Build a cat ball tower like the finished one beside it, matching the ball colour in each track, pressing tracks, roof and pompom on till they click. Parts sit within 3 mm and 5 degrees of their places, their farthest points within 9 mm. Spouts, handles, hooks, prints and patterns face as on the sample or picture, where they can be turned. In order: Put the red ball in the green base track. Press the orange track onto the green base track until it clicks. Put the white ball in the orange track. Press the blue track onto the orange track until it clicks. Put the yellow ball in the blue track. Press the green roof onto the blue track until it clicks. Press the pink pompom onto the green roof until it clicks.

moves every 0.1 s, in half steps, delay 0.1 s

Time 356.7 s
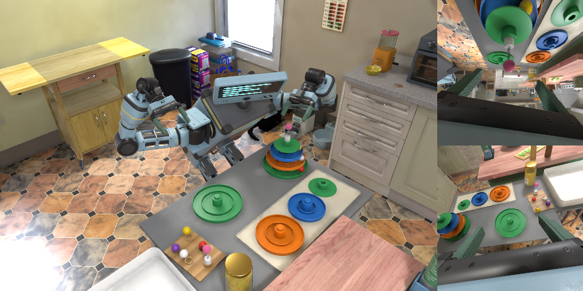C536 R452680527555559441427499431110e385715556 L576697567449564443563482424110e637719638

hold
R500498500 L500498500
R499492502e503494489 L500490500e497496497
R499484502e507488480 L499482502e494490493
R500476500e507480480 L499476502e493484496
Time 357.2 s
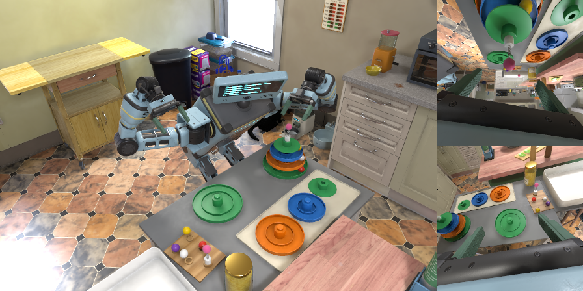C536 R451678527555559441428499431110e386715555 L576695567449564443563482424110e637718638

R500470500e505472486 L500470500e491478496
R499462502e501464494 L498462500e489470497
R499456502e498458499 L498456500e489464497
R500454500e498456500 L500454500e489462498
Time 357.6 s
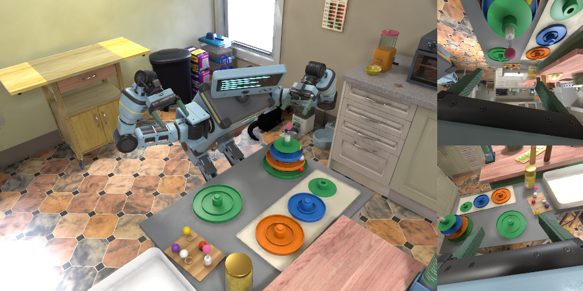C536 R451671528555559441427499431110e386708552 L575688567449564443563482424110e635713637

R502462500e500462498 L500462500e492466500
R502468500e499470496 L500470500500500498500e492472502
R500464500498500499500e498466500 L500464500e492468502
R498462500e498466499 L500462500e493466504
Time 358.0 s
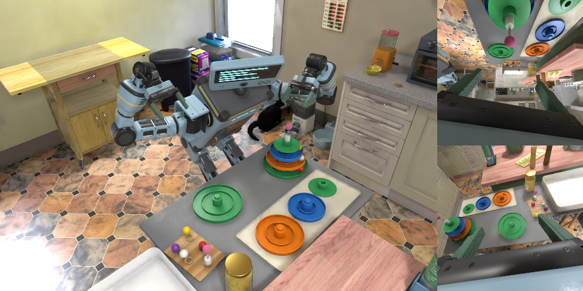C536 R451662528555559441428499431110e386699553 L575679567449564442562482424110e633705636

R500460500500500500500e498460500 L500460500e493464504
R502458500e497456505 L500458500e492462502
R502462500e497460505 L500462500e494466501
R500466500e498468500 L500468500e494470501
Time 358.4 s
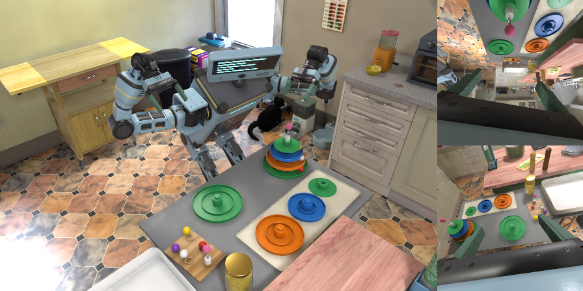C536 R451653528555559441427499431110e385690553 L575670568449564442562481424110e631697637

R500466498e498468500 L500468500e494470501
R500464498e497464503 L500464498e494468501
R500460500e495458505 L500458498e494462501
R500456500e495456505 L500456500e494460501
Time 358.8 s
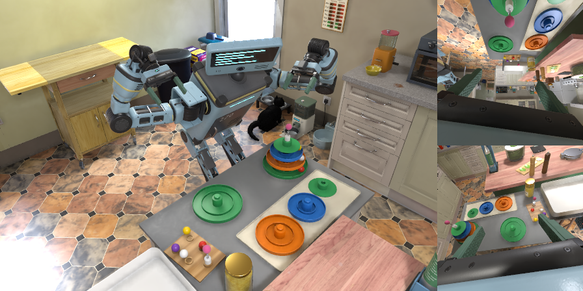C536 R451645528555559441428499431110e385682554 L575662567449564442562481424110e630690637

R500454500e496454507 L500456502e494460501
R500458500e497458505 L500458500e494462501
R500460502e497462503 L500460500e495462503
R500458500e497458505 L500458500e495460503
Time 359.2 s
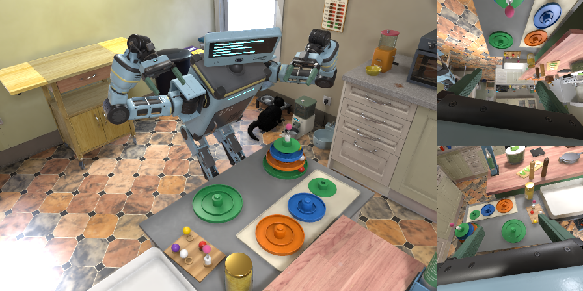C536 R451636528555559441427499431110e384672556 L575652567449564442562481424110e629681637

R500458500e495458505 L500458500498500500500e494462501
R500458500e495458505 L500458500e494462501
R500456502e497456505 L500454500e492456502
R500458502e497460505 L500458500e493460504
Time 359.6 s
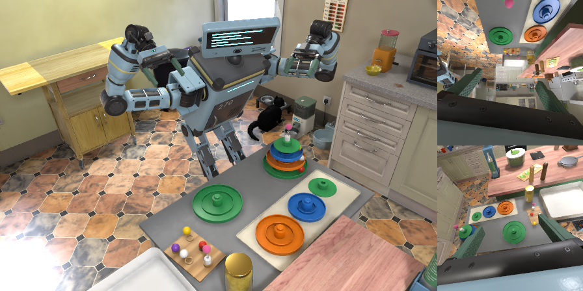C536 R451626528555559441427499431110e383663557 L575643568449563442562481424110e627672637

R500466500e498468499 L500466500e495464503
R498464500e496466501 L500464500e493464504
R498458500500500498500e495458505 L498456500e491456504
R498454500e493454506 L499452502e491452506
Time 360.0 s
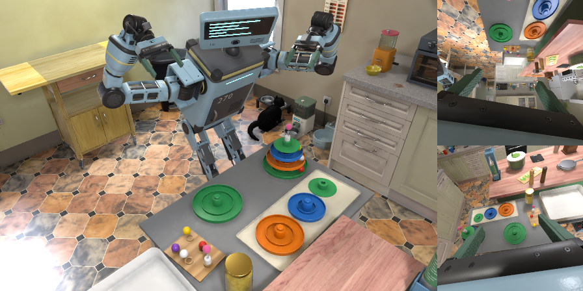C536 R451618528556558441428499431110e382654557 L575634567449563442562481424110e626663638

R500456502e496454501 L500456502500500498500e490454509
R500456500e496454501 L500458500e490454509
R500458500e493454506 L500458500e488456509
R500458500e492454510 L500458500e486456510
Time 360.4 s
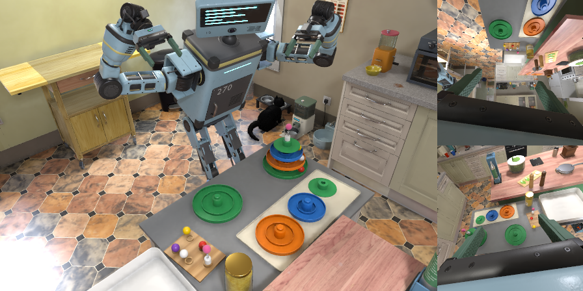C536 R451608528556558441427500431110e381644558 L575624568449564442562480424110e624653640

R500460500498500500500e492456508 L500460500e484458510
R501466498e493462504 L500470498e482464513
R501472498e495468497 L500474498500500502500e481466517
R503482497502500501500e496474499 L503484497e484478512
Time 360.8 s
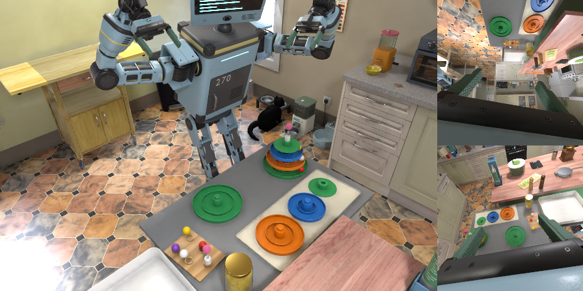C536 R451600528556558440427499431110e379634560 L575616568449563442562480424110e620644642

R505492497 L503494497e489490505
R505500495 L505504495502500501500e495502497
L501498498e497500497
R498498500500500500500
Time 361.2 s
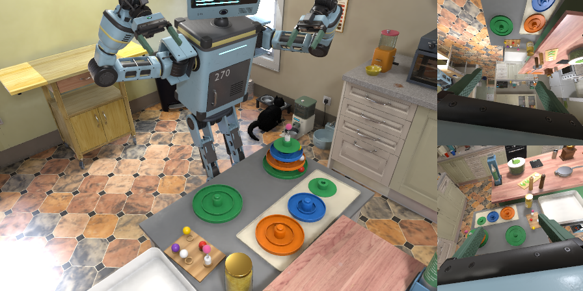C536 R452599527555559441428499431110e379630560 L576616567448563443562483424110e618641644

hold
hold
hold
B501498498
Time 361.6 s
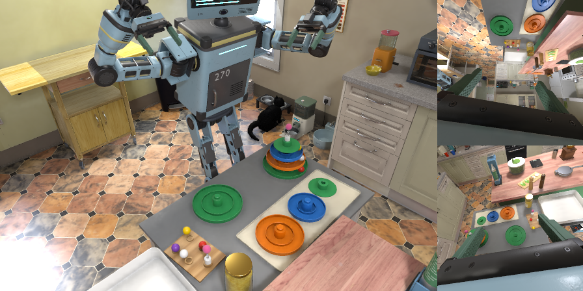C536 R452599527555560441428499431110e379630560 L576616567448563443562482424110e617642643

B504494495
B507489491
B510484486
B512480482
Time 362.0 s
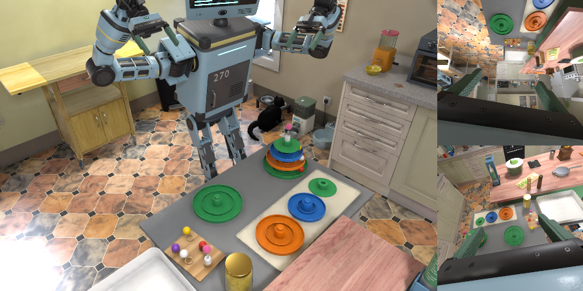C536 R448598525554559440426499433110e376630559 L573615562447563443561482423110e617642639

B515476479
B517472476
B519468473
B520466471
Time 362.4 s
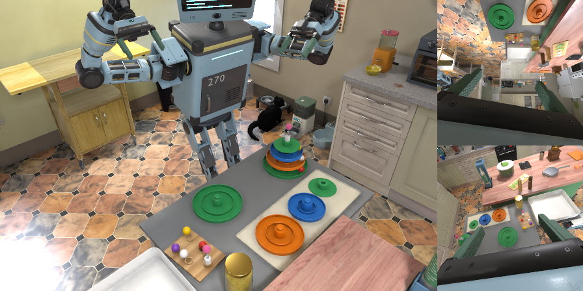C536 R435598516550559437422499438110e367630555 L562615544443563447555482419110e611642620

B521464469
B521463468
B522463468
B522464468
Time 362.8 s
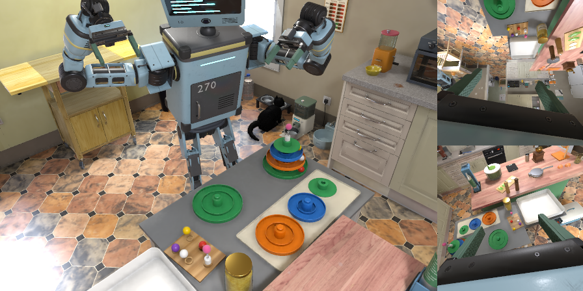C536 R415598504543559432416499446110e351630551 L545615521439563453547482414110e601642592

L500500500 B521464468
B520465470
B519468472
B518471475
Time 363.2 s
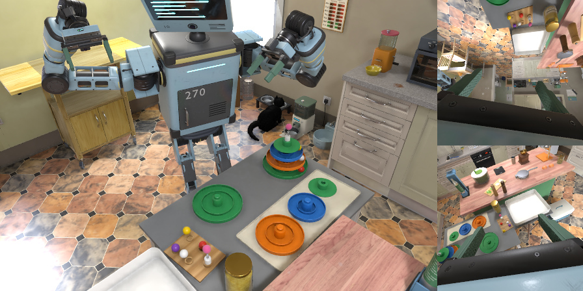C536 R395598495537559428411499454110e336630548 L525615499434563459539482410110e588642564

B516474477
B513478481
B510482484
B508487488
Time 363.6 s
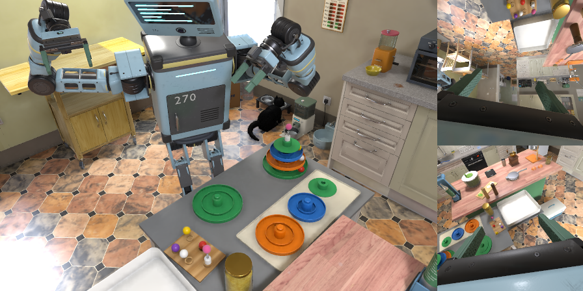C536 R380598490532559426408499460110e324630546 L511616485432564464533482407110e577642545

B505492493
hold
hold
hold
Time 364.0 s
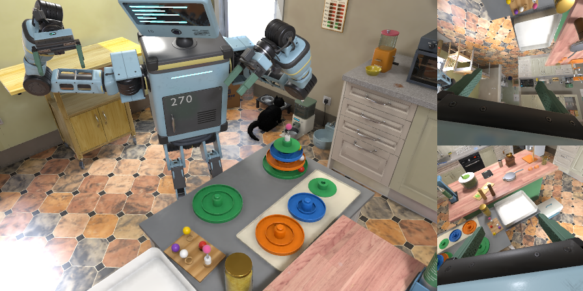C536 R376598489531559426408499461110e320630546 L506615482431564465531482407110e573642539

hold
hold
hold
hold
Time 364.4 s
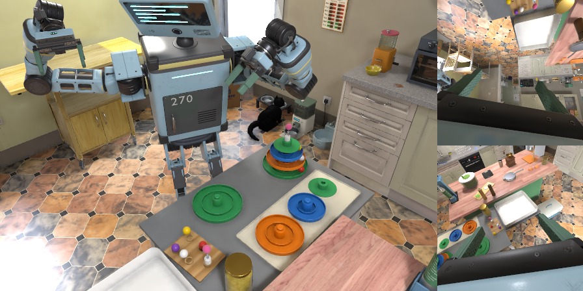C536 R377598489531559426408499461110e320630546 L507615482431563465531482407110e573642539

hold
R505508495500500500460 L499510502500502498461
R509518485502500501460 L495524503499504496500
R516534473504498501460 L493546506499506494500
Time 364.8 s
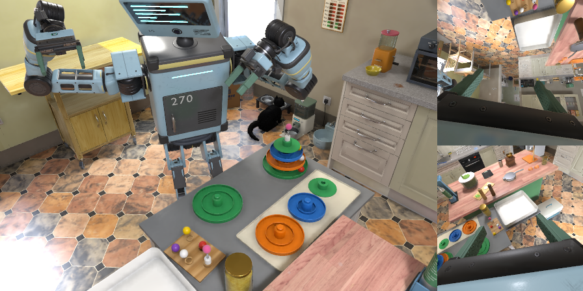C536 R377600489530560426408499461096e320630545 L506617483432564465530481406097e573642539

R522548464505498503464e520550423 L490564509498510490500
R531564451505498503500e529560408 L486584512495514487500e503524503
R536576444507498502500e524554438 L483598514494516483500e507552513
R538582443509498504500e510542475 L482606519494516483500
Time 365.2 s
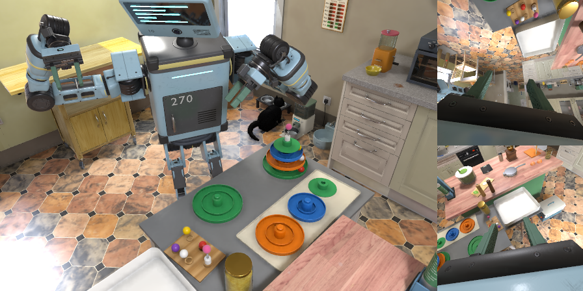C536 R383611479531563429408499460053e324639531 L504632485435569469520477405071e575649541

R538582445507498504500e507530488 L480606519494516483500
R539580449507498504500e509528485 L482604519494518483500
R543582448507498504500 L483608516495518481500
R545582450507498504500 L483604516492520477500
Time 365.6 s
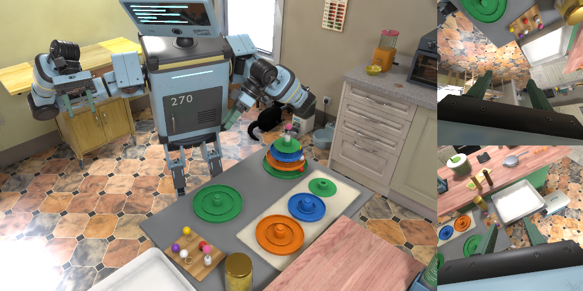C536 R392629468530568433409499458053e327647526 L500656489441576474504470405071e575662544

R546584452507498504500e518526473 L483602516492524475500
R547584458507498502500e528542462 L485596516492524475500
R550584459509498502500 L487592514492524475500
R550584461509498504500 L489584513492524475500
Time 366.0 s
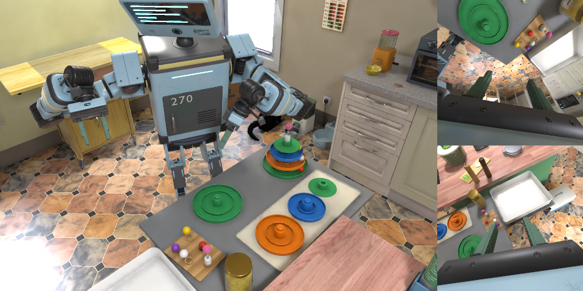C536 R402648458529573438410499457053e330653521 L496679492452585478482466408071e574670546

R553584464507498504500 L491578513492524475500
R554586468507498504500 L491574513492524475500
R555586472507498504500 L490572511491524473500
R557584474507498504500 L492568508491524473500
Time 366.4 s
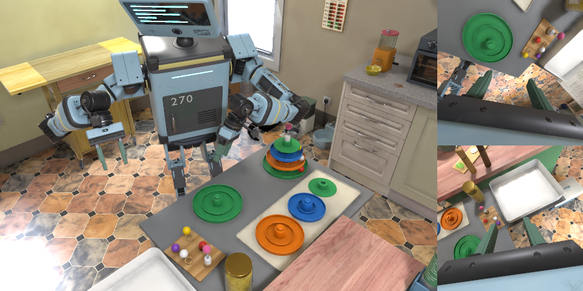C536 R414667450527578443411498455053e339664512 L494696495465592480458466416071e572674546

R558584476507496502500 L492564508492524475500
R558586477507496502500 L494560508492524475500
R559586481509498504500 L494558510492524475500
R562584485509498504500e559548481 L494558508492522475500
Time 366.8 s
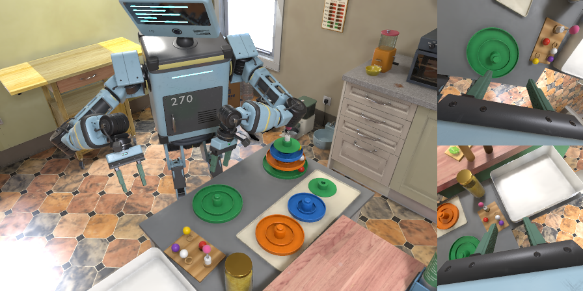C536 R427686445526581448412499453053e350674506 L492710497480596480437471427071e568677544

R563584487507498504500 L494556508492522475500
R564586491507498504500 L496554507491524473500
R564582493507498502500 L495552505489524474500
R567582496507498502500 L495552505490524476500
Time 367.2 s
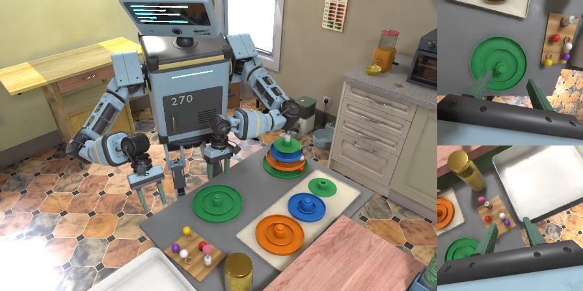C536 R441705442525585454413499451053e363684503 L491723498495597476421482442071e564678542

R568582500507498504500 L493552506492524475500
R568580502507498504500 L493552506492524475500
R567580504507498502500 L493546504492522477500
R568580508507498502500 L495534503494516483500
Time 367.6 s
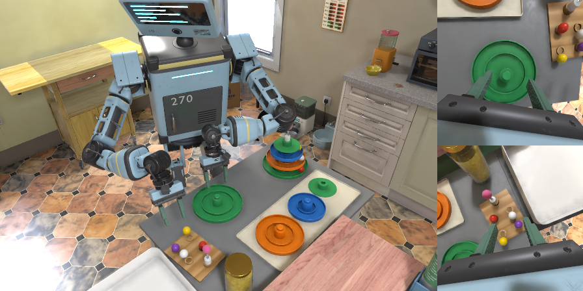C536 R456723442523589460413499450053e376691501 L490734499508595469409495458071e559680540

R568576510507498502500e567530504 L497522503496510491500
R560566508505498503500e563524505 L500512502499504496500
R547556507505498503500
R532536503
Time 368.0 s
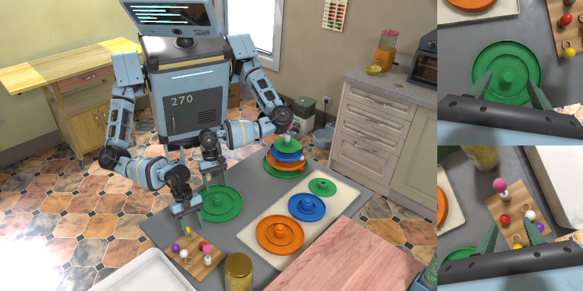C536 R470739444521591464414500448053e390697502 L489739500513593466407500464071e556682539

R519522502502500501500
R509510502
hold
hold
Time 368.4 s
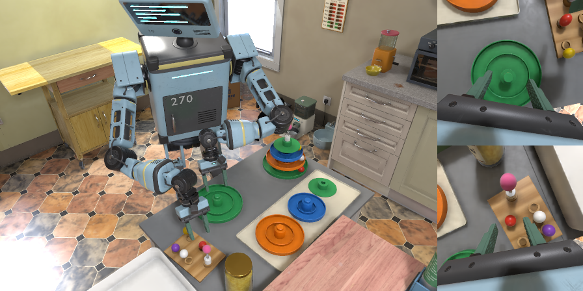C536 R474743444520592466414500448053e396698502 L489739500513593466407500464071e556681539

hold
R500510500 L507500494
R502522500 L518500487
R506536499 L533502475
R505544497 L547502466
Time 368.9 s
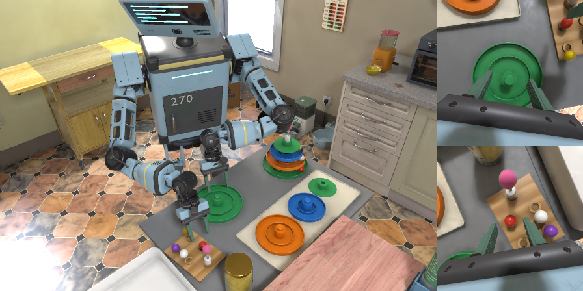C536 R474746444520592466414500448053e396698503 L491739498512593467406500465071e557681539

R503544497 L563504454
R503538497 L573504445
R503530497 L579504444500502498500
R501522498500500500475 L580504441
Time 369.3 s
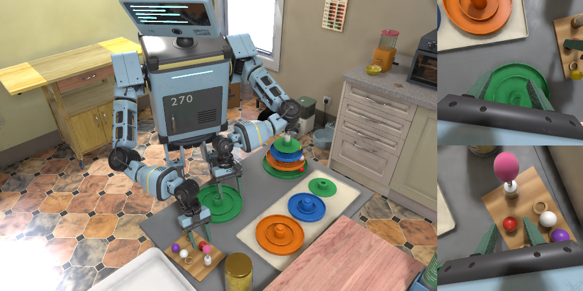C536 R475756443520592466414500448053e399700504 L508740486513593466406500465071e566676543

R500512498 L580504441
L580504441498500500500
L580504441
L580504441
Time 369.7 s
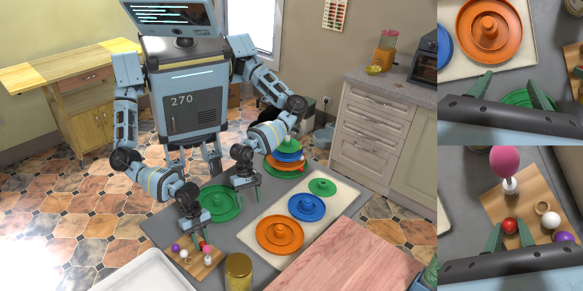C536 R475758443520592466414500448030e400700505 L524740474513593466406500465071e571674545

L580504441
L577504444
L566504451498502500500
L552502460
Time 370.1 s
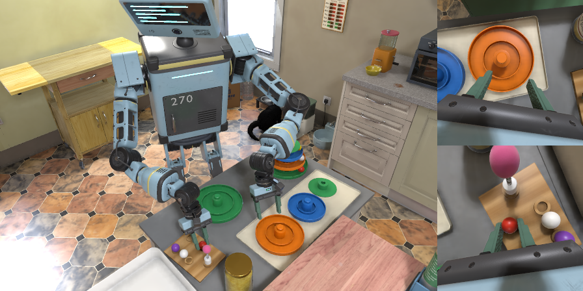C536 R475758443520592466414500448030e400700505 L542741462513593466406500465071e572671545

L535500473
L521500485
L511500493500500498500
hold
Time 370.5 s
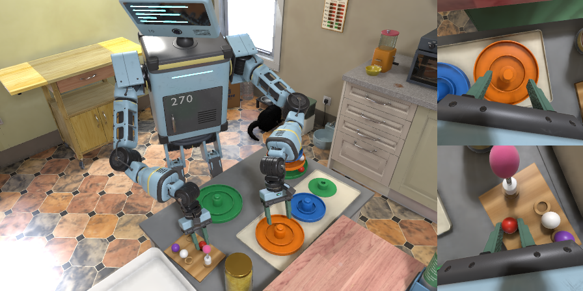C536 R475758443520592466414500448030e400700505 L549742457512593465406500466071e572671544

hold
hold
R502490500
R500476502
R500462510500498500500
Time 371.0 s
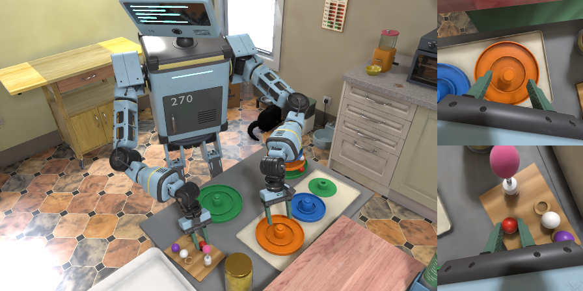C536 R475757443520592466414500448030e400700504 L549742457513593465406500466071e572671544

R498456525500496500500
R497466554502490500500
R495482581502486501500
R495490598503484503500e463522526
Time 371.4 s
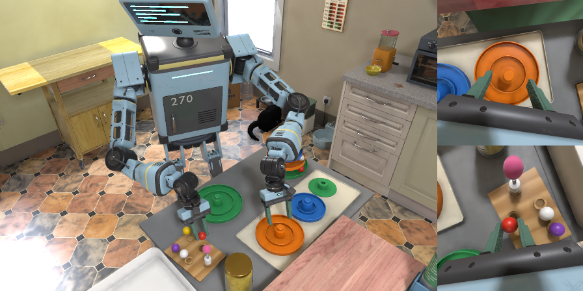C536 R475748450522592467417500445030e395700504 L549742457513593465406500466071e572671544

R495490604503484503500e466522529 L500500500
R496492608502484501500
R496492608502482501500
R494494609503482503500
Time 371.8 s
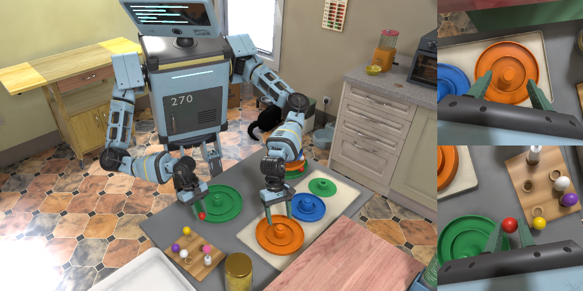C536 R474746472524593471424500435030e387704510 L549741457513593465406500466071e572671544

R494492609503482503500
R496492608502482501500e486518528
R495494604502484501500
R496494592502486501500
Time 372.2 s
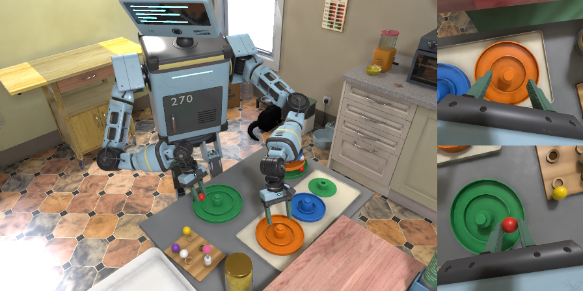C536 R472744496527593476433499425030e382707515 L549742457513593465406500466071e571671544

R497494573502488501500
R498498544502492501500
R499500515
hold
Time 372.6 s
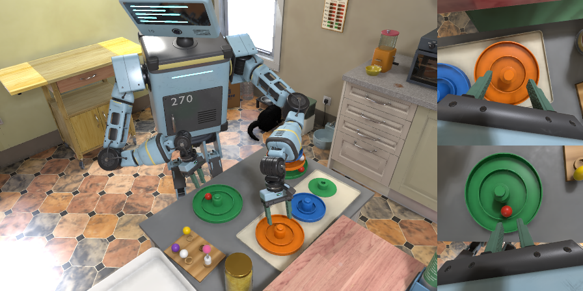C536 R471743512528594479440500420028e381710519 L549742457513593465406500466071e572671544

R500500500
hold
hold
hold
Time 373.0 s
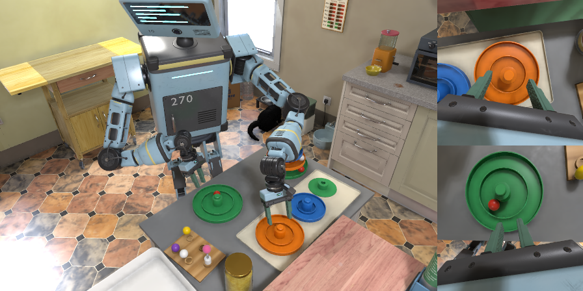C536 R471743512528594479440500420028e381710519 L549742457513593465406500466071e572671544

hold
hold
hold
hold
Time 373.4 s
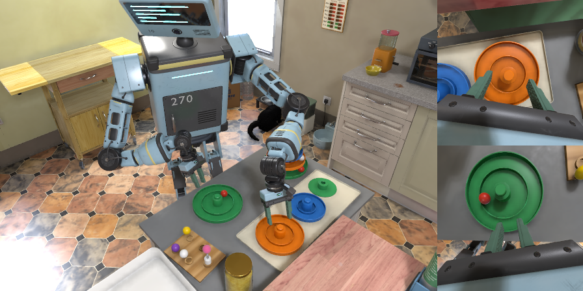C536 R471743512528594480440500420028e381710519 L549742457513593465406500466071e572671544

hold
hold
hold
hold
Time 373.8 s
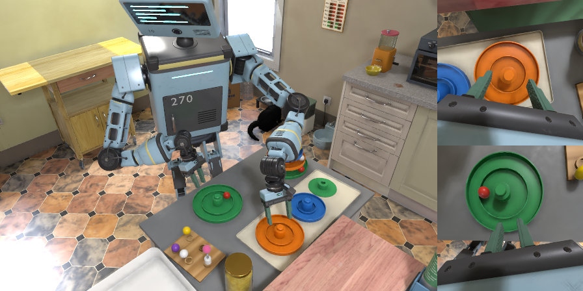C536 R471743512528594479440500420028e381710519 L549742457513593465406500466071e572671544

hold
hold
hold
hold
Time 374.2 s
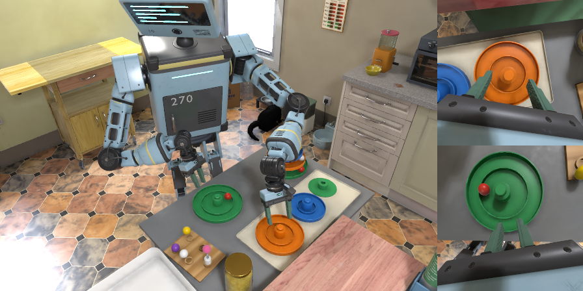C536 R471743512528594479440500420028e381710519 L549742457513593465406500466071e572671544

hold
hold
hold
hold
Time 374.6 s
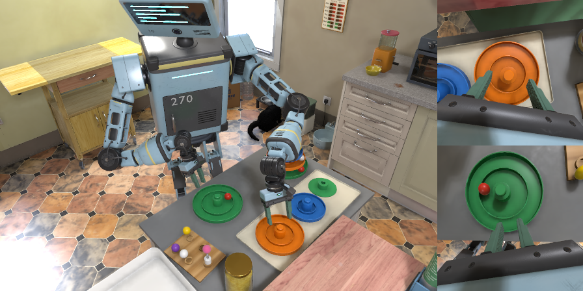C536 R471743512528594480440500420028e381710519 L549742457513593465406500466071e572671544

R508500498500496500518
R518502498502490501500
R533502494505480503500
R546504493509474502500
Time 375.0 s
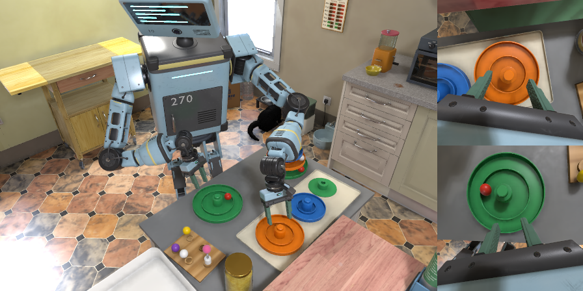C536 R473743512528594481443500418046e383709518 L549742457513593465406500466071e572671544

R553504491509470504500
R557504490509466504500
R559504490509466504500
R557504490509468504500
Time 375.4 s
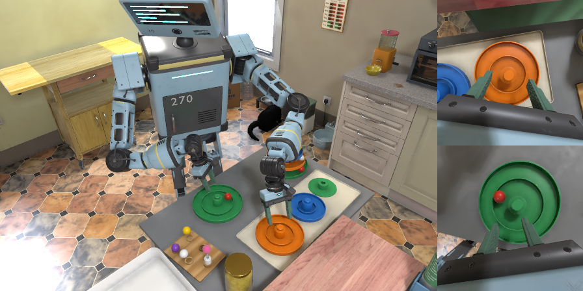C536 R484744510528596494463504407046e393707512 L549742457513593465406500466071e572671544

R554504493509468504500
R548502492509470502500e550468469
R535502493507478502500e536466469
R521500495504488501500e524476480
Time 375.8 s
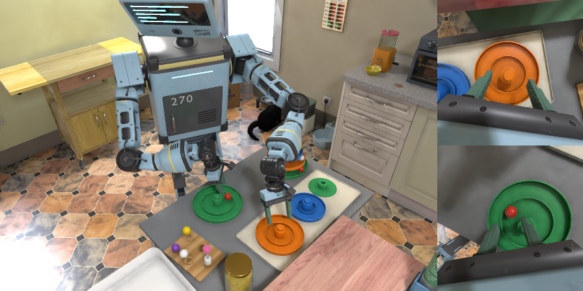C536 R496745508525597507487510401046e406701506 L549742457513593465406500466071e571671544

R510502500e510490491
hold
R500500500500500500500
hold
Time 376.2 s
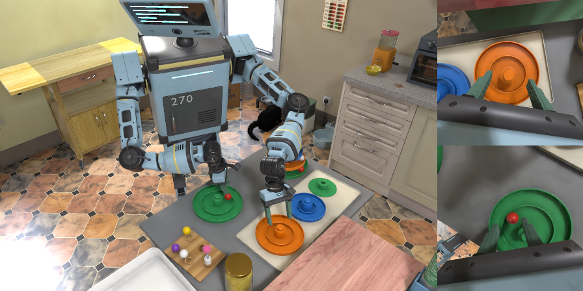C536 R499745508524597510492512401046e409698503 L549742457513593465406500466071e571671544

hold
R500510500
R500522502e499496496
R502534501e501492494
R504540499e502500500
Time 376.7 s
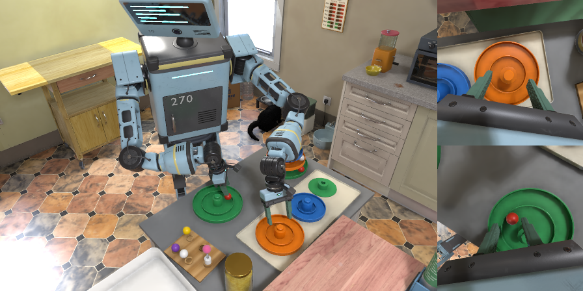C536 R499749508523597510492512401046e409697502 L549742457513593465406500466071e572671544

R502540501e504506507
R501534504e502502501
R504524501e505494495
R502522501e505494495
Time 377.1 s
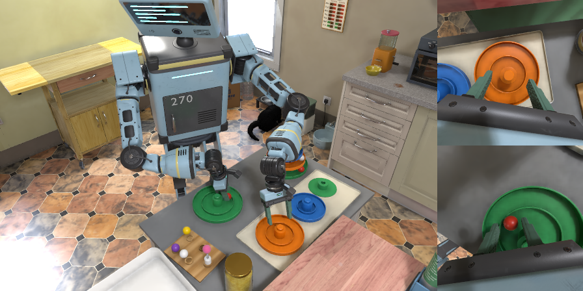C536 R500756508524597510492512401046e410698503 L549741457513593465406500466071e572671544

hold
R500502500
hold
R500502500500500500482
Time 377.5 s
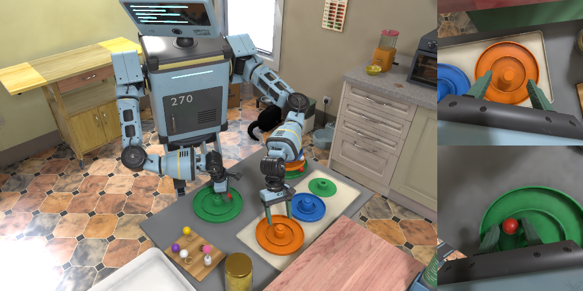C536 R500759508524597510492512401046e410697502 L549742457513593465406500466071e572671544

R500500500
hold
hold
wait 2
R500490500
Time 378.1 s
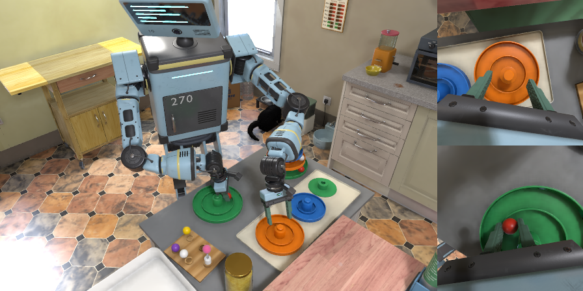C536 R500759508524597510492512401030e410697502 L549742457513593465406500466071e572671544

R501478498
R510462491495500497500
R520452483492502494500
R534464471487504489500
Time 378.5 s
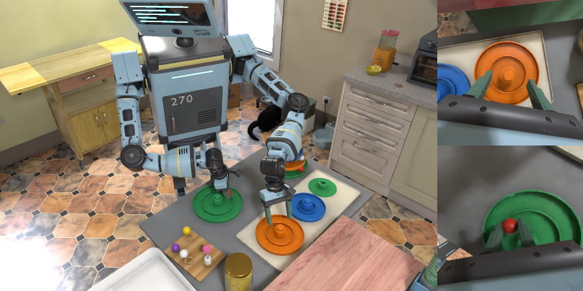C536 R502753507525596508492510401030e410696501 L549742457513593465406500466071e572671544

R545482464485504487500
R538494470487504489500
R526496479490502492500e511490493
Re506490492
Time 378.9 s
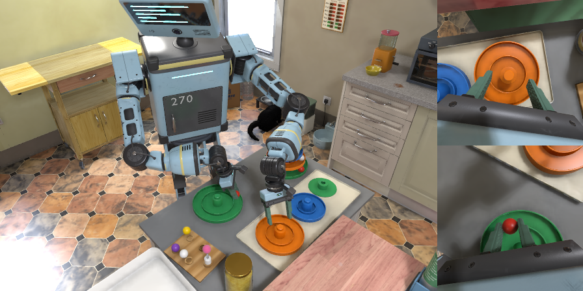C536 R510749500533594498489501401030e414694500 L549742457513593465406500466071e572671544

R503498497
R500500500
hold
R498502500 L500502500
R500512500 L501510498
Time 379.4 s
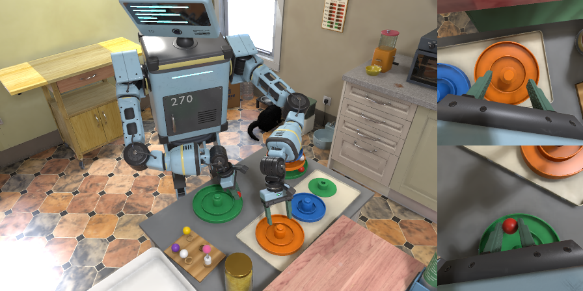C536 R511749499534594496490500401030e415692499 L549742457513593465406500466071e572671544

R500524500e502496500 L501522498
R500532500e505490495 L503536495
R502532500e504498499 L504546493498500500500
R500532500 L502546493
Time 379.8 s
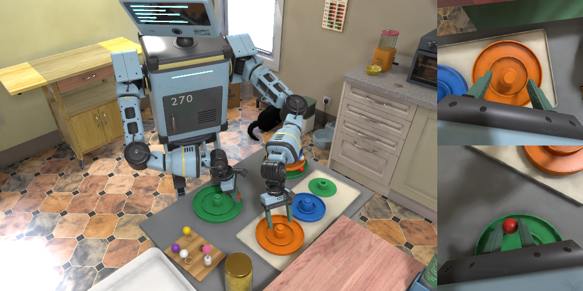C536 R511754499534594496490500401030e415691499 L549747456513593465406500466071e570673544

R500524500500500500510 L502536493
R500512500 L501528496
L501524498
hold
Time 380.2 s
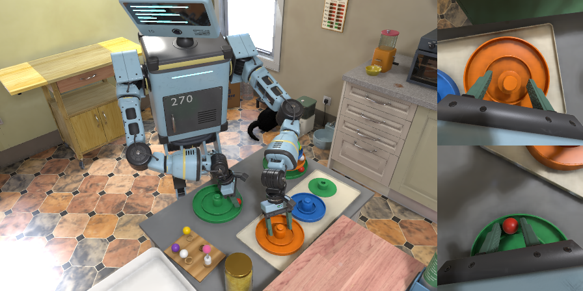C536 R511758500534594496489500401040e416693500 L550756455513592464406500466071e565678543

hold
hold
L500502500500500500460
L500502500500500500460
L500500500500500500466
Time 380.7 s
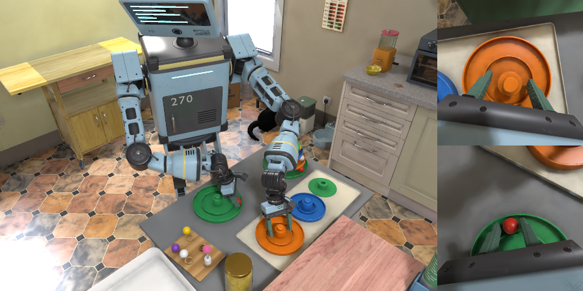C536 R511758500534594496490500401040e416693500 L550756454513592464406500466064e565678542

hold
hold
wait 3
R500490500
R498476499 L498498500
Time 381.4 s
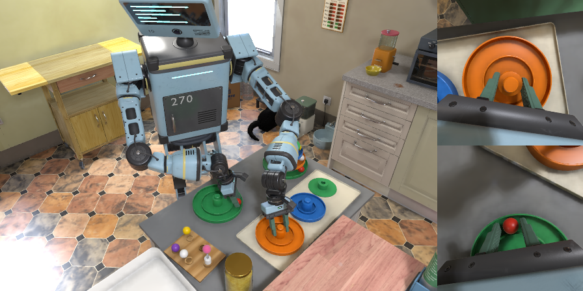C536 R511758500534594496490500401040e416693500 L550756454513592464406500466042e565678542

R492460494500502500500 L498490500
R482452484500508500513 L499480502
R466460461500516498500 L495460503500502500500
R448478441500524498500 L486446512500504500500
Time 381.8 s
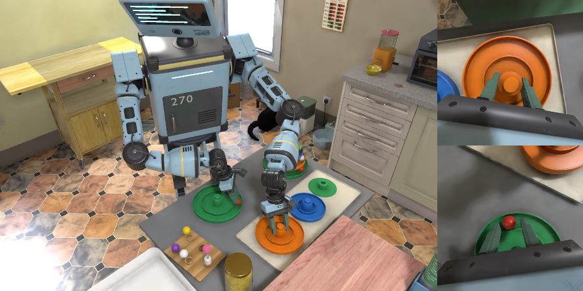C536 R509750498534594495487500401046e413690497 L550754455513592464406500466042e566677543

R436488425500530498500 L465442525500508500500
R433492420500532498500 L443448543502512500500
R430492418498534499500 L430456552500516500500
R430492416498534499500 L425468555500518500500
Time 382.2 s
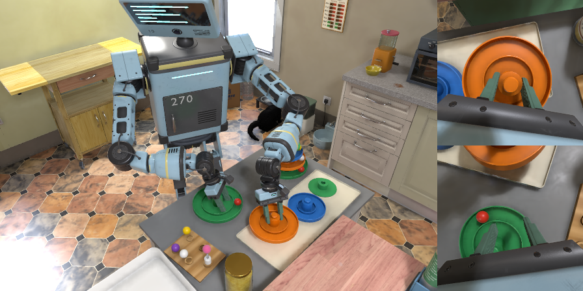C536 R496747482534593488466500406053e401688494 L542742460511592463404500472042e572672545

R430492416500534498500 L420480559502518500500
R428492417500534498500 L418488559502518501500e500496500
R428492417498534499500 L416496562500520502500
R430492418498534499500 L418498561500520500500
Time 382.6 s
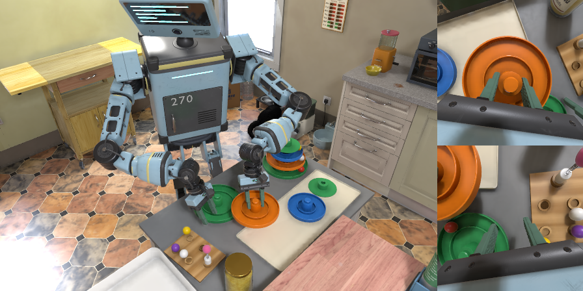C536 R480745464530593479443500418053e389685494 L525737473506593463401500485042e574671547

R431494420498534499500 L416504562502520500500
R433492422498532499500 L418504559500518500500
R440494432500528498500 L420506559500518500500
R452494446500522498500 L424506558500518500500
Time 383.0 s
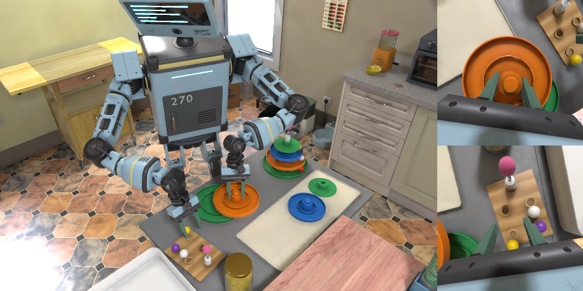C536 R465744446525592470424500435053e382682494 L506738486500592462400500500042e571674546

R468496463498514499500 L434506551500516500500
R482498478498510500500 L446506540500512500500
R491500490 L463502526500508502500
L479502515502506501500
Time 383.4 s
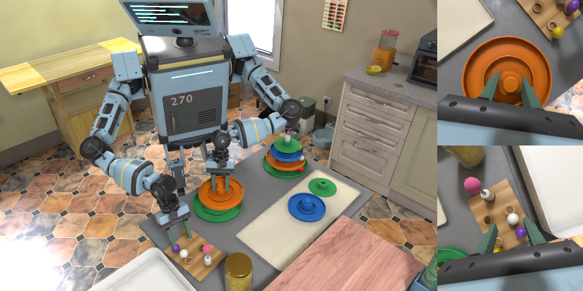C536 R458743437522592467416500445053e379681494 L492739497496592462401501512042e565678543

L490502509
hold
hold
hold
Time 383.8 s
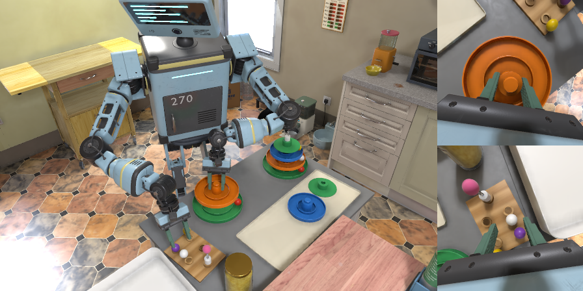C536 R457743437521592466416500446053e379681494 L488740499494593463401500514042e564678542

L502508500498500500500
L501520498
L500526498
L500526498
L500526500
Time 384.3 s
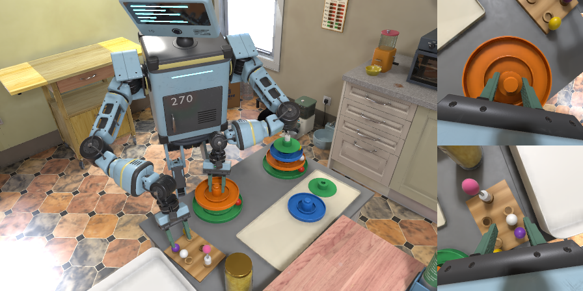C536 R457743437521592466416500446053e379681494 L489743499494593463401500514042e564680543

L500524500
L500524498500500498500
R500502500 L500526498
R501512498 L500534498
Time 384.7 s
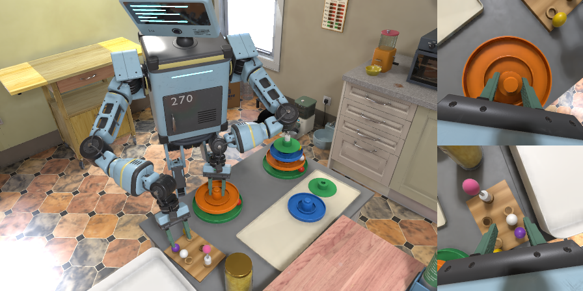C536 R457742437522592466416500446053e379681494 L489747498495592462401500514042e563682544

R501524494 L500542498
R502538491 L501542498502500500500
R503548489
R505546488 L501530498
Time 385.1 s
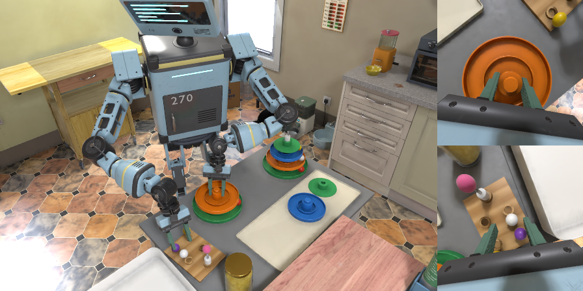C536 R458747437521592466416500446053e381683494 L489747499495592462401500515042e563682544

R503536487 L500520500
R504526491 L500510500
R502520493 L500500502500500500500
L500498502
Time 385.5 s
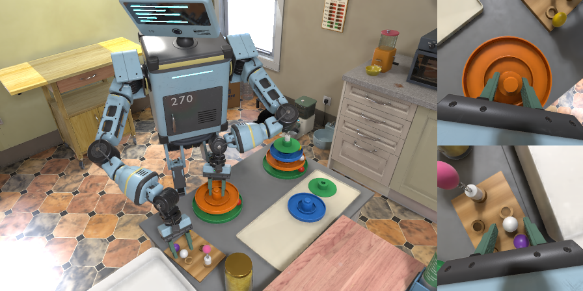C536 R458757435521592467416500446053e385686495 L489747499495592462401500515042e563682544

R500500500
R500498500500500500474
L500498500
R500502502
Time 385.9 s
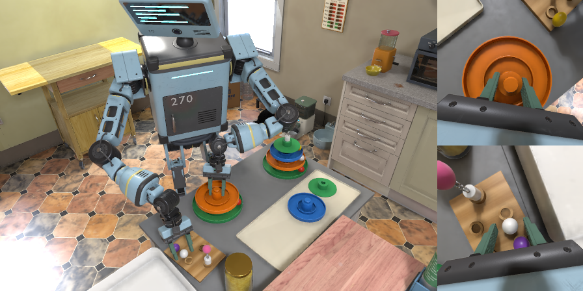C536 R458758434522592466416500446049e385686495 L489747499495592462401500515042e563682544

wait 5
R498504500
hold
hold
L500500500
L500504500500500500529
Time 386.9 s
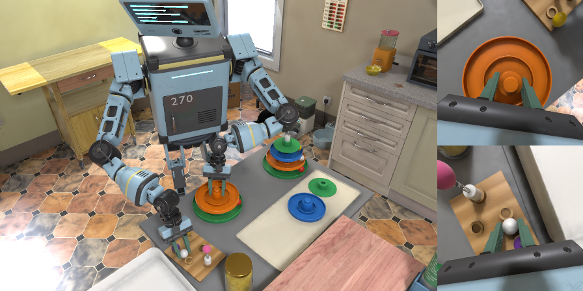C536 R459757435522592466416500446030e385686495 L489747499495592462401500514042e563682544

R500494502
R500482502
R502462508
R505452521500496500500
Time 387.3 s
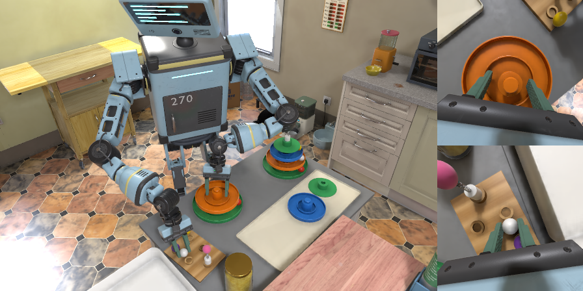C536 R458756435521592467416500446030e385686495 L489748499495592462401500514071e563682544

R512458549500492500500 L500492502
R517470576502490501500 L500480502
R519478594502488501500 L507460502
R522480600502486501500 L517446502502496500500
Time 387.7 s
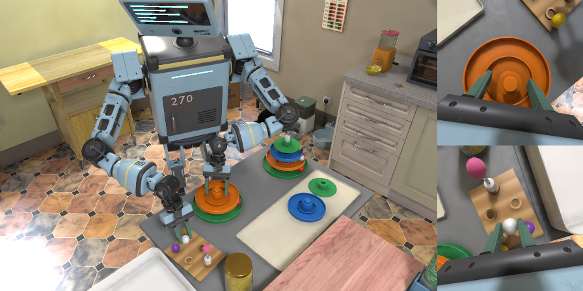C536 R461747445523592468419500441030e379684495 L489746499494592462401500515071e563681544

R523480601502486501500 L539440501502492500500
R522480600502486501500 L563440495502488500500
R522480600502486501500 L578446491504484499500
R523480601503486503500 L586452491504484501500
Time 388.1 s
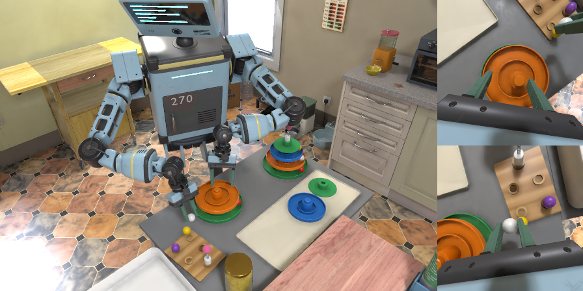C536 R465742467525592471426500433030e376685497 L497733499497593462400500509071e571674545

R523480601503486503500 L594464489504482501500
R523480601502486501500 L599480490504480501500
R522480600502486501500 L600496490504480499500
R520480598502488501500 L600506488502480500500
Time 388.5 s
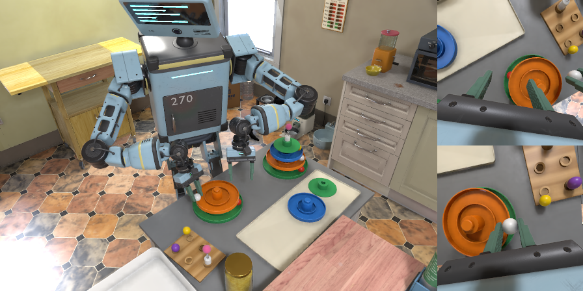C536 R470737490527593475433499426030e378687498 L517725497501594465400499495071e583667554

R519482584502490501500 L600514488502480501500
R515486568502490501500 L600522490504480501500
R511490547502492501500 L599526490504480499500
R507494527 L597530491504480499500
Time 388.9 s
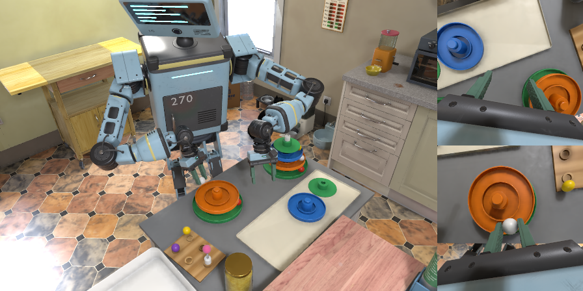C536 R474733508527594479440500420030e385690498 L540727494506595468402499480071e591664565

R501498512 L596532489502482501500
L596532489502482501500
L595532491504480499500
L590532490504482499500
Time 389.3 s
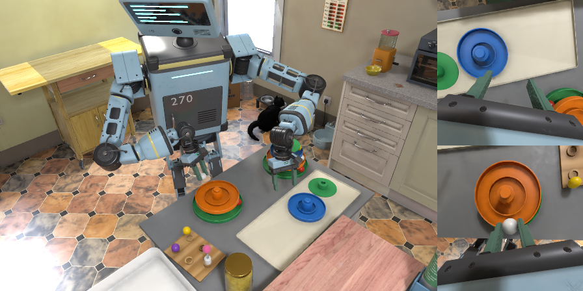C536 R474733512527594480441500419030e387691498 L561734492509595472406499466071e594664572

L576528492502484501500
L562520493502488500500e502496501
L544514495502492500500
L526508496500494500500
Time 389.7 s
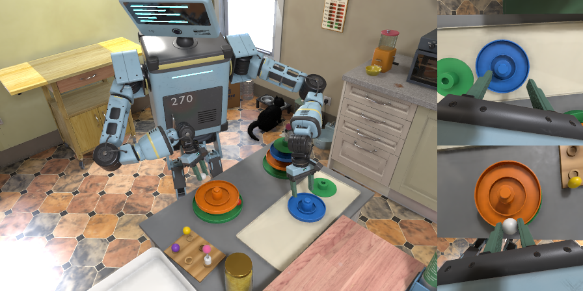C536 R474733512527594480441500419030e387691498 L580741490513596476411500454071e595664573

L510504500
hold
hold
hold
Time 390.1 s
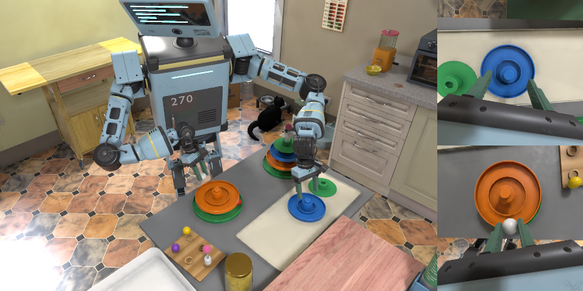C536 R474733512527594480441500419030e387691498 L582741490513596476412500452071e595665574

hold
hold
R502498500
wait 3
R500508500
R500518500
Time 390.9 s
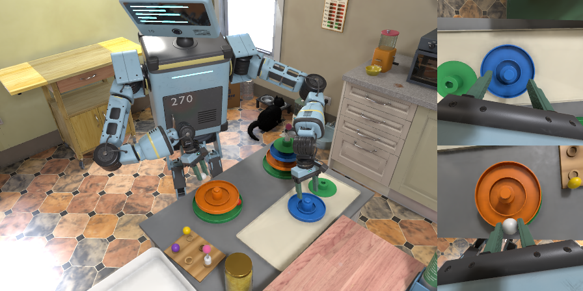C536 R474732512527594480441500419030e387691498 L582741490513596476412500452071e595665574

R498532500 L502510500
R498542500 L501522498
R498544500 L501538498
R498538499 L503548495
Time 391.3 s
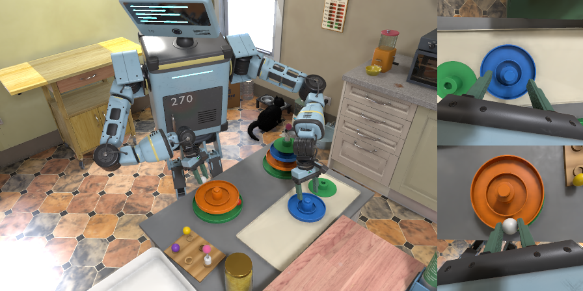C536 R474739512527594480441500419030e386693500 L582744490513596476412500452071e595666573

R500532500 L503548497498500500500
R500528500 L503538497
R500522500 L501530498
R500518500e496510509 L501522498
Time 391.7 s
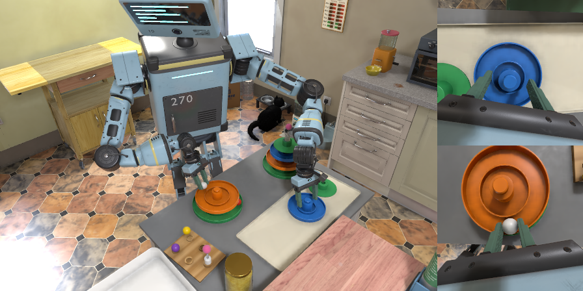C536 R474746512527594480441500419030e385695502 L583753489513596475412499452071e592670572

R500510500500498500500e496508509 L500512498
Re499502502 L500504500
hold
R500502500500500500510 L500500500500500500460
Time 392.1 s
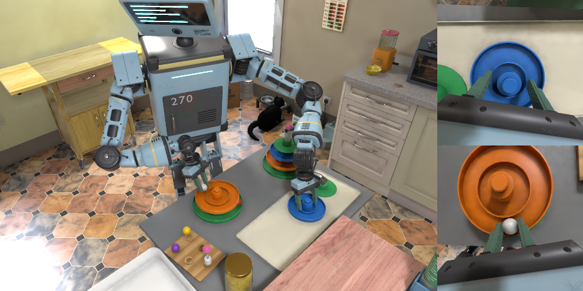C536 R474749512528594480442500419030e384697503 L583756489513596475412499452071e591672571

L500498498500500500460
L500500500500500500460
L500500500
hold
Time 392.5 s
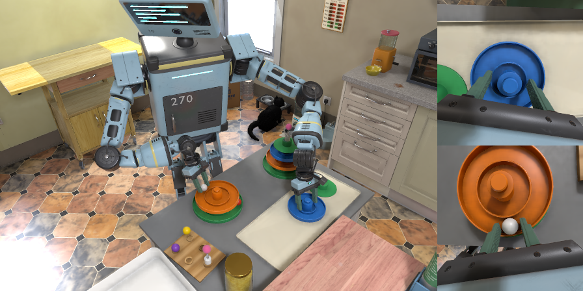C536 R474749512528594480442500419040e384697503 L583757489513596475412499452071e591672571

L500500500500500500472
hold
hold
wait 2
R498490500 L500490500
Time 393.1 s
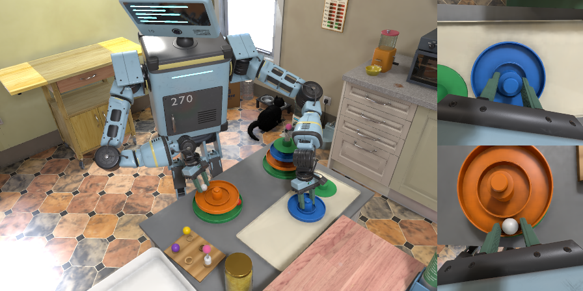C536 R474749512528594480442500419040e384697503 L583756489513596475412499452042e591672571

R498478500 L498476500
R495464495500502500500 L490454500500502500500
R493456487500502500513 L476442502500506500500
R485466465500502500500 L448438507500514500500
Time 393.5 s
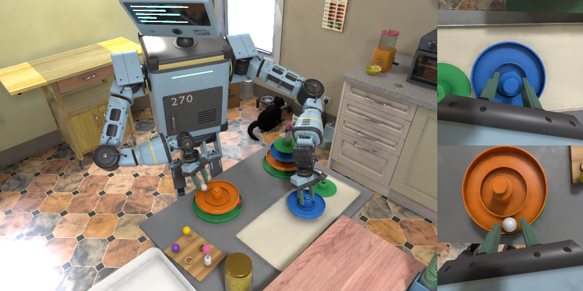C536 R474743511528594480441500419040e384695502 L581750489513596475411499453042e593669572

R479484441500504500500 L420444509502520500500
R472498420500506500500 L406452511502522500500
R469506409500506498500 L400458510500524500500e495486481
R468508405500506498500 L396468511500526500500
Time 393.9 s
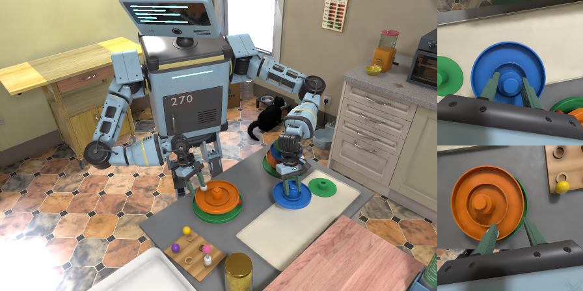C536 R469740497527594479438500421053e378689499 L564738491509596474406500467042e594666571

R468508403498506499500 L394474512500526500500
R466508403498506500500 L394482514500526500500
R469506409500506500500 L394484512500526500500
R472506420500506498500 L392488512502526500500
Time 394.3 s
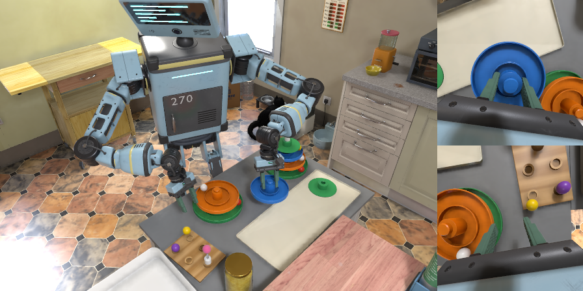C536 R462742476526594477435500424053e371683498 L540733494504596472401500487042e591665565

R478504435498504499500 L392490512502526501500
R485502456498504500500 L392492512500526502500
R491502473 L392494514500526500500
L392496514500526500500
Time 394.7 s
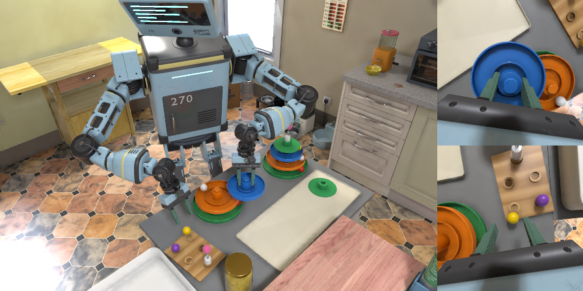C536 R458743463526593476432500426053e369681497 L516731496498596472400500507042e582668554

L394496514500526500500
R500500500 L408496512500522500500
L426496510500518502500
R500500500 L450498506500512502500
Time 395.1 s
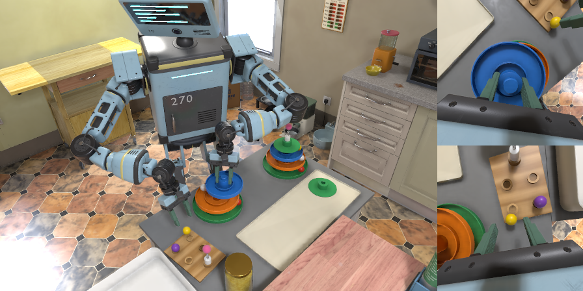C536 R457743463526593476432500427053e369680497 L494730499494596473403501525042e570671543

L470500503500508500500
L486500501
L496498501
hold
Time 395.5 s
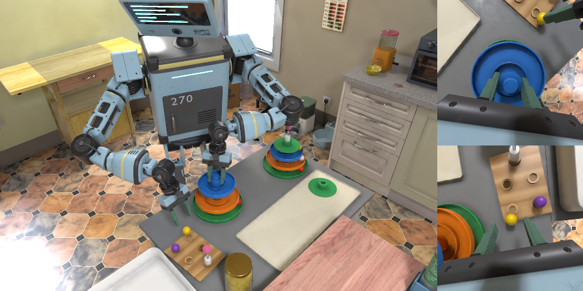C536 R457743463526593476432500427053e369680497 L488730499492596474404500529042e565671539

hold
L502510500
L500520498
L500526498
L500526498498500500500
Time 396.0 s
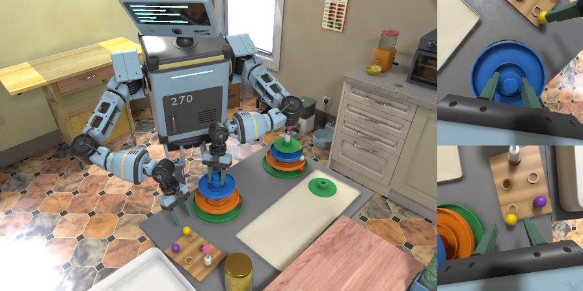C536 R457743463526593476432500427053e369680497 L489732499492596474404500529042e565672540

L500526498
L500526500
L500526500
R500502500 L500528500
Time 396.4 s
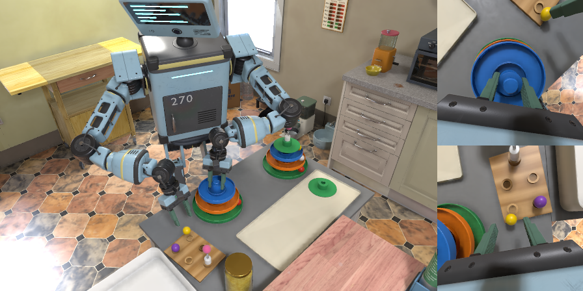C536 R457743463526593476432500427053e369680497 L488737499492596473404500530042e564675541

R500512498 L501536498
R501524496 L501542498502500500500
R504538493 L501542498502500500500
R506548492 L500540498
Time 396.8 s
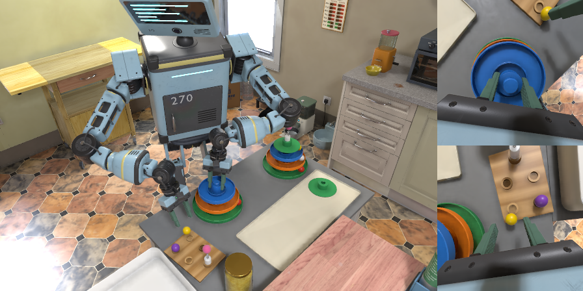C536 R457745463526593475432500427053e370681498 L488738499491596473404500530042e564675541

R506544492 L501532498
R504534491 L502520500
R502526491 L502510500500500500500
R503520495 L500500500
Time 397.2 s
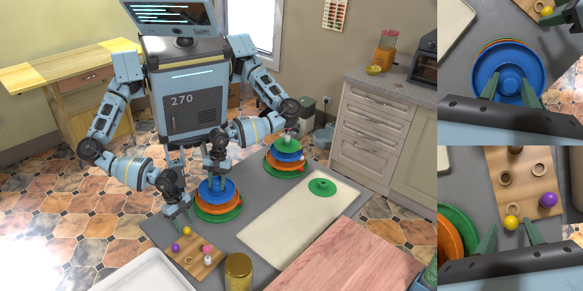C536 R458755462526594476432500427053e373685499 L488738499491596473404500530042e564675541

R501510498 L500498500
hold
hold
R500500500500500500474
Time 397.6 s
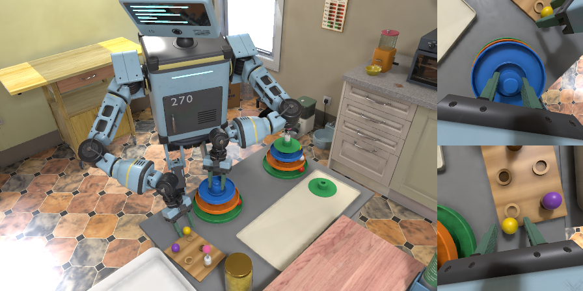C536 R459758461526593476432500427053e374687499 L488738499491596473404500530042e564675541

hold
hold
hold
hold
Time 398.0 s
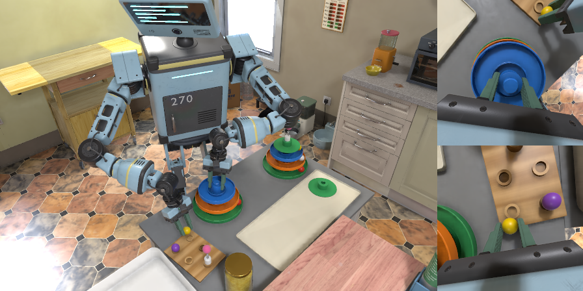C536 R459758461526593475432500427030e374686499 L489738499491596473404500530042e564675541

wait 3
L500500502
L500504500500500500529
hold
L500504502
hold
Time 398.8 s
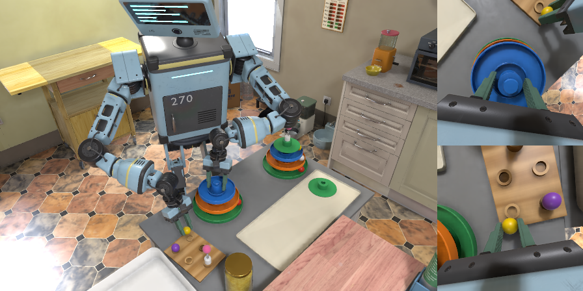C536 R459758461526593475432500427030e374686499 L489738499491596473404500530069e564675541

hold
R500492500
R500478502 L500500500
R503456505 L500490500
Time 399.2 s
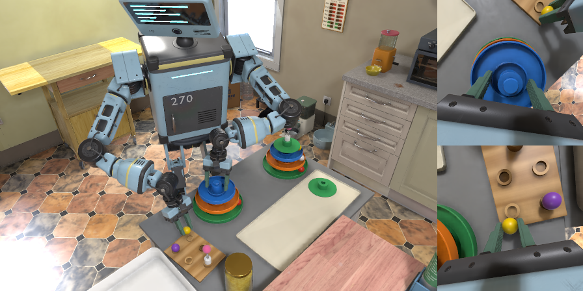C536 R459757461526593476432500427030e374686499 L489738499491596473404500530071e564675541

R505438513 L502478501
R514426534502498500500 L507458504
R522424556502496500500 L514442505500498500500
R528432571500494500500 L529444507500494500500
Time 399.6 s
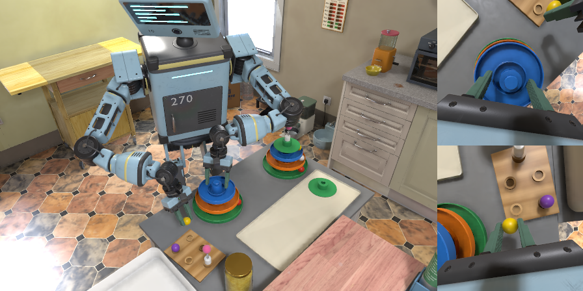C536 R460745465527593476433500426030e372682497 L489733499491596473404500530071e566673541

R532442581500494502500 L546456509500490500500
R536454588502494501500 L566474510502488500500
R539460591502494501500 L583490512502484500500
R537466594500492502500 L595504516500482500500
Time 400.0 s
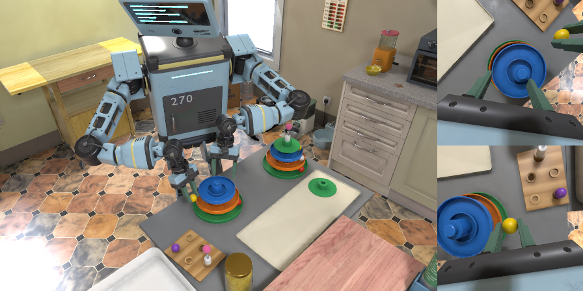C536 R467731483527594477436500423030e375681495 L499723501493596473403500523071e574667545

R537470592500492502500 L601512518500480500500e564486567
R533476583 L603518518502480500500e558486570
R527482568502496500500 L603520516502480500500e551490574
R518488547502496500500 L603522518500480498500e546490577
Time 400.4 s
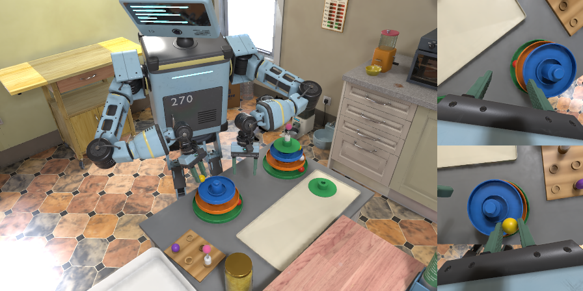C536 R475724502527594479440500420030e386684493 L521725505497596473400500508071e588664559

R511494528 L601524518500480498500
R505498513 L601524518502480500500
L603522516502480500500
L603524516500480500500
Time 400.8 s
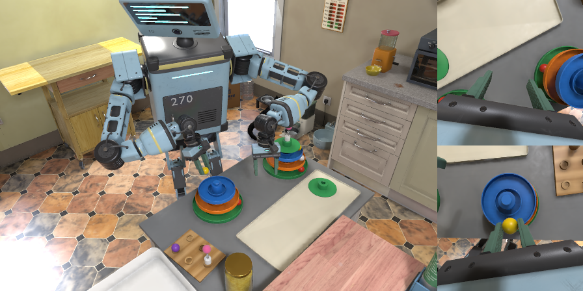C536 R477722509528594480441500419030e391685493 L544730509502596473400500493071e597662576

R500500500 L601524518500482500500
L603524518500480500500
L603522518500480498500
L603522518500480498500
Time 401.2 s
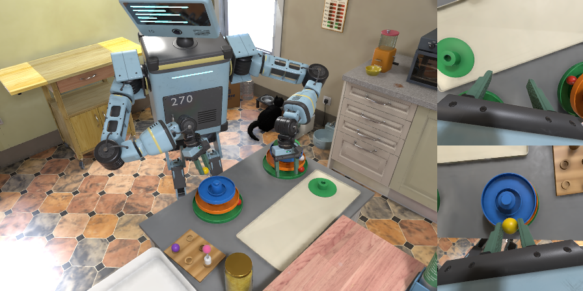C536 R477723510528594480441500419030e391685493 L567735513506596474402500478071e601659591

L601524516502480500500
L601522516502480500500
L597522517500482500500
L586520516500484500500
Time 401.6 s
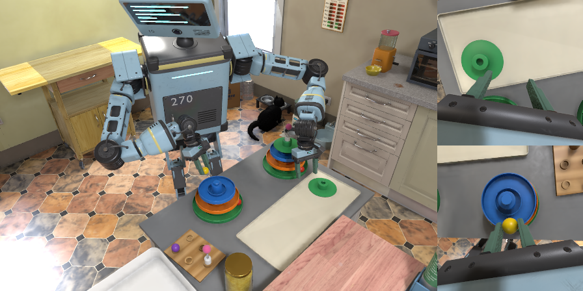C536 R477723510528594480441500419030e391685493 L589740517510596476407501464071e602658599

L569516512500486500500e502492508
L547510509500490498500
L530504503500494498500
L513502501
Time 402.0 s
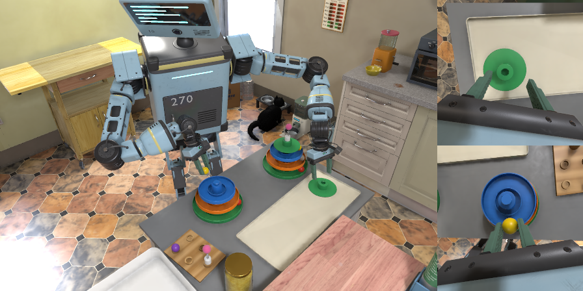C536 R477723509528594480441500419030e391685493 L605744520513596477411501454071e603656602

hold
hold
R500508500 L500500500
R500518500 L500502500
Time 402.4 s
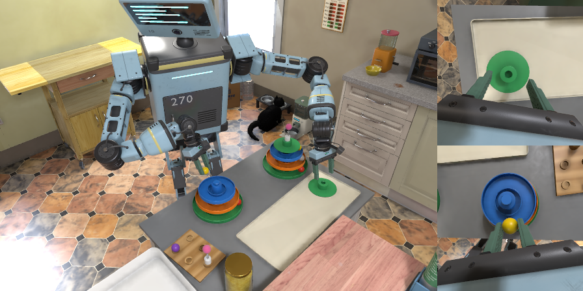C536 R477723509528594480441500419030e391685493 L606744520513596477412501453071e603656602

R500532500 L500510500
R500542500 L502522500
R500542500 L503538497498500500500
R500538500 L503546495
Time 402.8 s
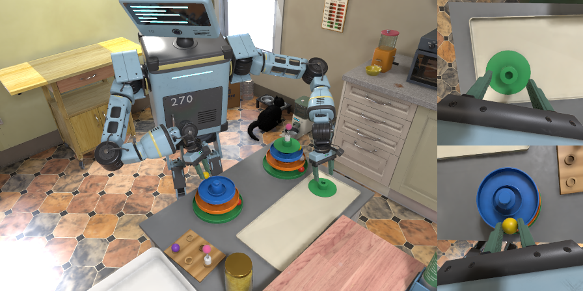C536 R477730510528594480441500419030e390688495 L607747520513596477412501453071e603657601

R500532498 L503544497
R500530500 L503538497
R498524500 L501530498
R500516500 L501522498
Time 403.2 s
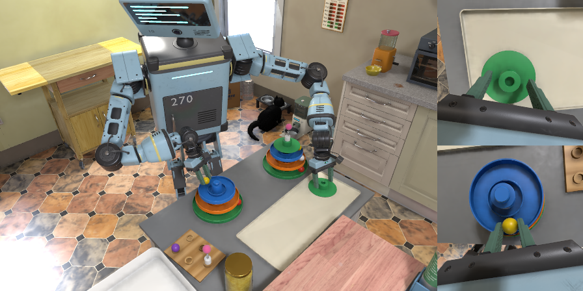C536 R477737510528594480441500419030e389690497 L607756519513596476412500453071e602661597

R500508500 L502512500
hold
hold
R500502500500498500510 L500500500500500500460
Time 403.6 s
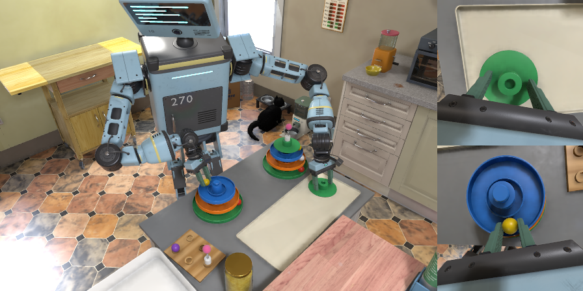C536 R477739509528594480441500419030e388691498 L608759519513596476412501453071e601663596

L500500500500500500460
L500500500500500500468
hold
hold
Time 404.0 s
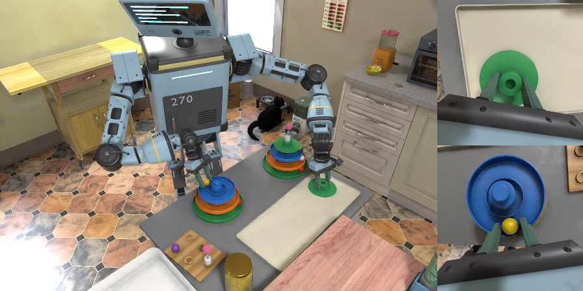C536 R477739509528594480442500419040e388691498 L608759519513596476412501453043e601663596

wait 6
R498490500 L500490500
R498478500 L498478499
R497460497498502500500e503490495 L491460498500502500500
R496448484498504499508 L481450497500504500500
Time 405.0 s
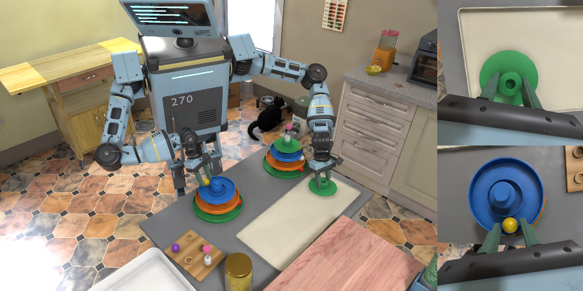C536 R477737510528594480442500419040e388690497 L607756519513596476412500453042e601662597

R498448457497508495500 L455450493500508500500
R499460428492512494500 L425460488500514502500
R500474407490514492500 L409464483500518500500
R499486397489516490500 L405466484500518500500
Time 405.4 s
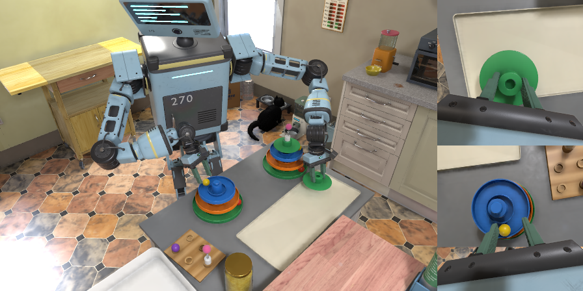C536 R477726501529592475437499422048e386685494 L598746518511596475409500459042e602659599

R499500395489516490500 L404466485500518500500
R499510395489516490500 L404464485500518502500e496498468
R497516396489516490500 L405466484500518502500e495498462
R497520396487516491500 L404466485500518500500
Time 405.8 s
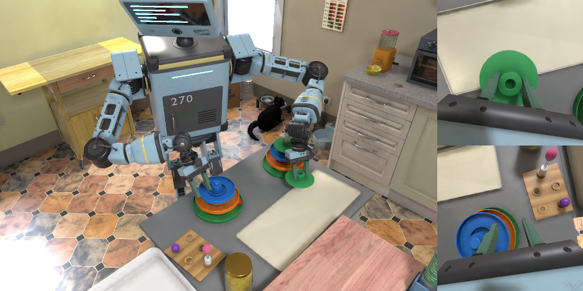C536 R477726478532588465428499431048e382682494 L576739514508596474404500472042e602659594

R498526400487516491500 L404468485500518500500
R498528402489516490500 L405466484500518500500
R498528402489516490500 L404468485502520500500
R497528406489514490500 L401470483500520500500
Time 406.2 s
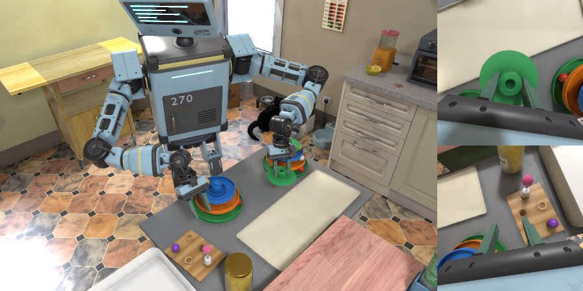C536 R477731455533582454420499440048e382683494 L555731510504596473401500486042e599660584

R499526420490512492500 L401472483500518500500
R498520435492510494500 L402476485500518500500e467504426
R500514457495508495500 L402480485500520502500
R500508475 L399482484500520502500
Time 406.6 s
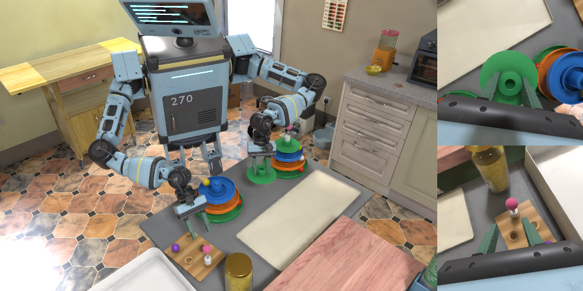C536 R476736437533577445414500448048e386684494 L533725507501596473400501500042e593662568

R500504490498502499500 L399486484500518500500
L399488484500518500500
L399492484500520500500
L404496485500520500500
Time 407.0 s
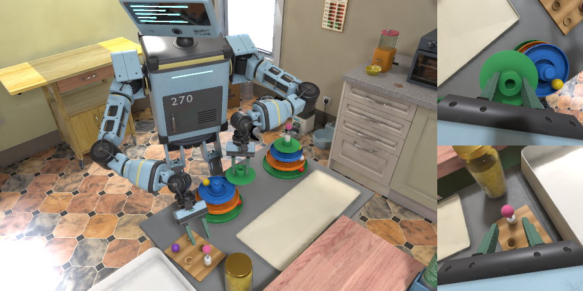C536 R476737433533576443413500450048e387685494 L511722503496596474401500515042e582664551

L417500488500516500500
L434500490500512500500
L455500493500508502500
L472502496499506502500
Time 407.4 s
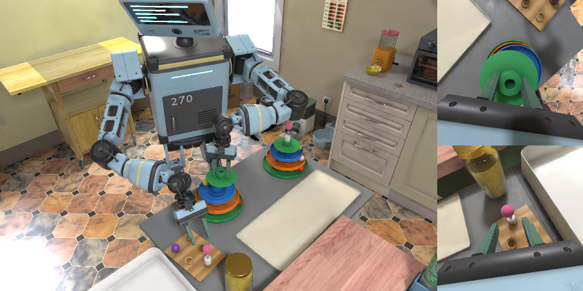C536 R476737433533575443413500450048e387685494 L492722500494596474404501527042e568666540

R502500500 L487502499
hold
hold
hold
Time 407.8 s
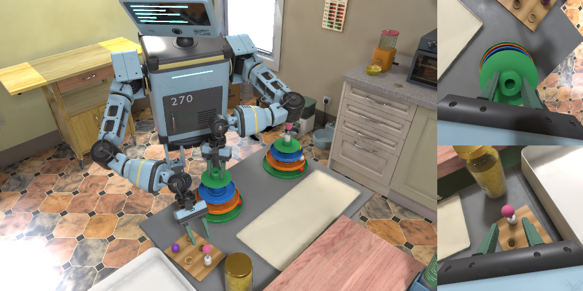C536 R476737433533575443413500450048e388685494 L489722499492596474405500530042e566667538

L500510498
L500520498500500498500
L500526498
L500526498
L500526498
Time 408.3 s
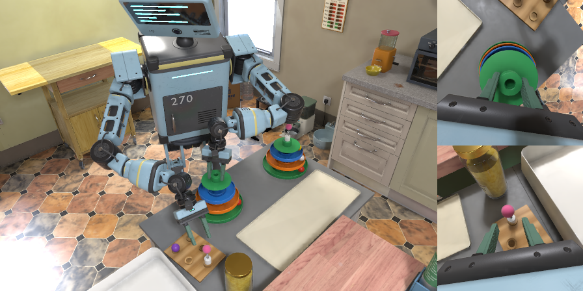C536 R476737433533575443413500450048e388685494 L489726499493596474405501530042e565668538

L500524500
R501508496 L500524498
R504518491 L500528498502500500500
R511536485 L500536498
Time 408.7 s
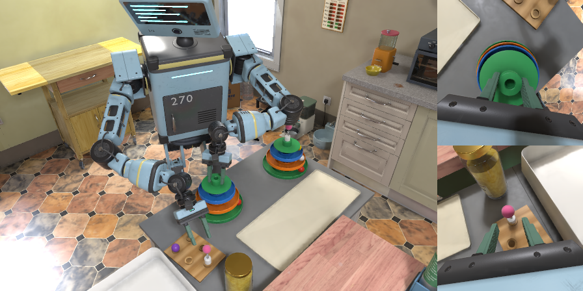C536 R476737433533575443413500450048e388685494 L488730499492596474405500530042e565670539

R515548476 L501542498
R514548472
R510542475 L501538498
R509534479 L501528498
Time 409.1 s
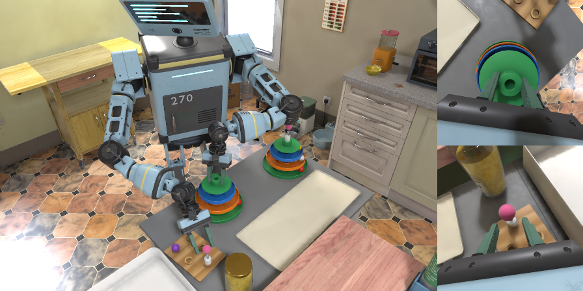C536 R479747429533576443413500450048e395688495 L488730499492596473405500530043e565671539

R510528481 L502518500
R506520484 L502506500
R505514488 L502498500
R502506493 L500494500
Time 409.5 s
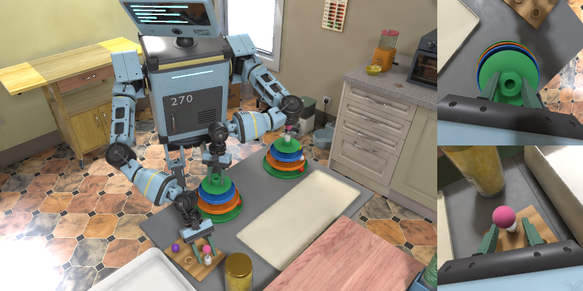C536 R481754426533576443413500450048e400690496 L488730499492596474405500530043e565671539

hold
hold
R500502502500500500463
hold
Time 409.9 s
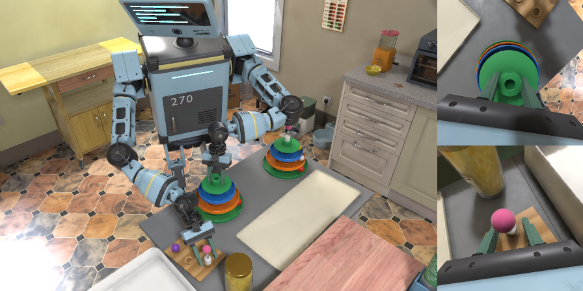C536 R482754425533575443413500450048e401690496 L489730499493596475405501530043e565671539

hold
R498502500 L500496502498500500500
hold
hold
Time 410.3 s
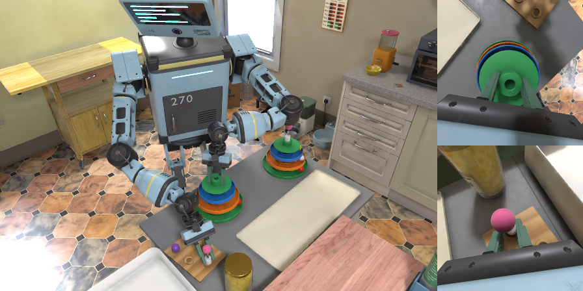C536 R482754425533575443413500450023e401690496 L489730499493596474405501530043e565670539

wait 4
R500504502
hold
L500498500
hold
hold
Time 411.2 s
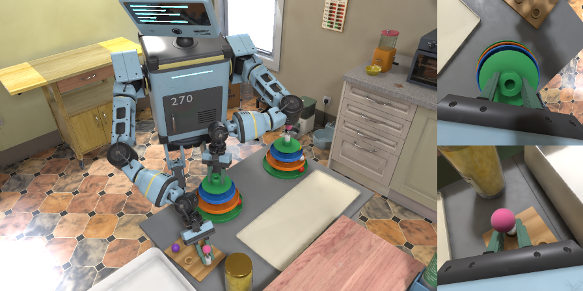C536 R482754425533575443413500450023e401690496 L489730499493596474405501530043e565670539

L500500500
L500504500500500500510
L500506502500500500508
hold
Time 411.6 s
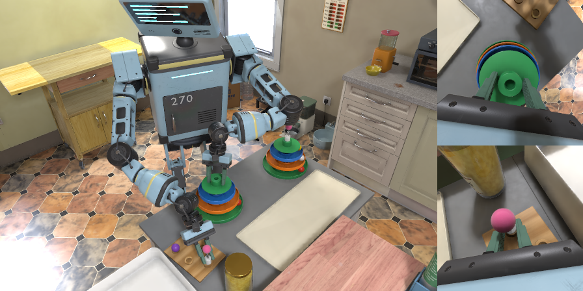C536 R482754425533575443413500450023e401690496 L489730499492596474405500530053e565671539

hold
R498502500
R498494500
R500480502 L500500500
R502458510500496500500 L502490500
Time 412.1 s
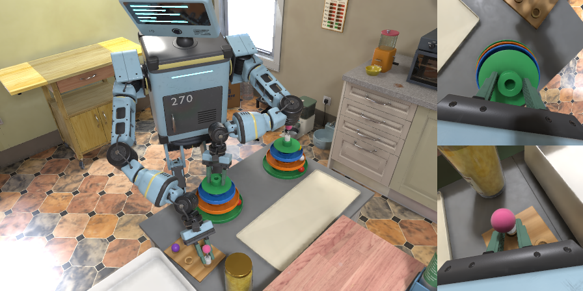C536 R481754425533575443413500450023e401690496 L488731499492596474405500530051e565671539

R503444522500492500500 L502478501
R508442550500482500500 L504458501500498498500
R513450577500472500500 L514446497500496498500
R513454594500468500500 L535454483498490500500
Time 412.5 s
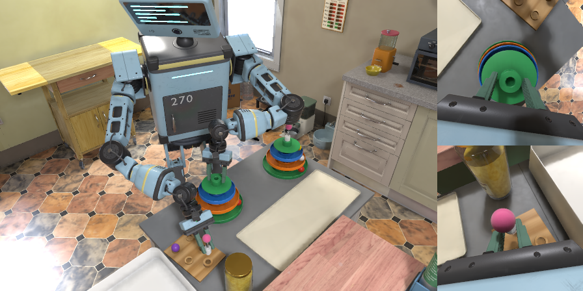C536 R482744431537575446417500444023e394686494 L489726499493596474404501529051e565668538

R512456598502468500500 L560472467496484501500
R514456600502466500500 L579490454494480501500
R516456599500466500500e465488500 L590500447492478502500
R514454598500466500500e473488500 L592504447492476502500
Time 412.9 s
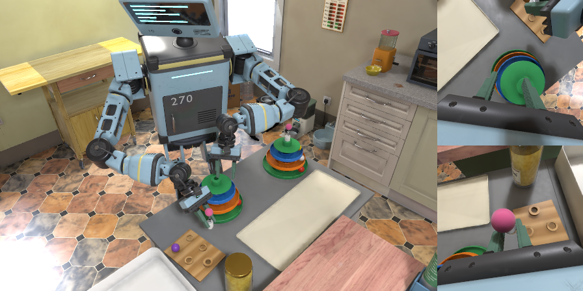C536 R485734452549575456433500426023e383683494 L501719492495595470402501519051e573664542

R512454600500466500500 L590504447494476501500
R514452600500466500500 L577502452494478499500
R512458600502466500500 L563506464494482499500
R512456598502466500500 L543502475496488501500
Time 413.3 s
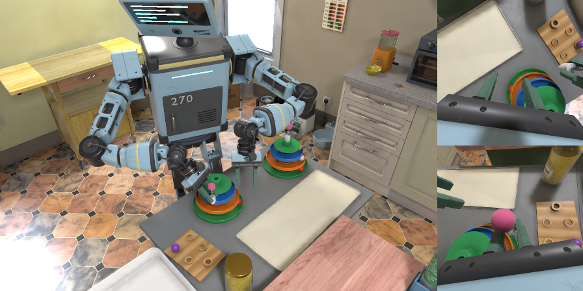C536 R487723474558575469454499411023e378680494 L520719481500594465400501501051e580663549

R511456594500468500500 L527500485498494500500
R510464582500472500500 L513500493
R508472566502478500500
R507480544502484500500
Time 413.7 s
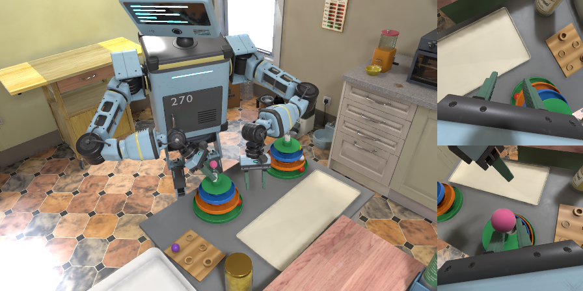C536 R489714494564575484476500403023e377676492 L527720477502593463400500495051e582663551

R504486526500490500500
R501494512
hold
hold
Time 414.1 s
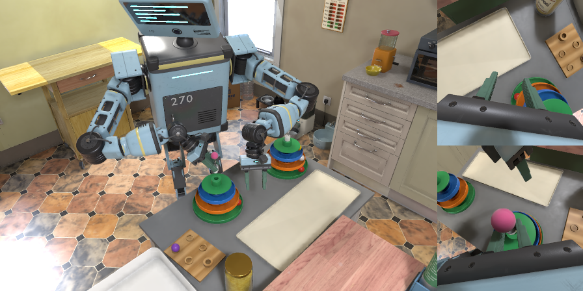C536 R490711501565575490484500401023e378675491 L527720477502593463400500495051e582663551

hold
hold
hold
R501498498
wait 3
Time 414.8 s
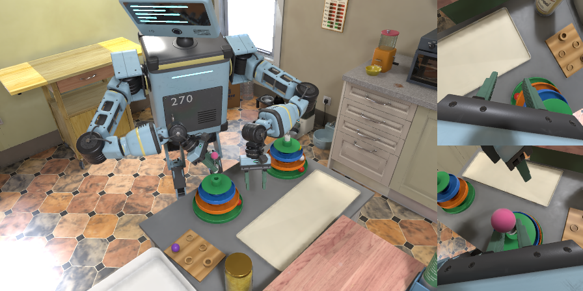C536 R490711501565575490484500401023e379674491 L527720477502593463400500495051e582663551

R500510502
R500522502
R500532502 L500500500500498500500
R500538500
R500536500
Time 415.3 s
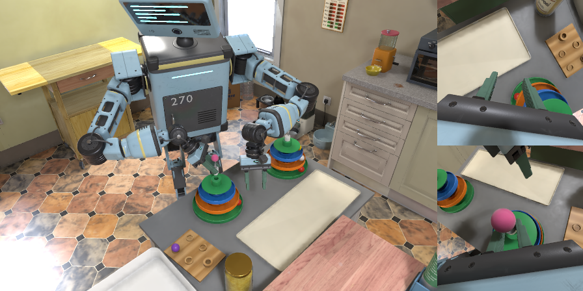C536 R490715501565575490484500401023e379677492 L527720478502593463400500495051e581663551

R500528500
R502524500
R500526500500500502500
R502524501
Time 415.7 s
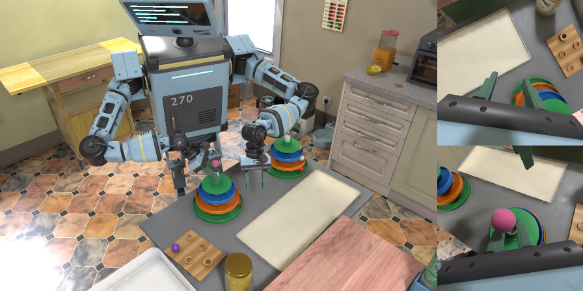C536 R490722501565575489484500401023e378680493 L527720477502593463400500494051e581663550

R502532501501500504500
R502540501
R504546501501500506500 L501502498
R504548501
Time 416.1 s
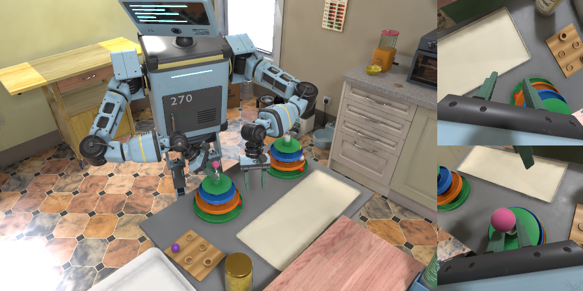C536 R490722501566574489484500401023e378680494 L527720478502593463400500494051e581663551

R502546501
R502536500
R500524500502500508500
R498510500501500506500
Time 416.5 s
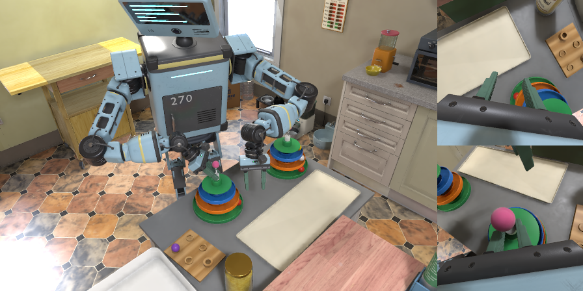C536 R491722501566574489485500401023e378680494 L527720478502593464400500494051e581663550

R499500502e504502501
R499498502501500504500e504502501
hold
R498496500500500502500
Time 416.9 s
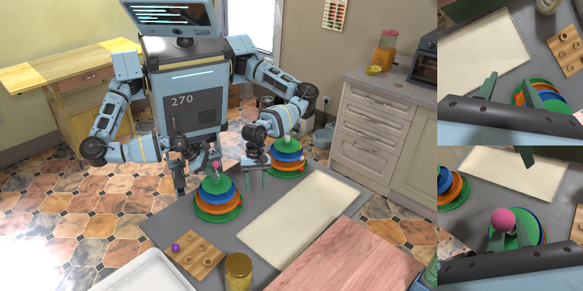C536 R490722501566575490484500401023e378681494 L527720477502593463400500494051e582663550

R500496500
hold
hold
R498502500
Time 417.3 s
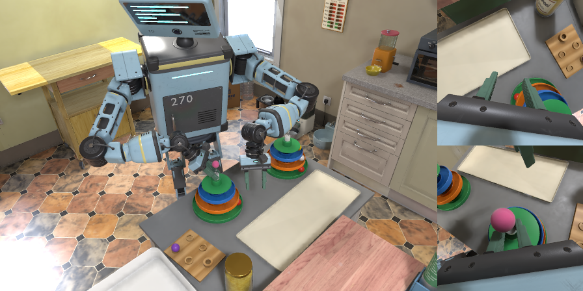C536 R490722501565575490484500401023e378681494 L527720477502593463400500494051e581663550

R498504500500500500510
R498504500500500500508
R500504500500500502500
hold
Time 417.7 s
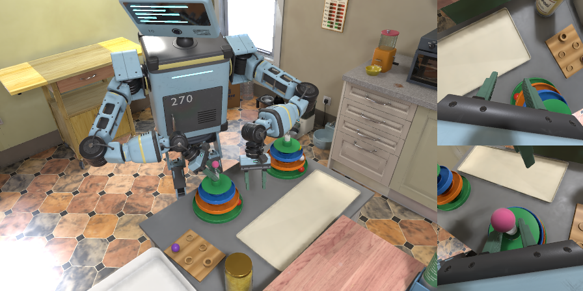C536 R490722501566575490485500401031e378681494 L527720477502593463400500494051e581663550

hold
hold
R498500500
R492494502
R486484503
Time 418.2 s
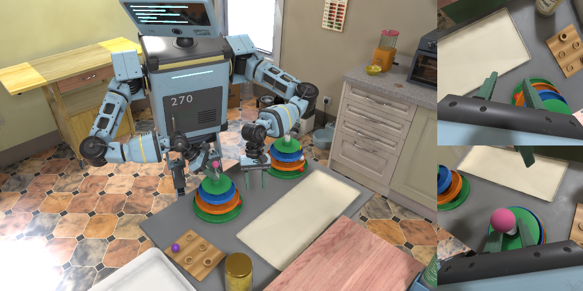C536 R490722501565575490485500401031e378680494 L527720477502593463400500494051e581663550

R474466504
R464448505500500500517
R467428506
R472414505
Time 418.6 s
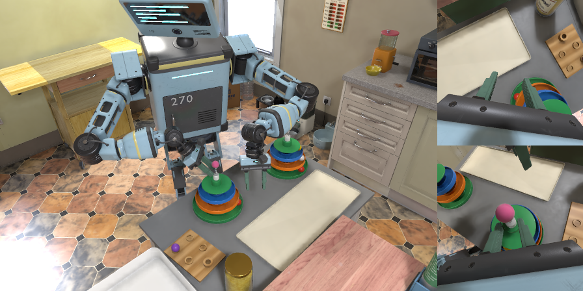C536 R485715502565575490485500401035e373676493 L527720477502593463400500494051e581663550

R479416505
R484430504
R490452502
R494470499
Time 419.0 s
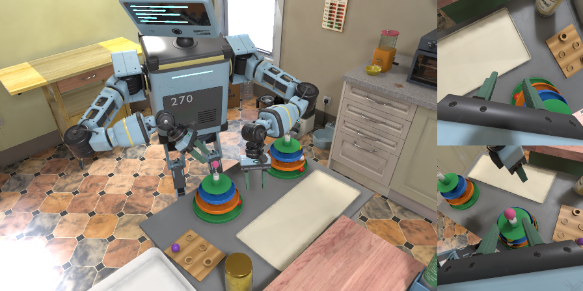C536 R479696503565575490485500401048e369664491 L527720477502593463400500494051e581663550

R498486499
hold
hold
hold
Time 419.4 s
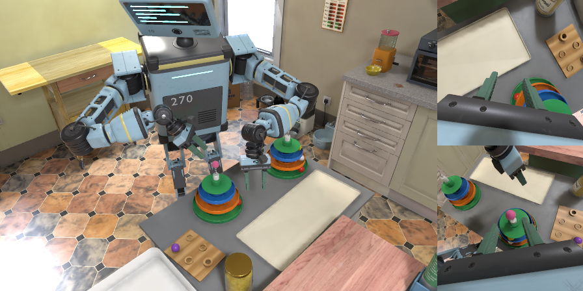C536 R479694503565576490485500401048e369663490 L527720477502593463400500494051e581663550

hold
hold
hold
hold
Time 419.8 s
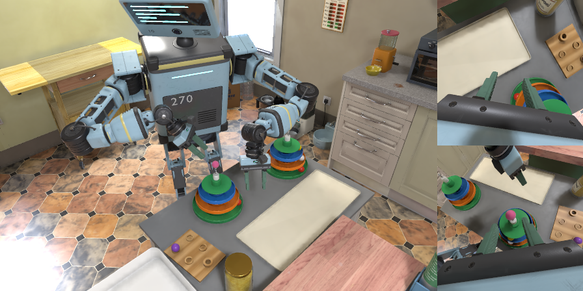C536 R479694503565575490485500401048e369663490 L527720477502593463400500494051e581663550

hold
hold
hold
hold
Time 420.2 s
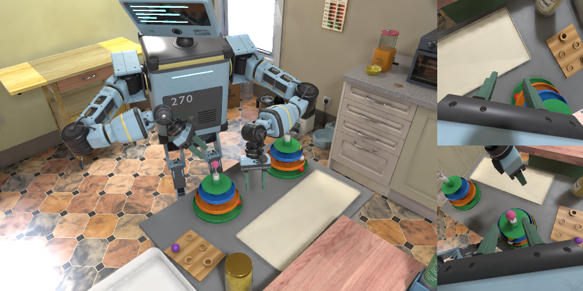C536 R479694503565575490485500401048e369663490 L527720477502593463400500494051e581663550

done
